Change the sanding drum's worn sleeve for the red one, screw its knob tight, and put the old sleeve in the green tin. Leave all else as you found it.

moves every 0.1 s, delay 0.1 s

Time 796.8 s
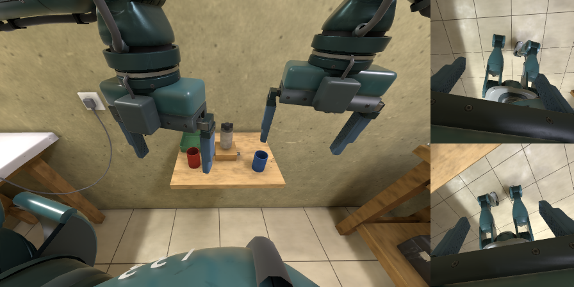C540 R538545298499600500596501473110e604503263 L484548289500600500596500472110e409499299

hold
B504499505
B514495518
B527490535
B538487551
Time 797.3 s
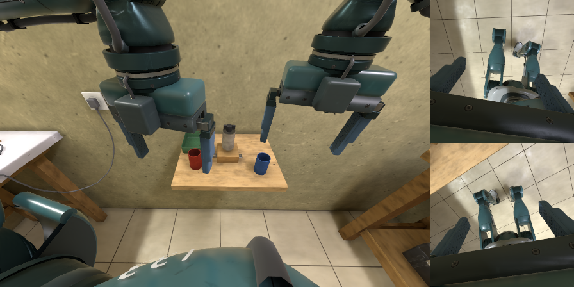C540 R539545298500600501596501473110e604503261 L484548290501600500596500472110e409499300

B545485559
B548484563
B546485560
B539487552
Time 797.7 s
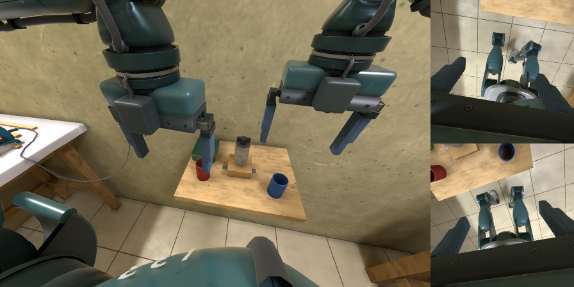C540 R538545298499600500596501473110e603503259 L484548289500600500596500472110e409499299

B529491538
B516495522
hold
hold
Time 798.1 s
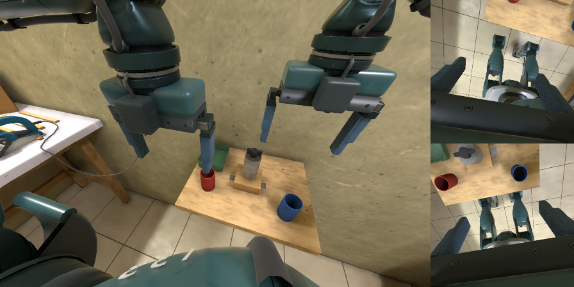C540 R538545298499600500596501473110e604503263 L484548289500600500596500472110e409499298

hold
hold
hold
hold
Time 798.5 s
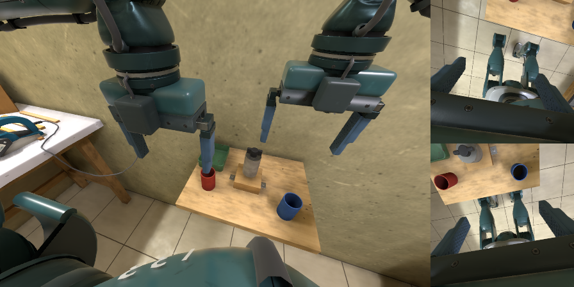C540 R538545298499600500596501473110e604503263 L484548289500600500596500472110e409499299

hold
R498505509500501500460 L498502506500500500462
R495511519500501500460 L495505514
R490519531500502500460 L490510525
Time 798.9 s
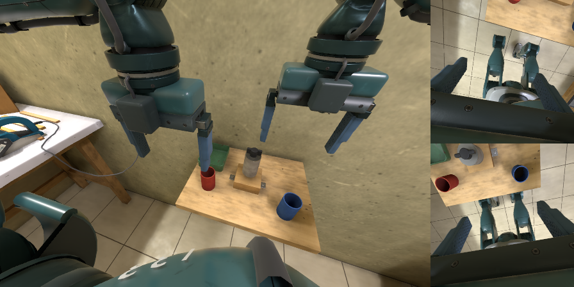C540 R538547301499600500596501472100e604504265 L483548291500600500596500472101e408499299

R488524540500503500468 L486513535
R487526544500503499500 L484515541e486519502
R488525543500502499500 L484516542e488517501
R490519533501502500500 L484516542e490518502
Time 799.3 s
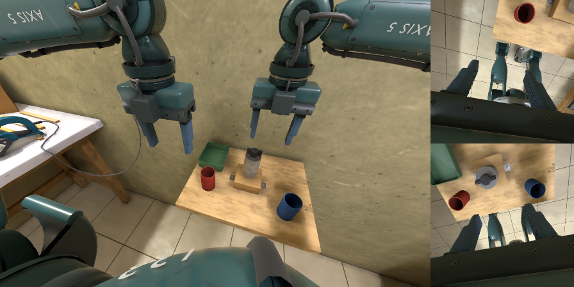C540 R533557318500600499595500468065e595509274 L477554307500600500596500472072e403507300

R494513523 L484516543e492517502
R497507512501501500500 L484515543e495513502
L484515543
L485515542
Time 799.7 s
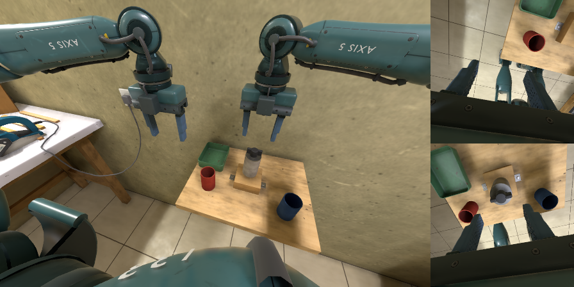C540 R530562326500600500594500467064e589512280 L470561326500600500596500472072e399514301

L486514538500500500500
L490510527
L494506517
L498503508
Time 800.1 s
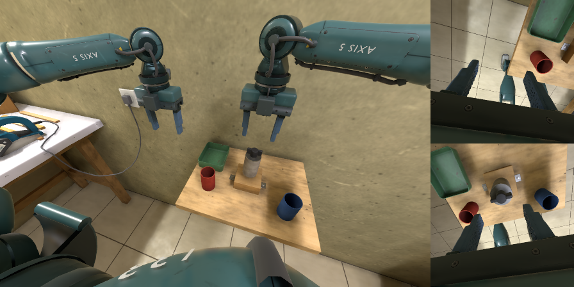C540 R530562326500600500594500467064e589512279 L465567340500600499596500472072e399519303

hold
hold
L500499500
hold
hold
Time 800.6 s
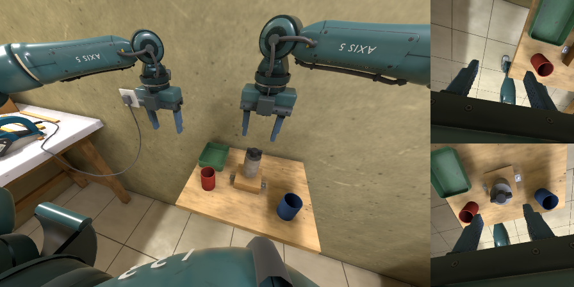C540 R530562326500600500594500467064e589512280 L465567342500600500596500472072e399519304

R500513503500498500500
R501526505500497500500
R501530504500497500500
R500528502e502510503
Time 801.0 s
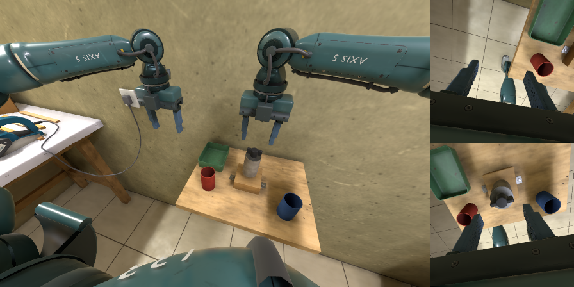C540 R530568327500600500595500469064e589515281 L465567342500600500596500472072e399519304

R500525501
R500520501
R500512500
R500504500
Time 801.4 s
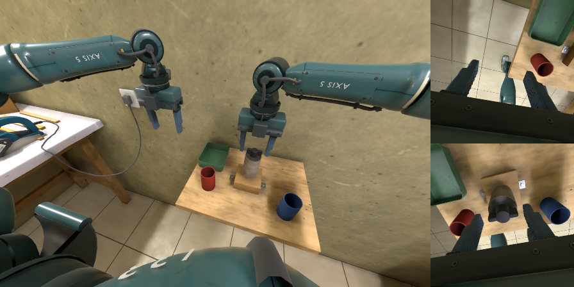C540 R531579328500600500595500470064e590520282 L465567342500600500596500472072e399519304

hold
hold
R500499500500500500460
R500499500500500500460
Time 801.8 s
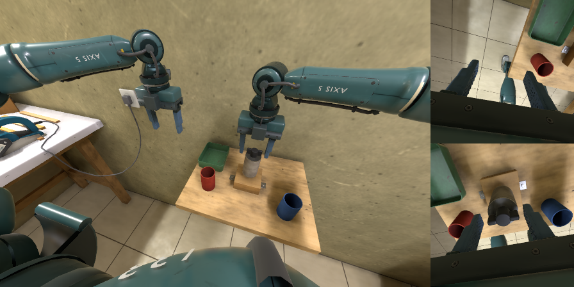C540 R530580328500600500595500470062e590520282 L465567342500600500596500472072e399519304

R500500500500500500460
R500500500500500500460
R499500501500500500490
R499500501500500501490
R499500501500498501490
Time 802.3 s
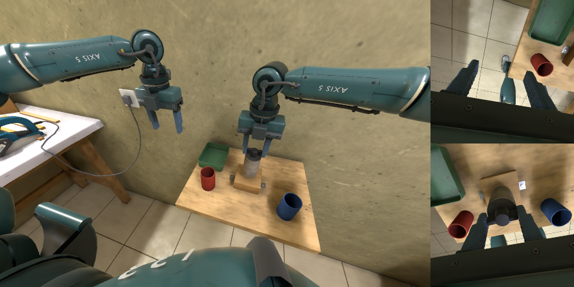C540 R531580328500600500595500470045e590520282 L464567342500600500596500472072e399519304

R499500501500492500500
R499500501500484500500
R499500501500472500500
R499500501500466500500
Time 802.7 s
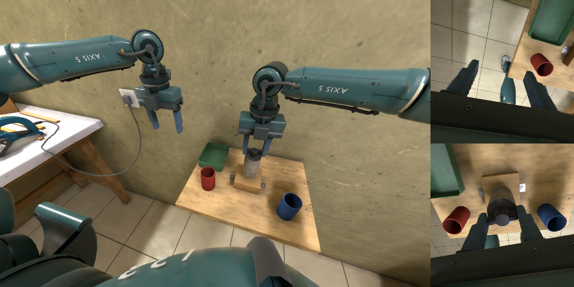C540 R531580328500600500599500487045e590521282 L464567342500600500596500472072e399519304

R499500501499477500500
hold
hold
R499500501500499500500
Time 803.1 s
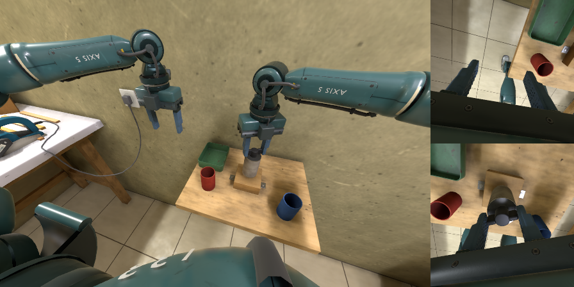C540 R531580328500600500599500514045e590523283 L464567342500600500596500472072e399519304

hold
R500500500500500500500
hold
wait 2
R500500500500500500513
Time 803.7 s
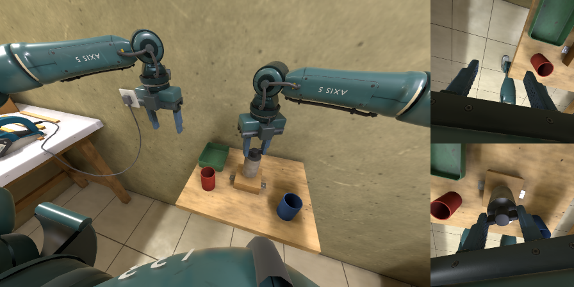C540 R531580328500600500599500515045e591523283 L465567342500600500596500472072e399519304

hold
hold
hold
R500500501
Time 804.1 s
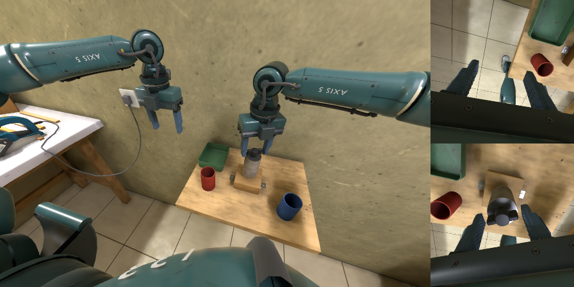C540 R531580328500600500599500515058e591523283 L465567342500600500596500472072e399519304

R498500509
R497500519
R506500518
R517500509
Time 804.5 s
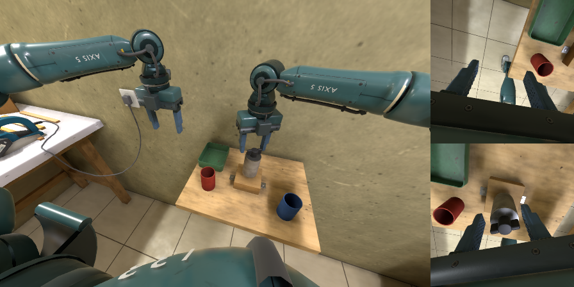C540 R530580333500600500599500515058e588523284 L465567342500600500596500472072e399519304

R513500496500501500500
R501500486500502500500
R495500482500502500500
R499500481500502500500
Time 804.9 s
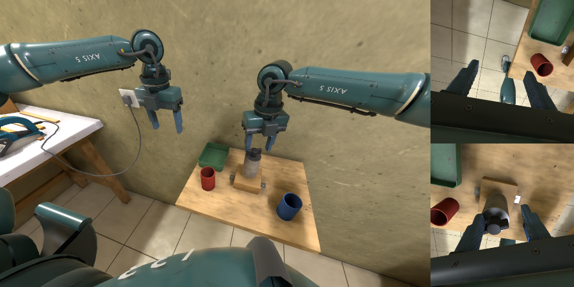C540 R534580331500600500599500513058e591523283 L464567342500600500596500472072e399519304

R505500480500502500500
R510500481499502500500
R515500487499502500500
R519500495500502500500
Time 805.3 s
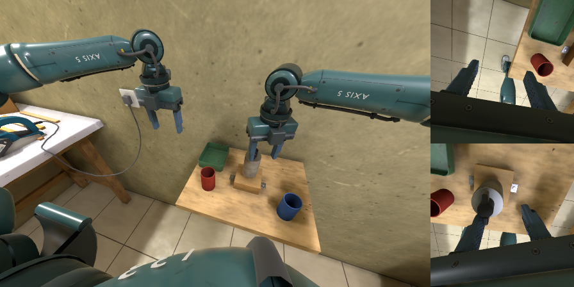C540 R537580323500600500600500510058e597523279 L465567342500600500596500472072e399519304

R519499504500502500500
R517499511500502500500
R512500516500503500500
R504500518500503500500
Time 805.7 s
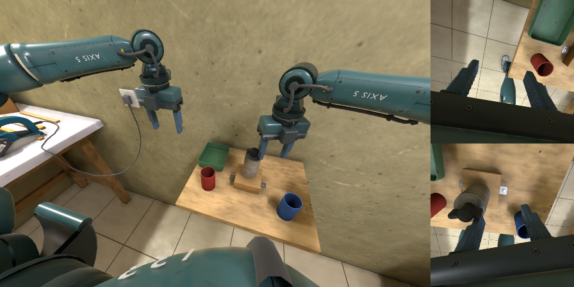C540 R544580325500600500600500506059e601523276 L465567342500600500596500472072e399519304

R498500519500502500500
R495500520500502500500
R488500515500503500500e483498510
R481500507500503500500e483494508
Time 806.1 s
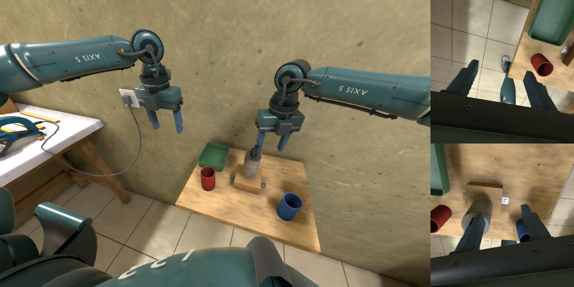C540 R543580333500600499600500503058e597524279 L464567342500600500596500472072e399519304

R479499500501502500500e487496506
R480500494501502500500
R485500487500503500500
R492500481
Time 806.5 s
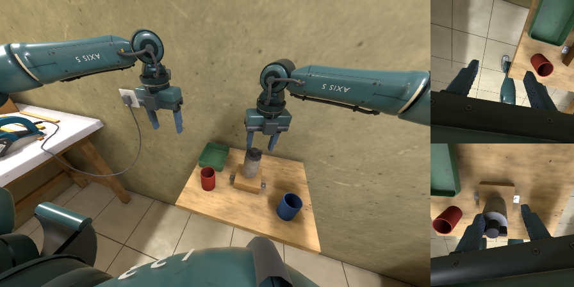C540 R535580332500600500600500499058e591523282 L465567342500600500596500472072e399519304

R498500479500502500500
R501500478500502500500
R508500481500502500500
R515500488500502500500
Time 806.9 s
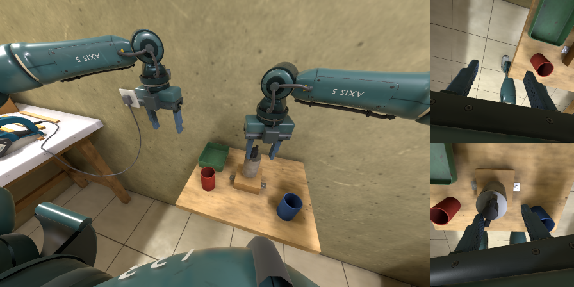C540 R534580323500600501600500496058e595522280 L465567342500600500596500472072e399519304

R520500495499502500500
R521500500499503500500
R517500507499503500500
R512500515500502500500
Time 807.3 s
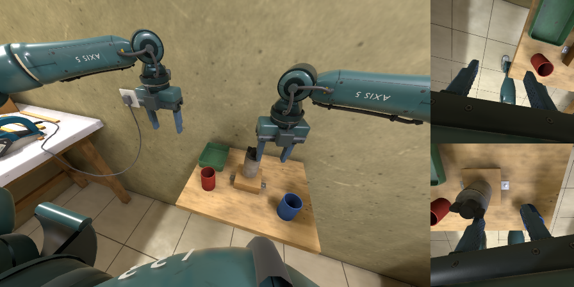C540 R542579321500600500600500492059e601522276 L465567342500600500596500472072e399519304

R506500519500502500500
R502500519500503499500
R496500518
R488500516500502500500
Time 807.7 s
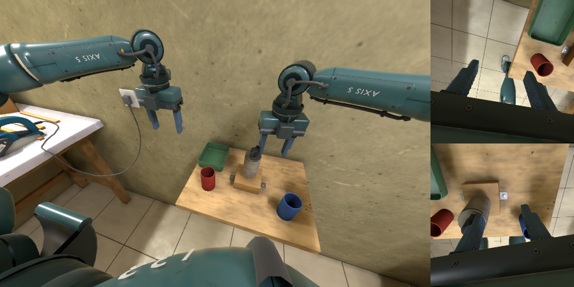C540 R544579329500600500599500488058e600523277 L464567342500600500596500472072e399519304

R482499510500503500500
R480499503501503500500
R481500495501502500500
R484500486500502500500e497494500
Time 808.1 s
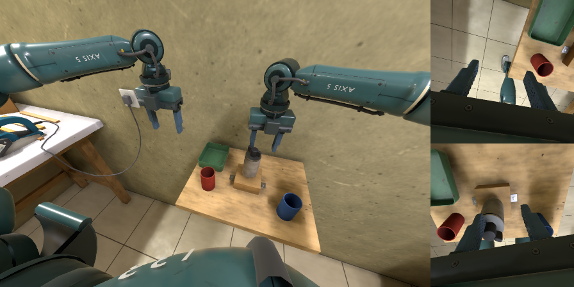C540 R537579332501600500599499485058e593523281 L464567342500600500596500472072e399519304

R490500482500502501500
R494500480500502501500
R501500480500502500500
R506500481500502500500
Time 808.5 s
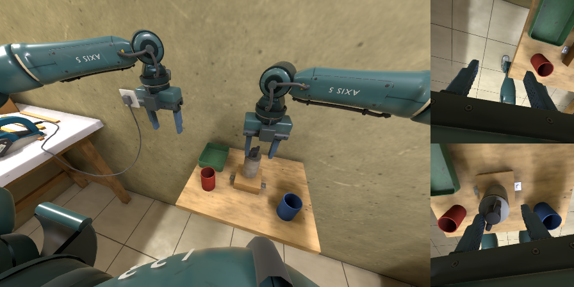C540 R533580326500600500598500482058e594521281 L465568342500600500596500472072e399519304

R513500486500503500500
R518500491
R515500495499501500500
hold
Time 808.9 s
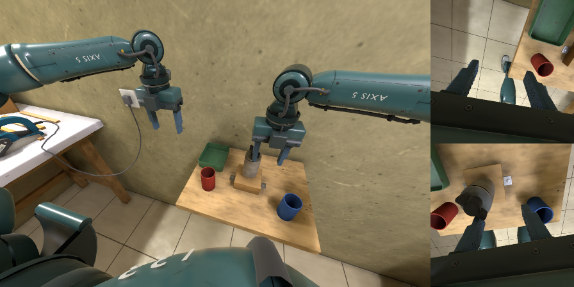C540 R539579319500600500598500478059e600521276 L465568342500600500596500472072e399519304

hold
hold
R507500506500501500500
R513499511500502500500
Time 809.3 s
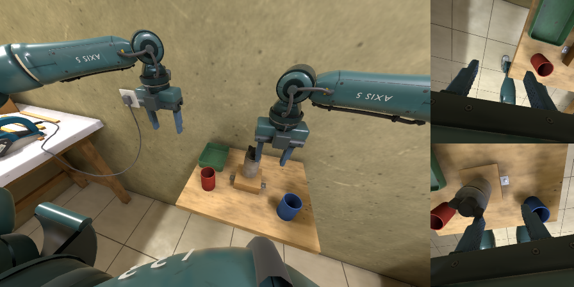C540 R540579319500600500598500478058e601521276 L465567342500600500596500472072e399519304

R512499516500503500500
R507500517500503500500
R503500519501503499500
R498500520501503499500
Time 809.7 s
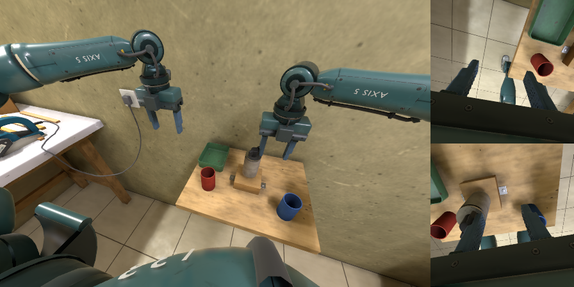C540 R544579325499600499597500475058e601522276 L465567342500600500596500472072e399519304

R489500516
R482500509500502500500
R479500502500503500500
R479500495501503501500e490495504
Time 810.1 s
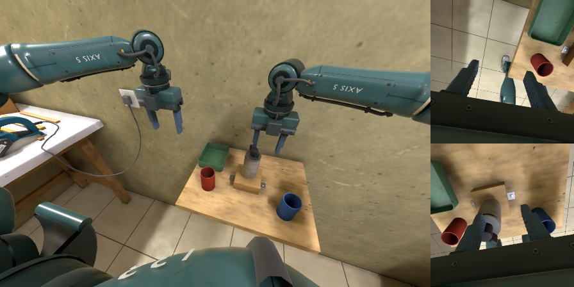C540 R539579331501600499596499471058e595523280 L464567342500600500596500472072e399519304

R484500488501502501500
R490499482500502500500
R494499479500502500500
R497500479500502500500
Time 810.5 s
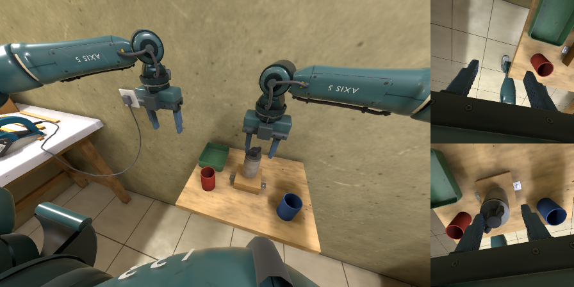C540 R533579326500600500594500467058e593521281 L465567342500600500596500472072e399519304

R505500481499502500500
R514500486499502500500
R519500492499502500500
R521500498499502500500
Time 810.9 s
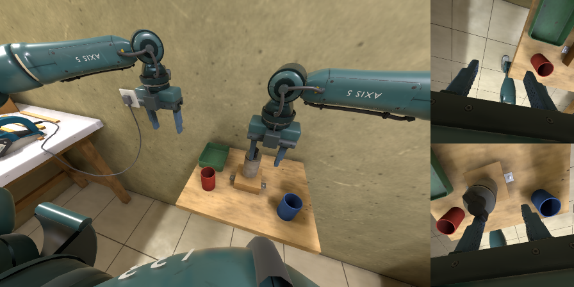C540 R537579319500600500593500464059e598520277 L465567342500600500596500472072e399519304

R518500506500502500500
R513500513500503500500
R509499518
R506499519500502499500
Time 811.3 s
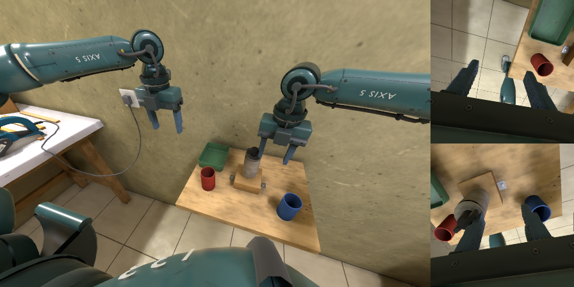C540 R543579322500600500592500461058e602521275 L465567342500600500596500472072e399519304

R498500518500503500500
R490500516500503500500
R483500511501503500500
R480500506501503500500e484496508
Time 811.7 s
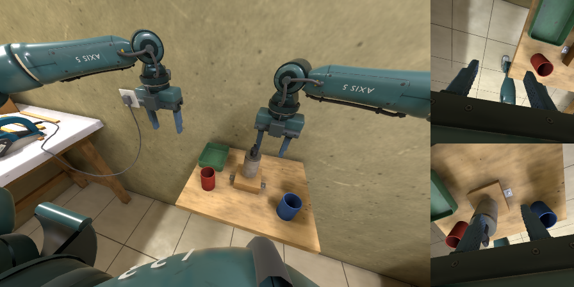C540 R541579329500600499591500458057e598522278 L464567342500600500596500472072e399519304

R481500497
R483500488500502500500
R486500483500502500500
R489500482500502500500
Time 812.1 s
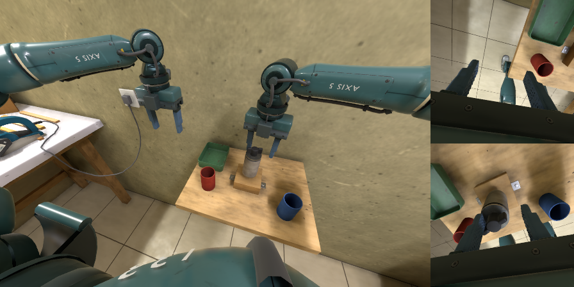C540 R534579327500600500589500454058e593520280 L464567342500600500596500472072e399519304

R497500481500502500500
R505499481500502500500
R513500484500503500500
R517500489
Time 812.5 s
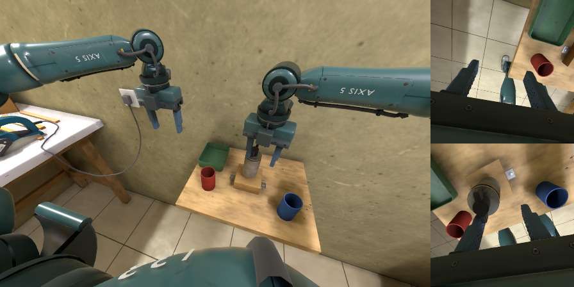C540 R533578319500600500588500452058e596519278 L465567342500600500596500472072e399519304

R520500497499502500500
R519500506499503500500
R516500512500503500500
R511500515500502500500
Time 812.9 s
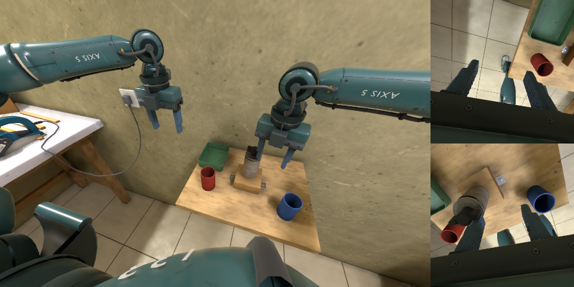C540 R541578319500600500585500448059e602519275 L465567342500600500596500472072e399519304

R506500519500502500500
R501500520500503500500
R492500517500503499500e485497509
R485499513500503499500
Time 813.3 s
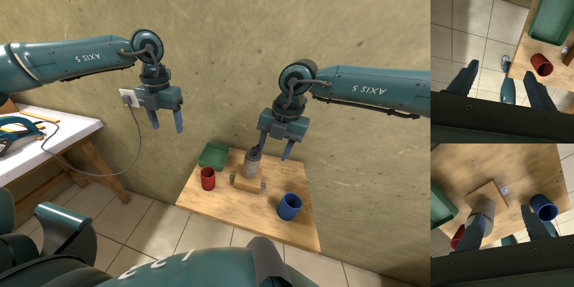C540 R543578326500600499584500445058e600521276 L464567342500600500596500472072e399519304

R480499506501502500500
R479500501501502500500
R484500504
R489500508
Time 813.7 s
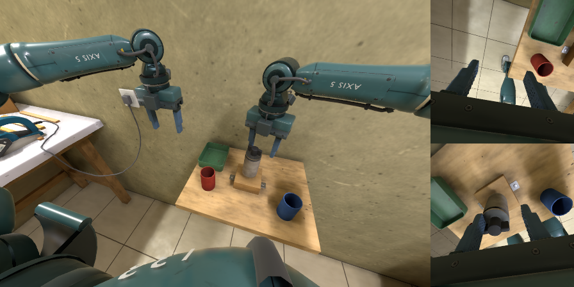C540 R535578329501600500582499442058e593520280 L464567342500600500596500472072e399519304

R490501500
R490500490
R493499491
hold
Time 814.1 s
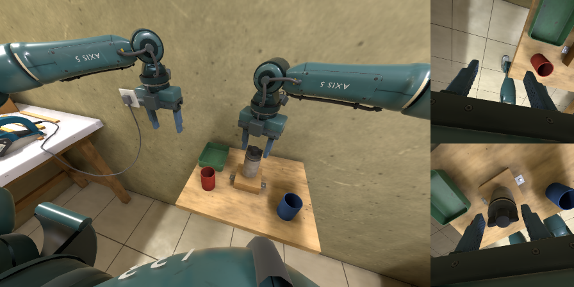C540 R531578328501600500582500442058e590519282 L465567342500600500596500472072e399519304

hold
hold
R500500500500500501460
R500500500500500500460
R500500500500500500460
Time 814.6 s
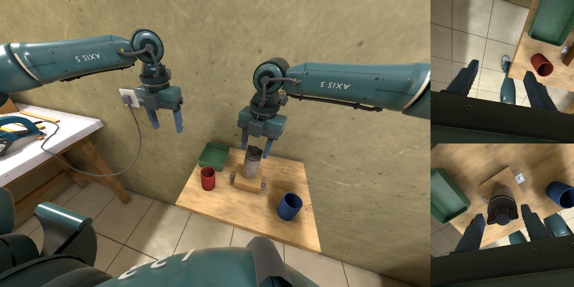C540 R531578328500600500582500442054e590519282 L465567342500600500596500472072e399519304

R500500500500500500460
R500500500500499500490
R500500500500491500490
R500499500500482500490
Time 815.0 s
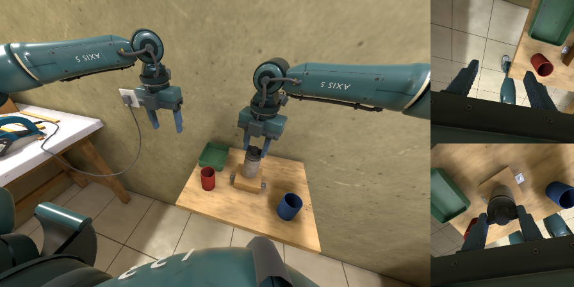C540 R531578327500600500582500443045e590519282 L465567342500600500596500472072e399519304

R499499500500478500500
R499498500500477500500
R499498500500477500500
R500498500500478500500
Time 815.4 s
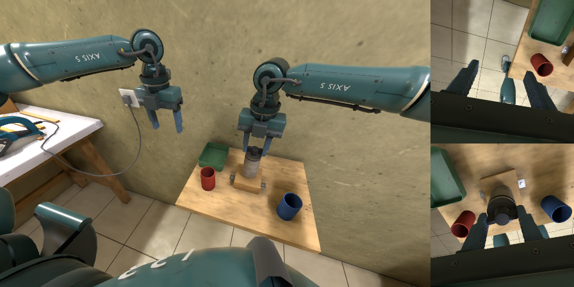C540 R530578327500600500596500471045e590521282 L464567342500600500596500472072e399519304

R500499500499478500500e500500500
R500499500499480500500
R500499500500487500500
hold
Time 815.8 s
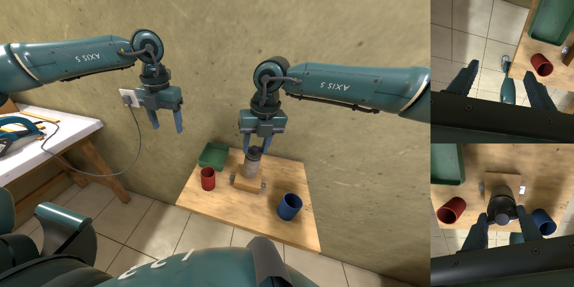C540 R531578327500600500600500504045e590521282 L465567342500600500596500472072e399519304

hold
R500490500 L505501499
R502482500 L513501497
R515482499 L525502494
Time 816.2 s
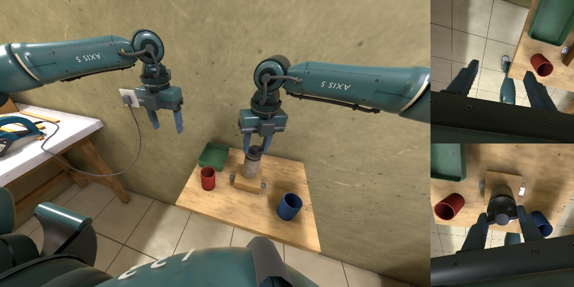C540 R531576327500600500600500508045e590521282 L465567342500600500596500472072e400519304

R531486497 L537504493
R543492496 L545505492
R549498496 L547504491e535490516
R551500496e531502477 L547504490500501500500e538489515
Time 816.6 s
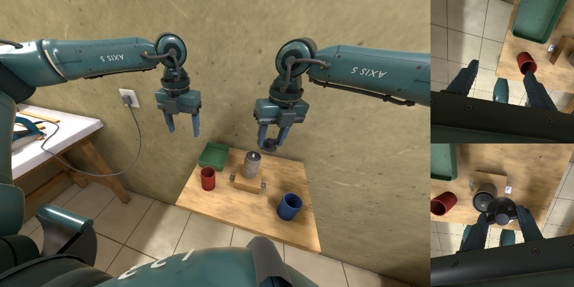C540 R542570327500600500600500508045e599519277 L480569338500600500596500472072e410517310

R549500496e528502477 L546505491e539493514
R549499496e526504477 L547505491e540496512
R546500496e522505478 L547505490e541497510
R535500497500500500500e516503484 L547505490e541498507
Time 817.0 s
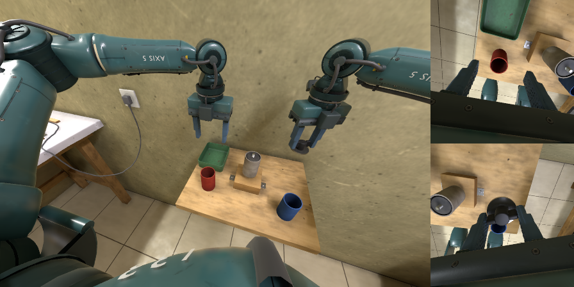C540 R565570325500600500600500508045e612521266 L501571334500600500596500471072e428513316

R524500498 L547505491
R512500500 L544504492
L540504492501501500500
L528503494
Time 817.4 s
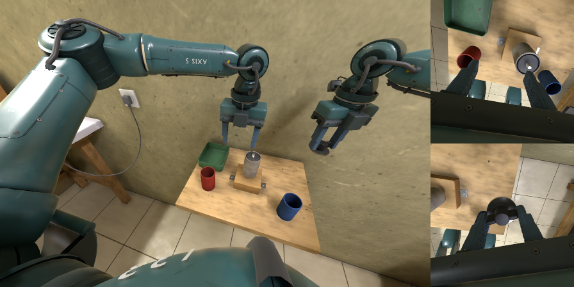C540 R576570324500600500600500508045e617522261 L519573330500600500596500471072e447513319

L516501496
L507501498
hold
hold
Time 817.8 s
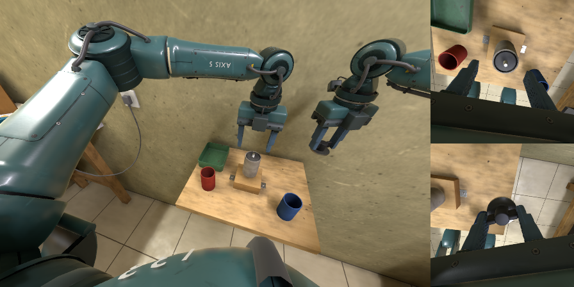C540 R576570324500600500600500508045e617522261 L531574328499600501596501470072e456514319

hold
L502510500
L504520500
L503526499
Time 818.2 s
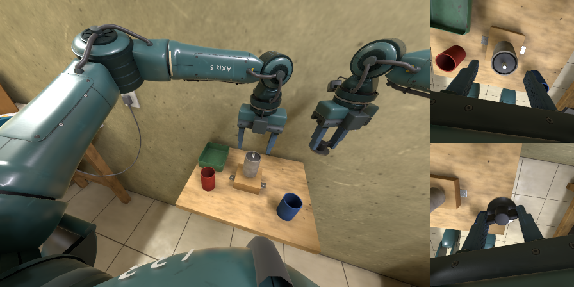C540 R576570324500600500600500508045e617522261 L531578328500600500595500470072e456515319

L501527500e503509503
L501525500
L501521500
L500512500
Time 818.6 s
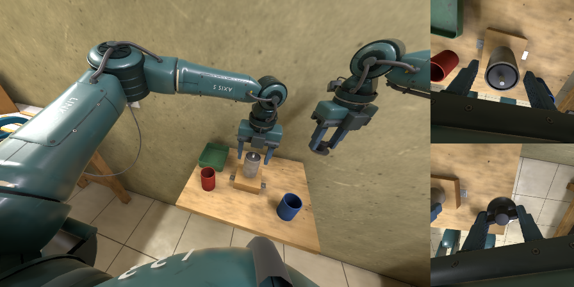C540 R576570324500600500600500508045e617522261 L532589327500600500595500470072e458519321

hold
hold
L500500500
L500500500500500500471
hold
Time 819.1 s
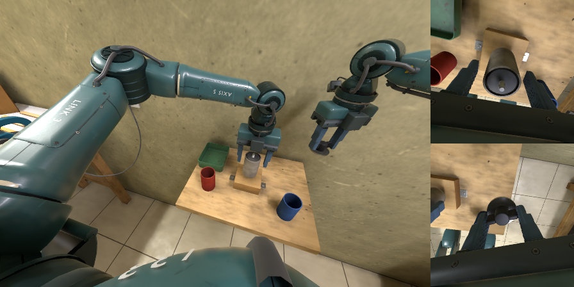C540 R576570324500600500600500508045e617522261 L532591327500600500595500470072e458521321

hold
hold
hold
hold
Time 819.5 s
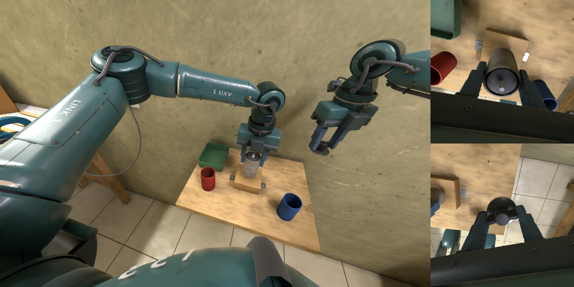C540 R576570324500600500600500508045e617522261 L532591327500600500595500470050e458521321

L500498500
L500490500500500500493
L500479500
L500470499
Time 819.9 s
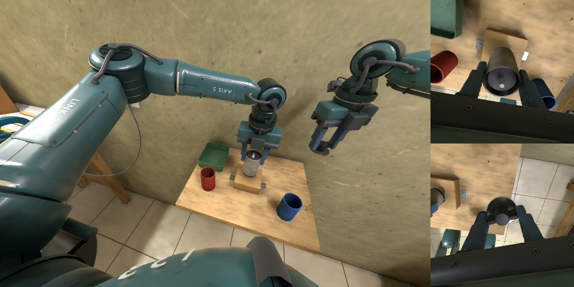C540 R576570324500600500600500508045e617522261 L532588327500600500595500470049e458520321

L499465499
L500463500
L498464502
L488471510499500500500e490487495
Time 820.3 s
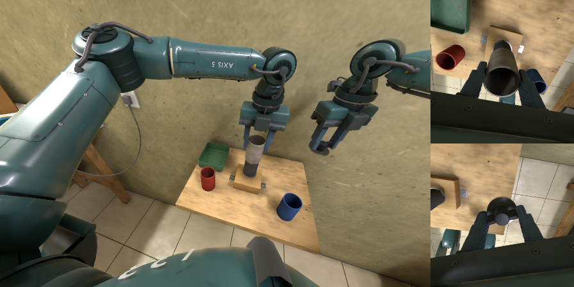C540 R576570324500600500600500508045e617522261 L532572328500600501595500470049e457514319

L478479521
L470488529
R500499500 L465497533
L464504534
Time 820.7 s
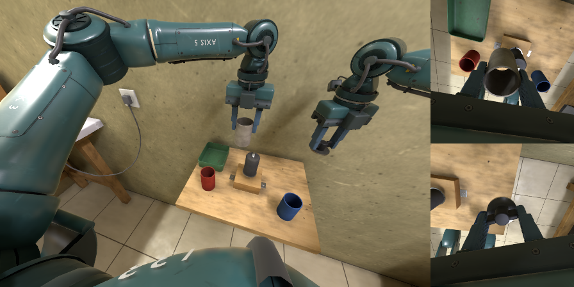C540 R576570324500600500600500508045e617522261 L523564336500600500596500470049e450510318

L466509533
L470521529
L475533524e484515504
L482542518e487517504
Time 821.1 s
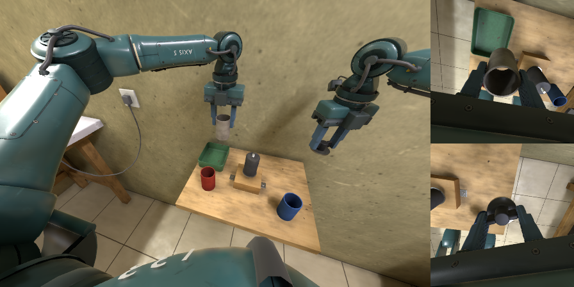C540 R576570324500600500600500508045e617522261 L507571351500600500595500470049e439516320

L488544513e491519504
L491538509
L494526506
L496514503
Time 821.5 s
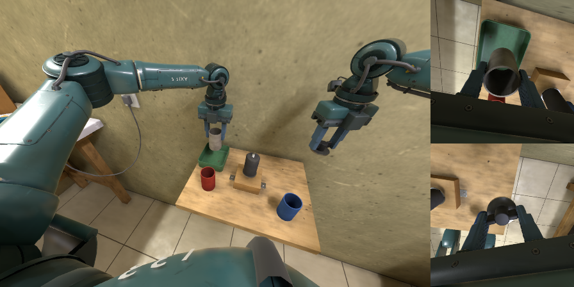C540 R576570324500600500600500508045e617522261 L502588357499600500595500470049e436524321

hold
hold
hold
L501510497
L501522495
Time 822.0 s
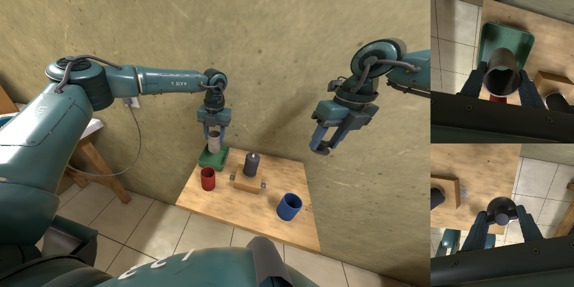C540 R576570324500600500600500508045e617522261 L501591357500600500595500470049e435525322

L500527497
L500526499
L500520500
L500512500
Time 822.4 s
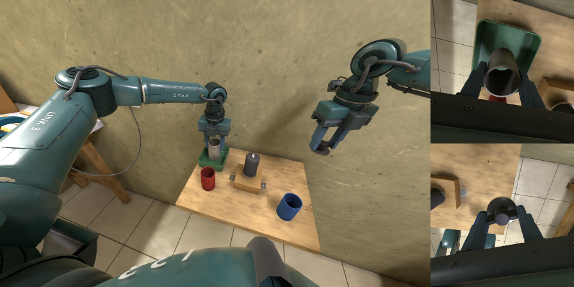C540 R576570324500600500600500508045e617522261 L501601356500600500595500470049e435530323

L500505500
hold
hold
L500500500500500500524
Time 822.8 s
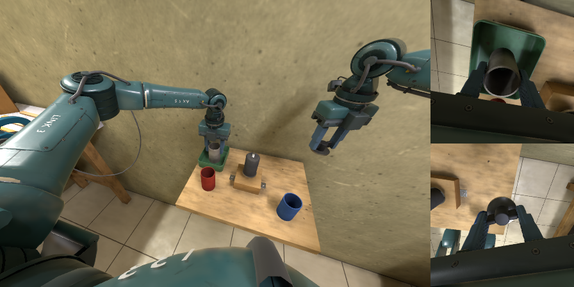C540 R576570324500600500600500508045e617522261 L501604356500600500595500470049e435532323

hold
hold
hold
hold
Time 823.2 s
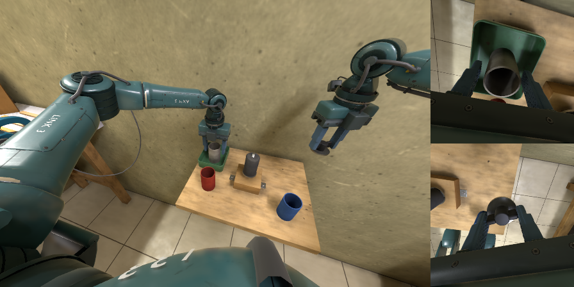C540 R576570324500600500600500508045e617522261 L501604356500600500595500470068e435532323

hold
L500498500
L500488500
L500476498
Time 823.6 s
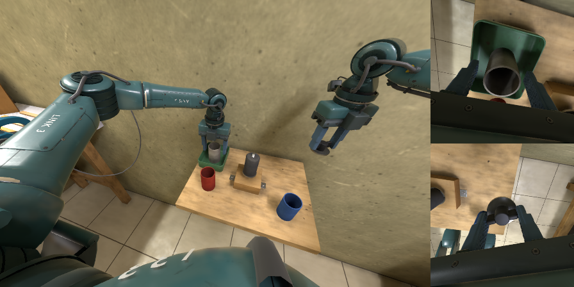C540 R576570324500600500600500508045e617522261 L501604356500600500595500470073e435532323

L499468492
L497467484e490480494
L495480469e484483493
L492495455e478489492
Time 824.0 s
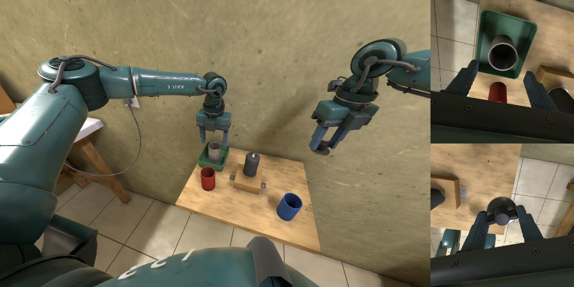C540 R576570324500600500600500508045e617522261 L500590351500600500595500470073e432525321

L491502449
L492503452
L494502461500500500500
L495501473
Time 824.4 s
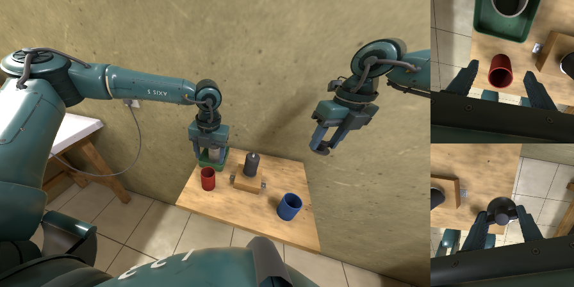C540 R576570324500600500600500508045e617522261 L497591329500600500595500470073e424522318

L497501486
hold
L500501499
hold
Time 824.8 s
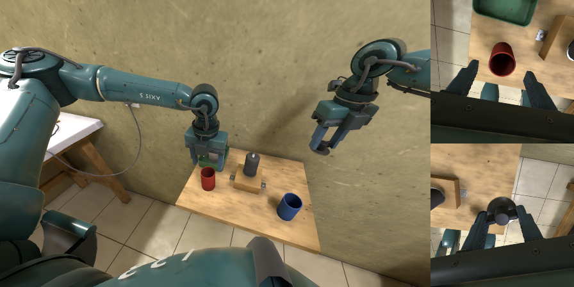C540 R576570324500600500600500508045e617522261 L496591324500600500595500470073e421521317

L500502500
L500509499
L500517499
L500522499
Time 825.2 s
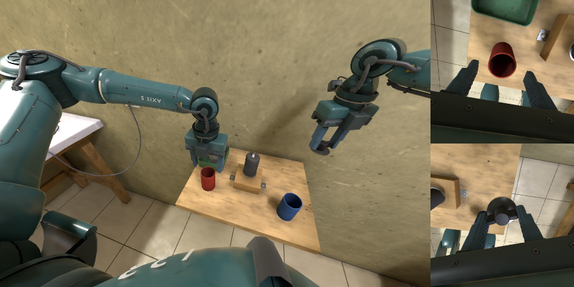C540 R576570324500600500600500508045e617522261 L495594323500600500595500470073e421522318

L500523499
L500522500e505507503
L500518500
L500510500
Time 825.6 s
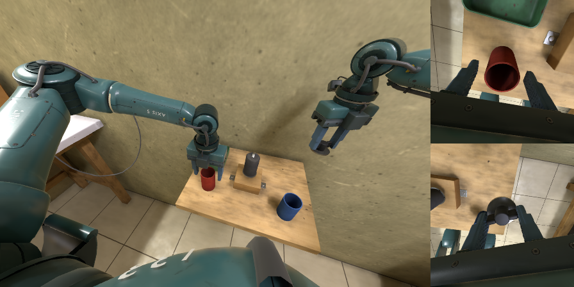C540 R576570324500600500600500508045e617522261 L496604323500600500595500470073e423526319

L500503500
hold
hold
L500500500500500500471
hold
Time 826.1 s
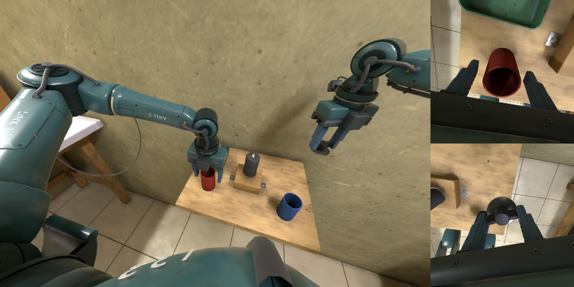C540 R576570324500600500600500508045e617522261 L496605323500600500595500470073e423528319

hold
hold
hold
hold
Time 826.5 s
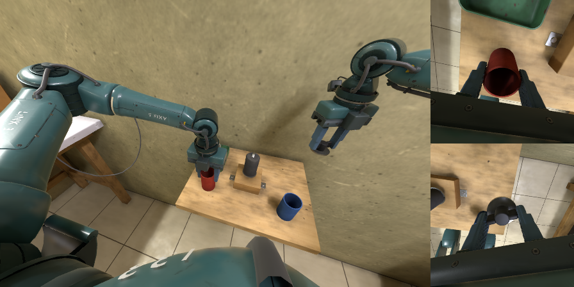C540 R576570324500600500600500508045e617522261 L496605323500600500595500470049e423528319

L500494500
L500483500500500500494
L501471500
L502460500
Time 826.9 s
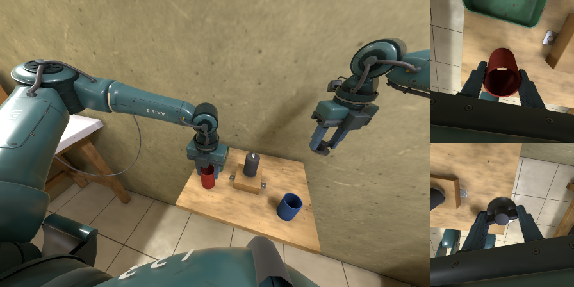C540 R576570324500600500600500508045e617522261 L496600323500600500595500470048e423526319

L507454500
L514454501e510476496
L520456501
L523457502
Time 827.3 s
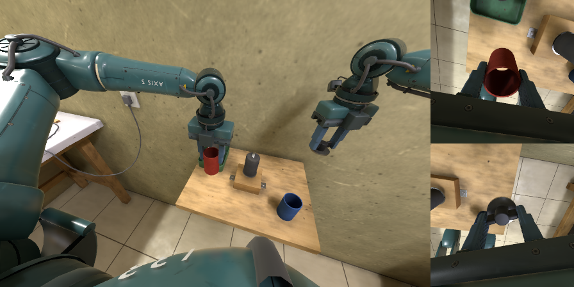C540 R576570324500600500600500508045e617522261 L500580324500600500595500470048e424517317

L528463503
L536474503
L543484504
L546496505e545497502
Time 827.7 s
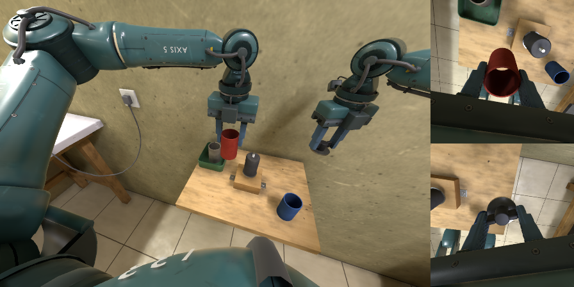C540 R576570324500600500600500508045e617522261 L512567325500600500595500470048e437510317

L542502505e541499500
L533503504
L520502502500500499500
L508501501
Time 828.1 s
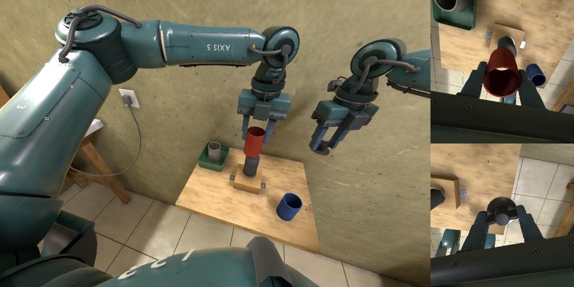C540 R576570324500600500600500508045e617522261 L529566327499600500596501470048e455510317

hold
hold
hold
L500508500
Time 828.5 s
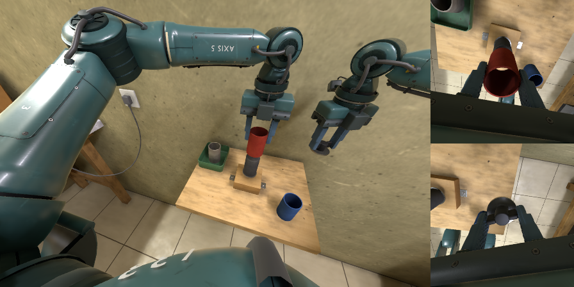C540 R576570324500600500600500508045e617522261 L532567327500600500595500470048e456510317

L500514500
L500515501
L500512501
L500512500
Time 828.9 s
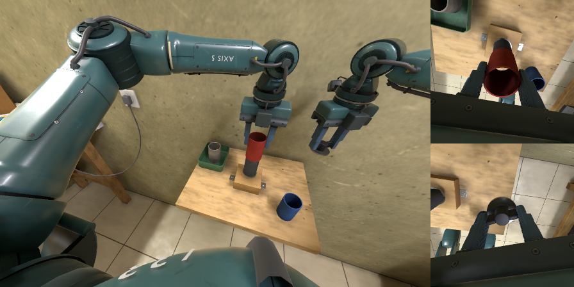C540 R576570324500600500600500508045e617522261 L532572327500600500595500470048e457512318

L500515500
L500522499
L500526500
L500527500
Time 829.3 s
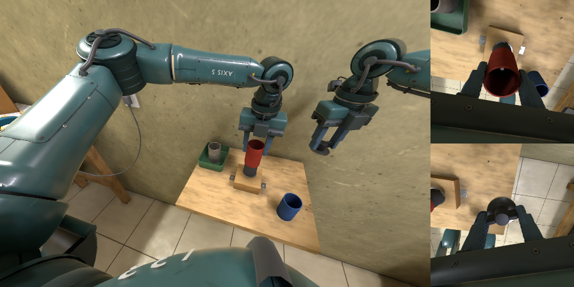C540 R576570324500600500600500508045e617522261 L532578327500600500595500470048e457516319

L500527500e502508502
L500521500e502505501
L500514500e501507502
L500507500
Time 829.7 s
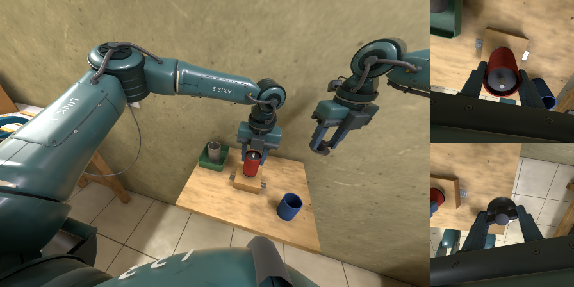C540 R576570324500600500600500508045e617522261 L532590327500600500595500470048e457520321

hold
hold
L500500500
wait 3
L500500500500500500523
hold
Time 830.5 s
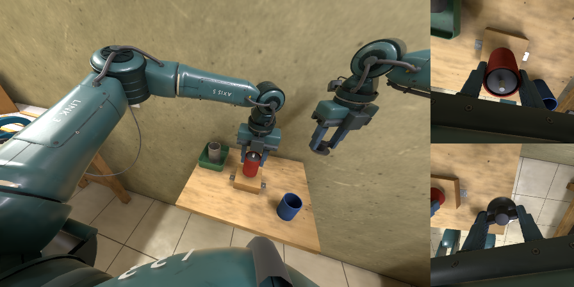C540 R576570324500600500600500508045e617522261 L532591327500600500595500470049e458521321

hold
hold
hold
L500492500
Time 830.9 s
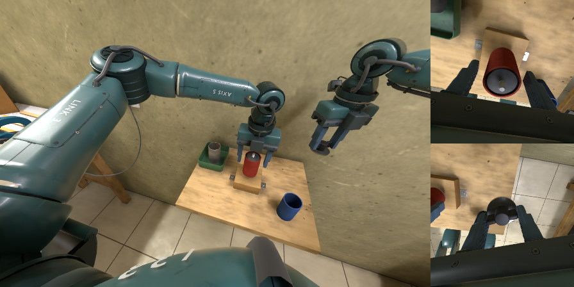C540 R576570324500600500600500508045e617522261 L532591327500600500595500470072e458521321

L500481499
L499470499
R499500500 L496464500
R493500500 L483469504
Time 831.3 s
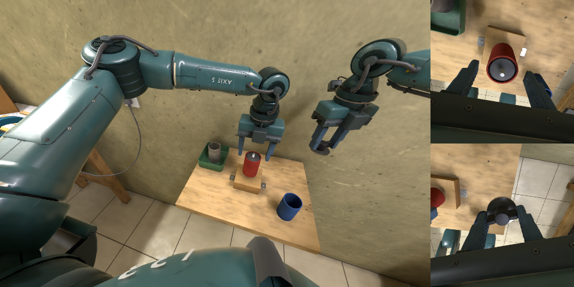C540 R576570324500600500600500508045e617522261 L532583327500600500595500470072e457518320

R485500501 L467480508
R471499503 L456489510e459493498
R459499503 L453494510
R453500503 L452496510
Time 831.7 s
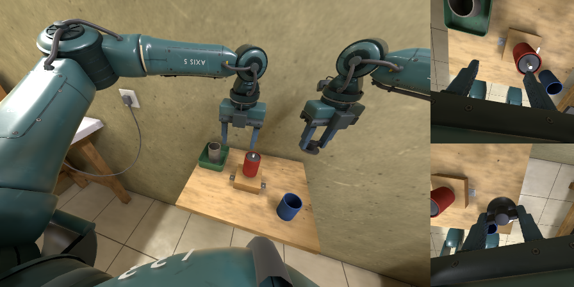C540 R567570325500600500600500508045e614522264 L516573331500600500595500470072e444513319

R451500504 L451497511
R451500505 L452496511
R451500504e468494521 L452495511e459503487
R454502503e469495518 L452496511e461503485
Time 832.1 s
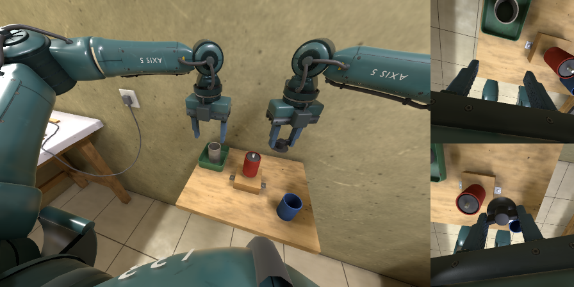C540 R545570326500600500600500508045e602520275 L495571336500600500595500470072e424515316

R460505503e472499516 L453496510e463506484
R474511502 L453496510e465508483
R490515501 L457497509e470509484
R499511500 L468497507e478506487
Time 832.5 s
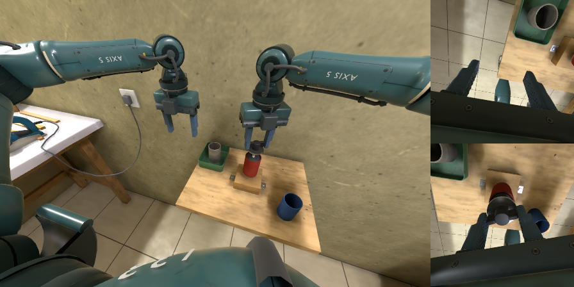C540 R531573327500600500600500508045e591519282 L474569340500600500595500470072e407517309

L480498505
L490499503
L497500501500500500500
hold
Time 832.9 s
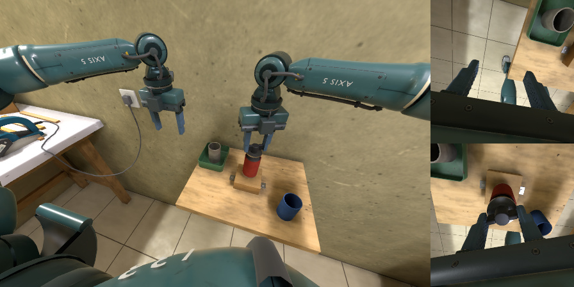C540 R531575327500600500600500508045e590521282 L466569342500600500595500470072e400520305

hold
R500501500
R500503500
R500504500
R501505500
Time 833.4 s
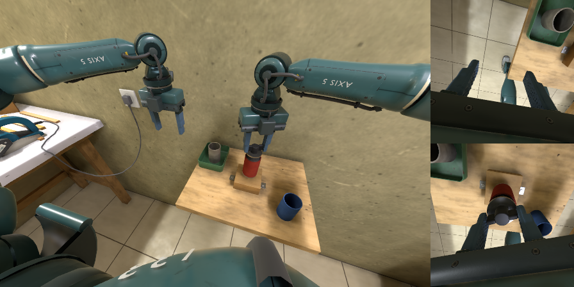C540 R530576327500600500600500508045e590521282 L466569342500600500595500470072e400520305

R501506500
R500506500
R500504500
hold
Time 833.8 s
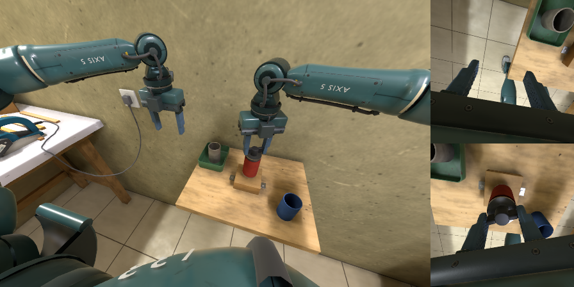C540 R531579327500600500600500508045e591522282 L466569342500600500595500470072e400520305

hold
R499502500500522500500
R499502500500545500500
R500502500500552500500
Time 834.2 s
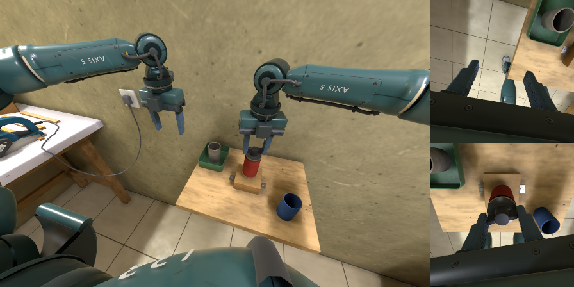C540 R531579328500600500599500485045e591522282 L466569342500600500595500470072e400520305

R500502500500553500500e498492498
R500502500500553500500
R500502500501552500500
R500502500501552500500
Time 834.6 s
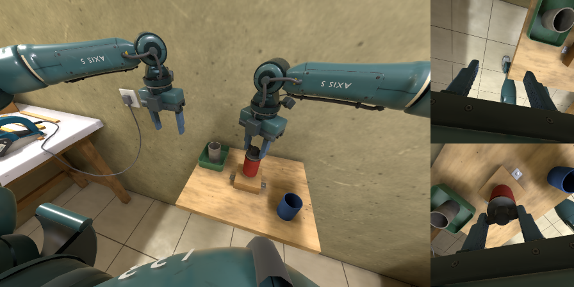C540 R531578328500600500558500418045e590518282 L466568342500600500595500470072e400520305

R500502500501549500500
R501502500500531500500
hold
hold
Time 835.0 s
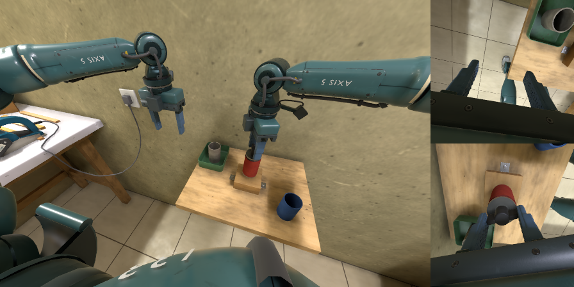C540 R531578328499600500505500400045e589516281 L466568342500600500595500470072e400520305

hold
R500500500
hold
hold
hold
R500500500500500500513
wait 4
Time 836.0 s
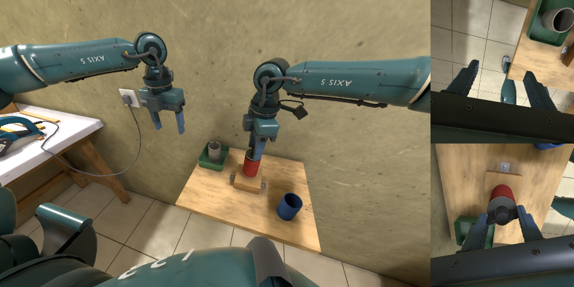C540 R530578328500600500505500400049e589516281 L466568342500600500595500470072e400520305

hold
R505500500
R516500500
R520500495
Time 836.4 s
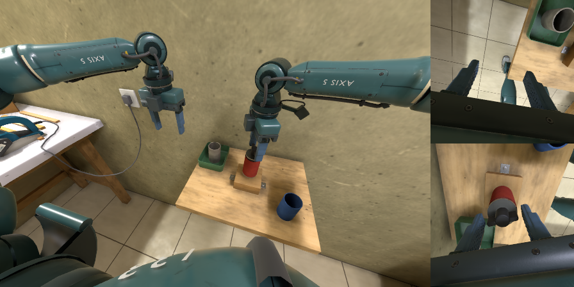C540 R532578328500600500505500400058e590516281 L466568342500600500595500470072e400520305

R514500484
R505500476500501499500
R501500476
R498500479500501500500
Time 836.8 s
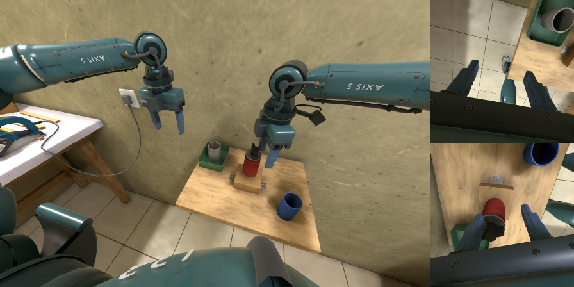C540 R537578320500600500504500400058e597516277 L466568342500600500595500470072e400520305

R491501483500502500500
R485501488
R482500494500501500500
R481500499
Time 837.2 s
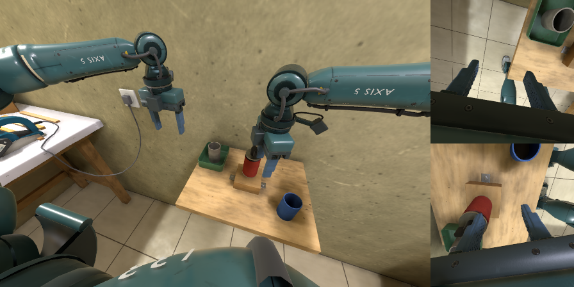C540 R533579314500600500502500400059e597514276 L466568342500600500595500470072e400520305

R479500503500501500500
R481500508499502500500
R488500514
R495500519500501501500e489500505
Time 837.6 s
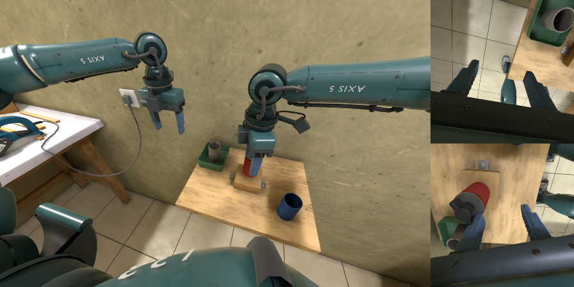C540 R525578316501600499499499400058e591514280 L466568342500600500595500470072e400520305

R502500520501501501500
R508500518501501500500
R514500512500502500500
R519500506
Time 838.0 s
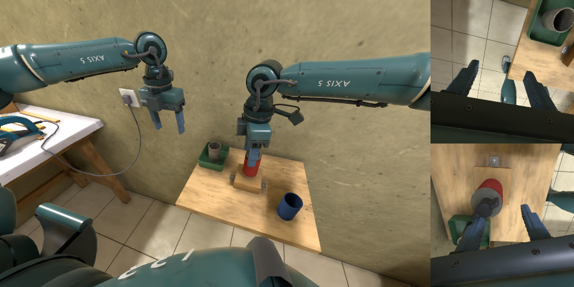C540 R527578323500600500498500400058e588514281 L466568342500600500595500470072e400520305

R520500501501501500500
R519501496501502499500
R516501490500502499500
R511500484
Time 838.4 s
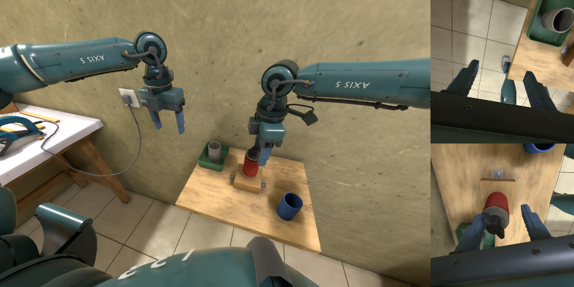C540 R534578323500600500495500400058e593515278 L466568342500600500595500470072e400520305

R504500480500502500500
R497500480
R488500484
R482500490500502500500
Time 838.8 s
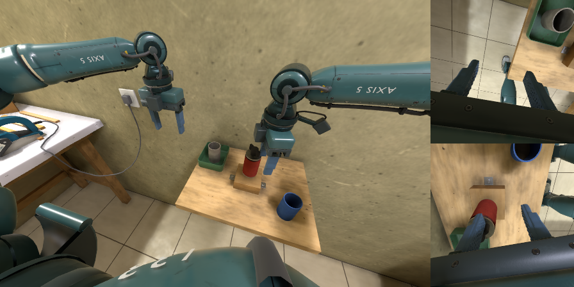C540 R536579316500600500493500400059e598514275 L466568342500600500595500470072e400520305

R480500496
R480500501500501500500
R480500506500501500500
R483500511500501500500
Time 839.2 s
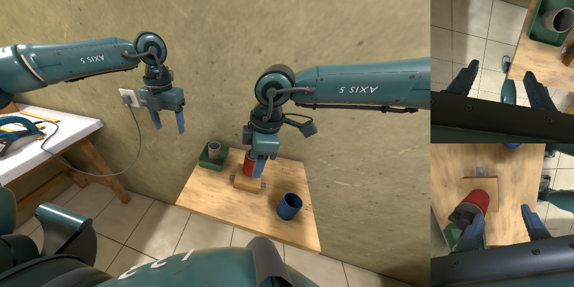C540 R527579314500600500491500400058e593513278 L466568342500600500595500470072e400520305

R491500517500501500500
R498500520500501500500
R505500520500501500500
R511500516500502501500
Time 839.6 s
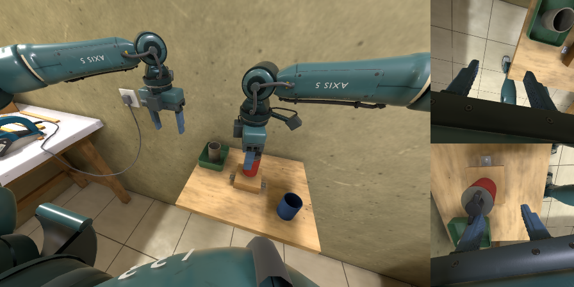C540 R524579321500600500489500401058e587514282 L466568342500600500595500470072e400520305

R517500509e509497495
R520500502501501500500e513497493
R521500498501502499500e515499492
R518501493
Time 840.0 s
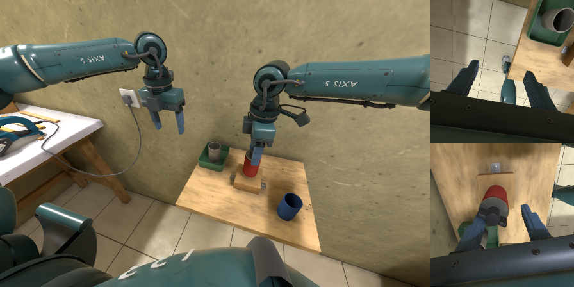C540 R531579324500600500487500401058e590515280 L466568342500600500595500470072e400520305

R514501487500502500500
R507500482
R500500480
R493500481499502499500
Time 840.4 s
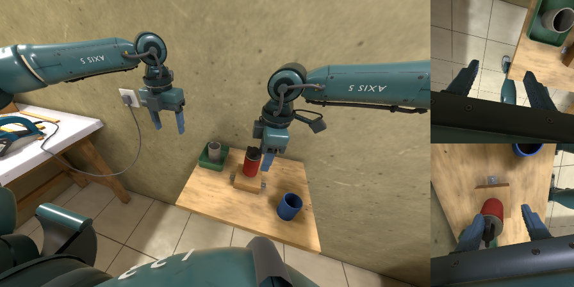C540 R535579318500600501484501401059e597514276 L466568342500600500595500470072e400520305

R485500486
R480500493500501500500
R480500499500501501500
R483500502500501501500
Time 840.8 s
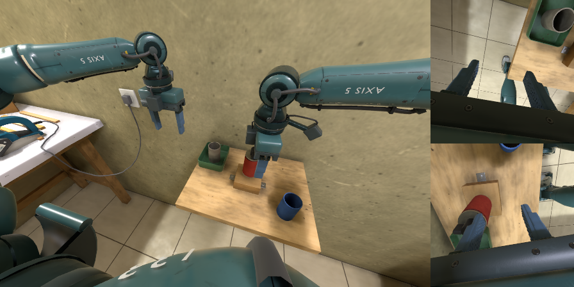C540 R529579314500600500482500402058e594513277 L466568342500600500595500470072e400520305

R490500501
hold
hold
R494500506500501500500
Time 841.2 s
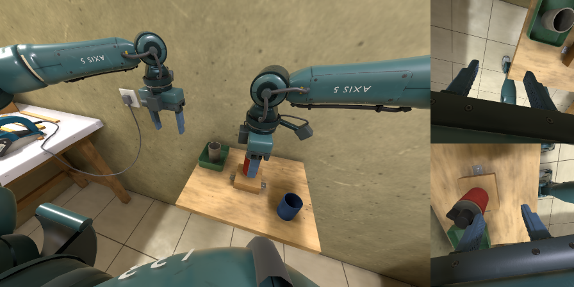C540 R526579314500600500481500402058e591513278 L466568342500600500595500470072e400520305

R488500513
R491500517500501500500
R499500519500501500500
R507500519500501500500
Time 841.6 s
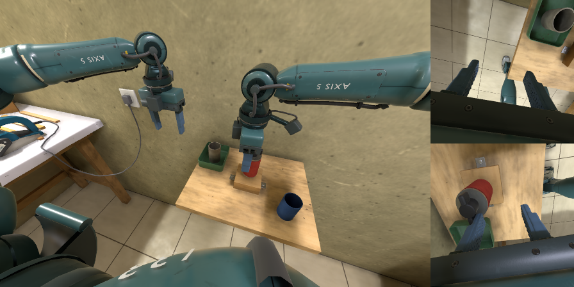C540 R523579320500600500479500402057e587513281 L466568342500600500595500470072e400520305

R512500516501501500500
R516500508501502500500
R519500501500502500500
R520500496e515496491
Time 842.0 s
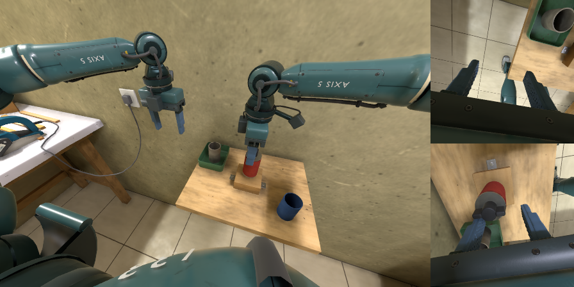C540 R528579324499600500477500403058e588515281 L466568342500600500595500470072e400520305

R520501492500502499500
R513501487
R505500482500502500500
R498500480
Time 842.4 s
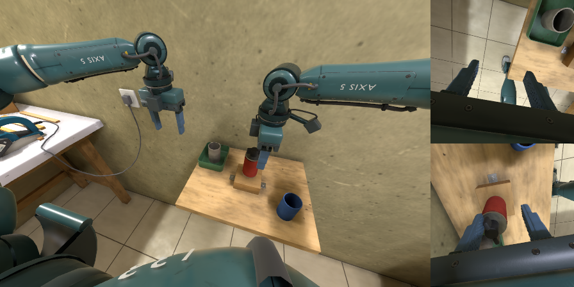C540 R534579320500600500475500403058e594514277 L466568342500600500595500470072e400520305

R493500481500501499500
R486500487500502499500
R480500494
R479500501500501500500
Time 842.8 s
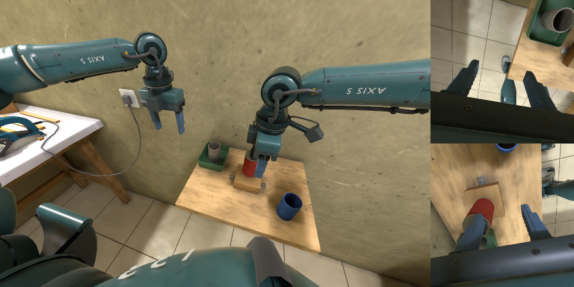C540 R530579314501600500472501404058e595512276 L466568342500600500595500470072e400520305

R481500505500501501500
R482500510500501501500
R486500515
R494500519500501500500
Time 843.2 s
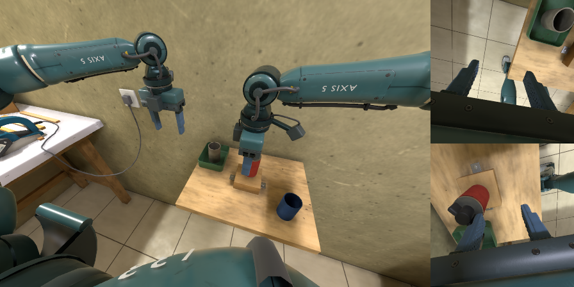C540 R522579317500600500471500404058e588512280 L466568342500600500595500470072e400520305

R503500520500502500500
R511500517
R516500513500501500500
R518500505500502500500
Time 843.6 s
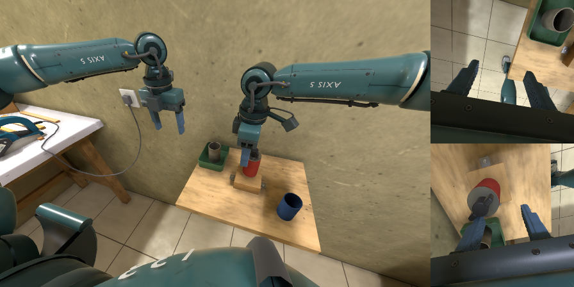C540 R524579324500600500469500405058e585514282 L466568342500600500595500470072e400520305

R519500498
R519501493501501500500e516495490
R517501489500502500500
R510500484500502499500
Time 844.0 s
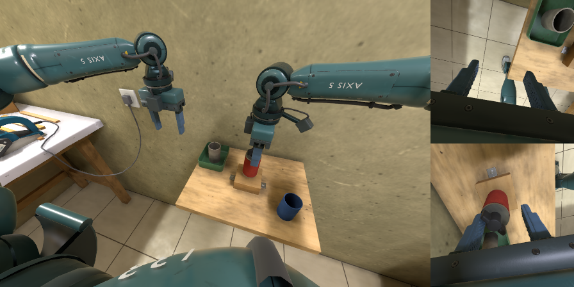C540 R532580323499600500467500406058e591514279 L466568342500600500595500470072e400520305

R502500481500502499500
R494500480
R489500482499501500500
R483500490500501500500
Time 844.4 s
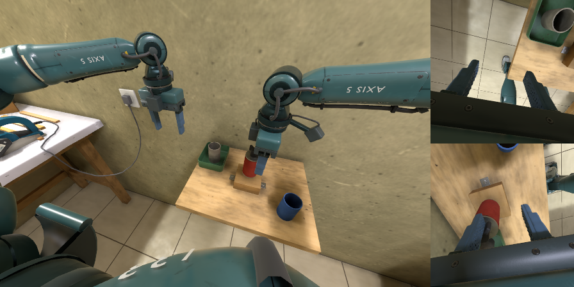C540 R532580315500600500464500407059e595512276 L466568342500600500595500470072e400520305

R480500498500502500500
R480500504
R481500507500501500500
R485500512500501500500
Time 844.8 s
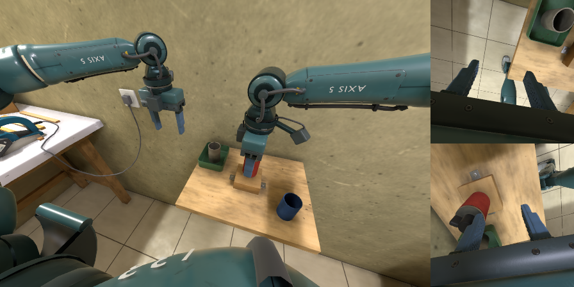C540 R525580315500600500462500407058e590512279 L466568342500600500595500470072e400520305

R490500517500501500500
R498500520500501501500
R506500520501501501500
R513500515501501500500
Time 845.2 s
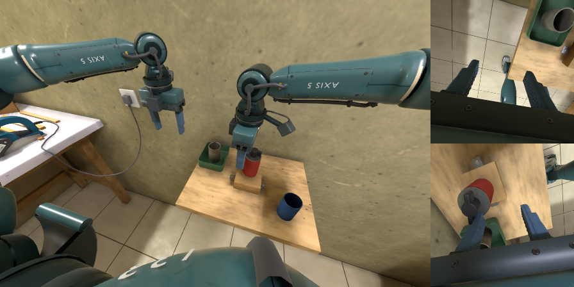C540 R521580322500600499460499408058e584513282 L466568342500600500595500470072e400520305

R516500510
R511500511500501500500
R505500512
R508500505
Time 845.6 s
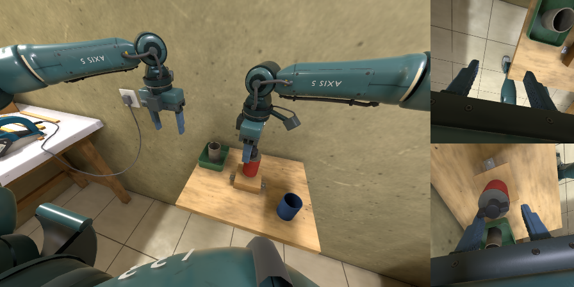C540 R526580328500600500459500409058e586515282 L466568342500600500595500470072e400520305

R514500497
R511500496
hold
R500500500
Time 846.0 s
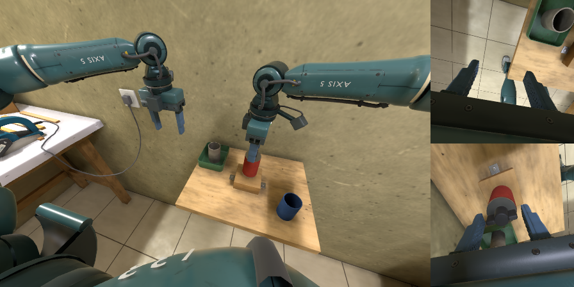C540 R530580328500600500459500409058e588515281 L466568342500600500595500470072e400520305

hold
R500500500500500500460
R500500500500500500460
R500500500500500500460
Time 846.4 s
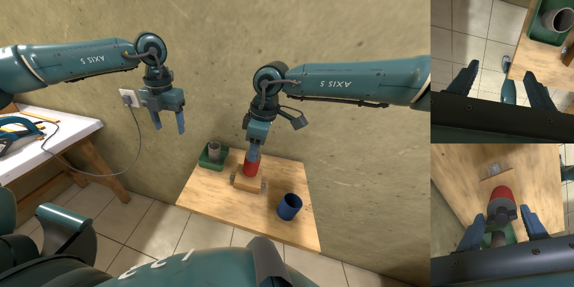C540 R531580328500600500459500409051e589515281 L466568342500600500595500470072e400520305

R500500500500500500460
R500500499500504500490
R500500499500522500490e497492498
R500500499500541500490
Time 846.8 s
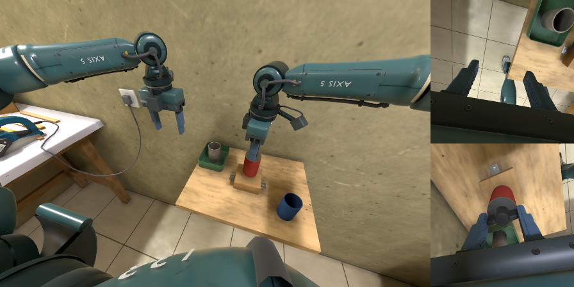C540 R531580328500600500452500412045e589515281 L466568342500600500595500470072e400520305

R500500499500546500500
R500500499500542500500
R500500499500530500500
R499500499500519500500
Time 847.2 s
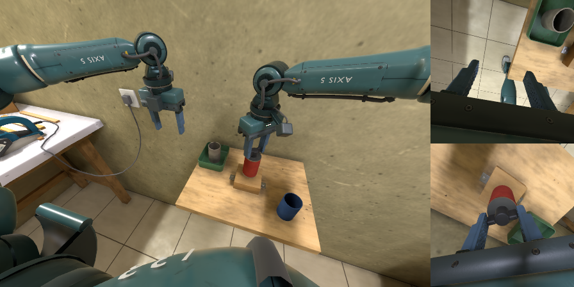C540 R531580328500600500410500457045e587511280 L466568342500600500595500470072e400520305

R499500499500514500500
R499500499500514500500
R499500499500514500500
R499500499500513500500
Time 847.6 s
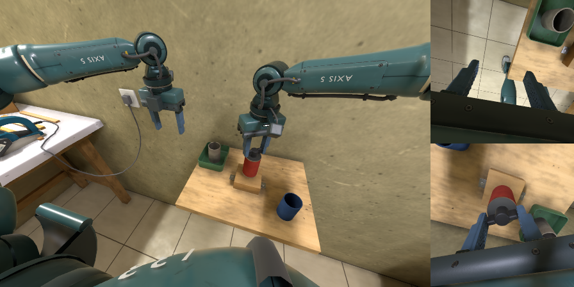C540 R531580328500600500402500478045e586510279 L466568342500600500595500470072e400520305

R499500499500513500500
R499500499500513500500
R499500499500513500500
R499500499501514500500
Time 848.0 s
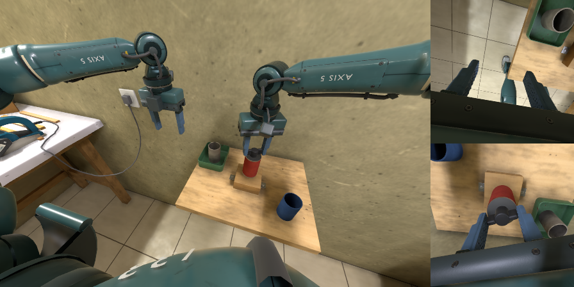C540 R531580328500600500400500498045e586509279 L466568342500600500595500470072e400520305

R499500499501514500500
R499500499500513500500
R499500499500514500500
R499500499500514500500
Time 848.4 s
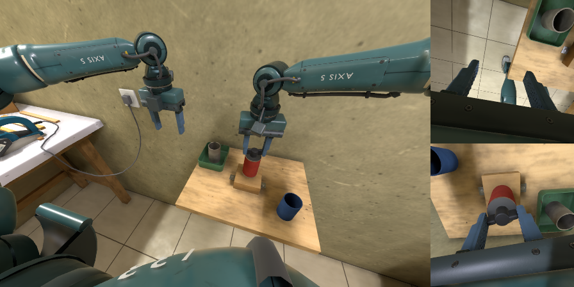C540 R531580328500600500401500517045e585508279 L466568342500600500595500470072e400520305

R499500499500514500500
R499500499500515500500e496494498
R499500500500515500500
R499500500500515500500
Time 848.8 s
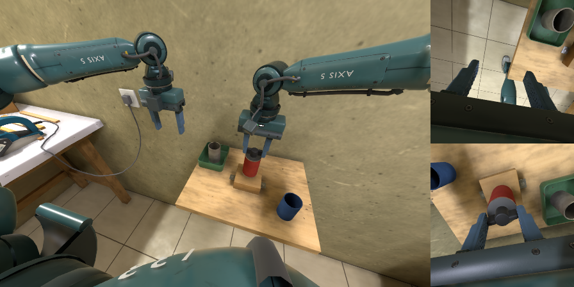C540 R531580328500600500407500536045e584506278 L466568342500600500595500470072e400520305

R499500500500515500500
R499500500500514500500
R499500500500510500500
hold
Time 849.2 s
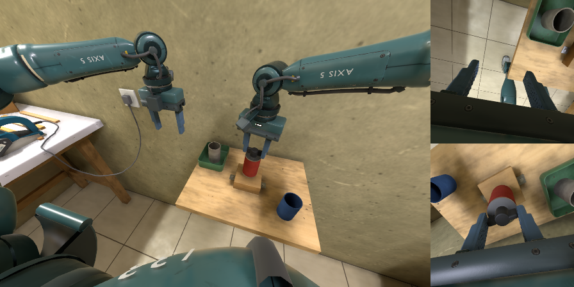C540 R531580328500600500415500552046e583504278 L466568342500600500595500470072e400520305

R499500500500503500500
R499500500500503500500
hold
R499500500500503500500
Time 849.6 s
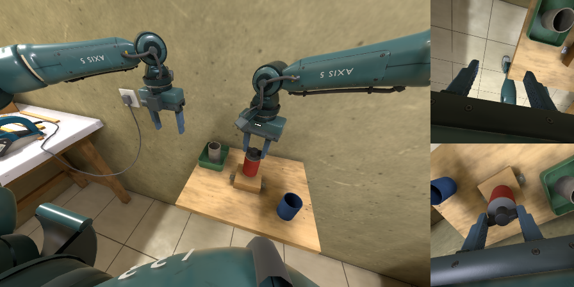C540 R531580328500600500416500554045e583504278 L466568342500600500595500470072e400520305

hold
hold
R499500500500503500520
hold
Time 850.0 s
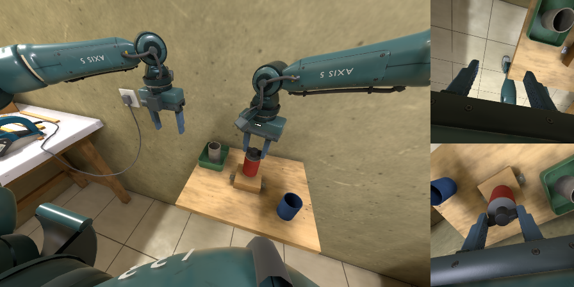C540 R531580328500600500417500555046e583504278 L466568342500600500595500470072e400520305

R500500500
hold
hold
hold
R500494500
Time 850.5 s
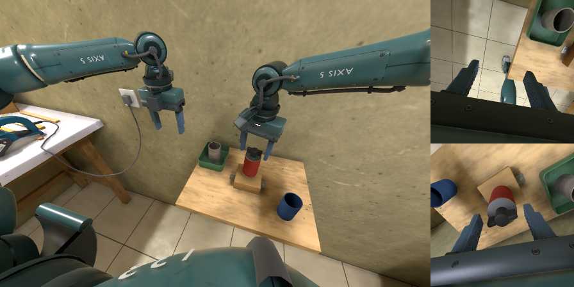C540 R530580328500600500418500557065e583504278 L466568342500600500595500470072e400520305

R500485500
R502475498
R506468494
R514470487
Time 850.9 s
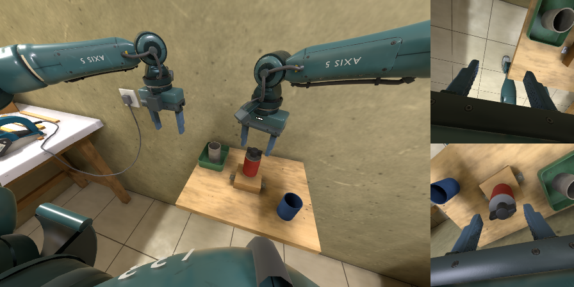C540 R531573327500600500418500557065e584501276 L466568342500600500595500470072e400520305

R523477478
R525484476
R521489480
R513494488
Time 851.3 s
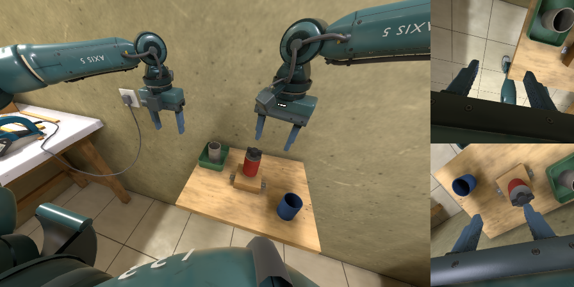C540 R539563319500600501418500557065e592496267 L466568342500600500595500470072e400520305

R505498495
hold
hold
hold
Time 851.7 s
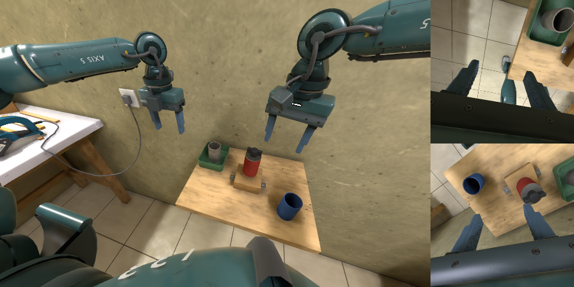C540 R543561316500600500418500557065e596495264 L466568342500600500595500470072e400520305

hold
hold
hold
hold
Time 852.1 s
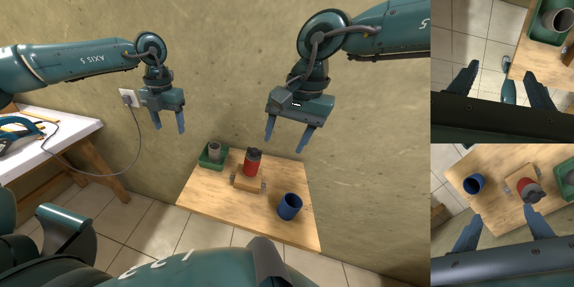C540 R543561316500600500418500557065e596495264 L466568342500600500595500470072e400520305

hold
hold
hold
hold
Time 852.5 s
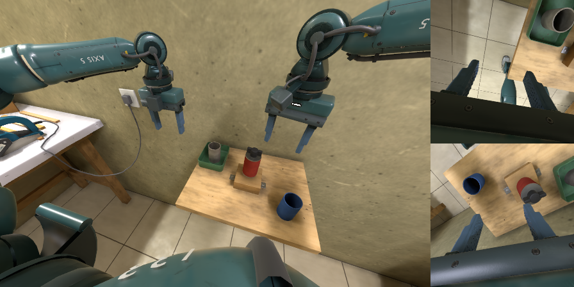C540 R543561316500600500418500557065e596495264 L466568342500600500595500470072e400520305

done
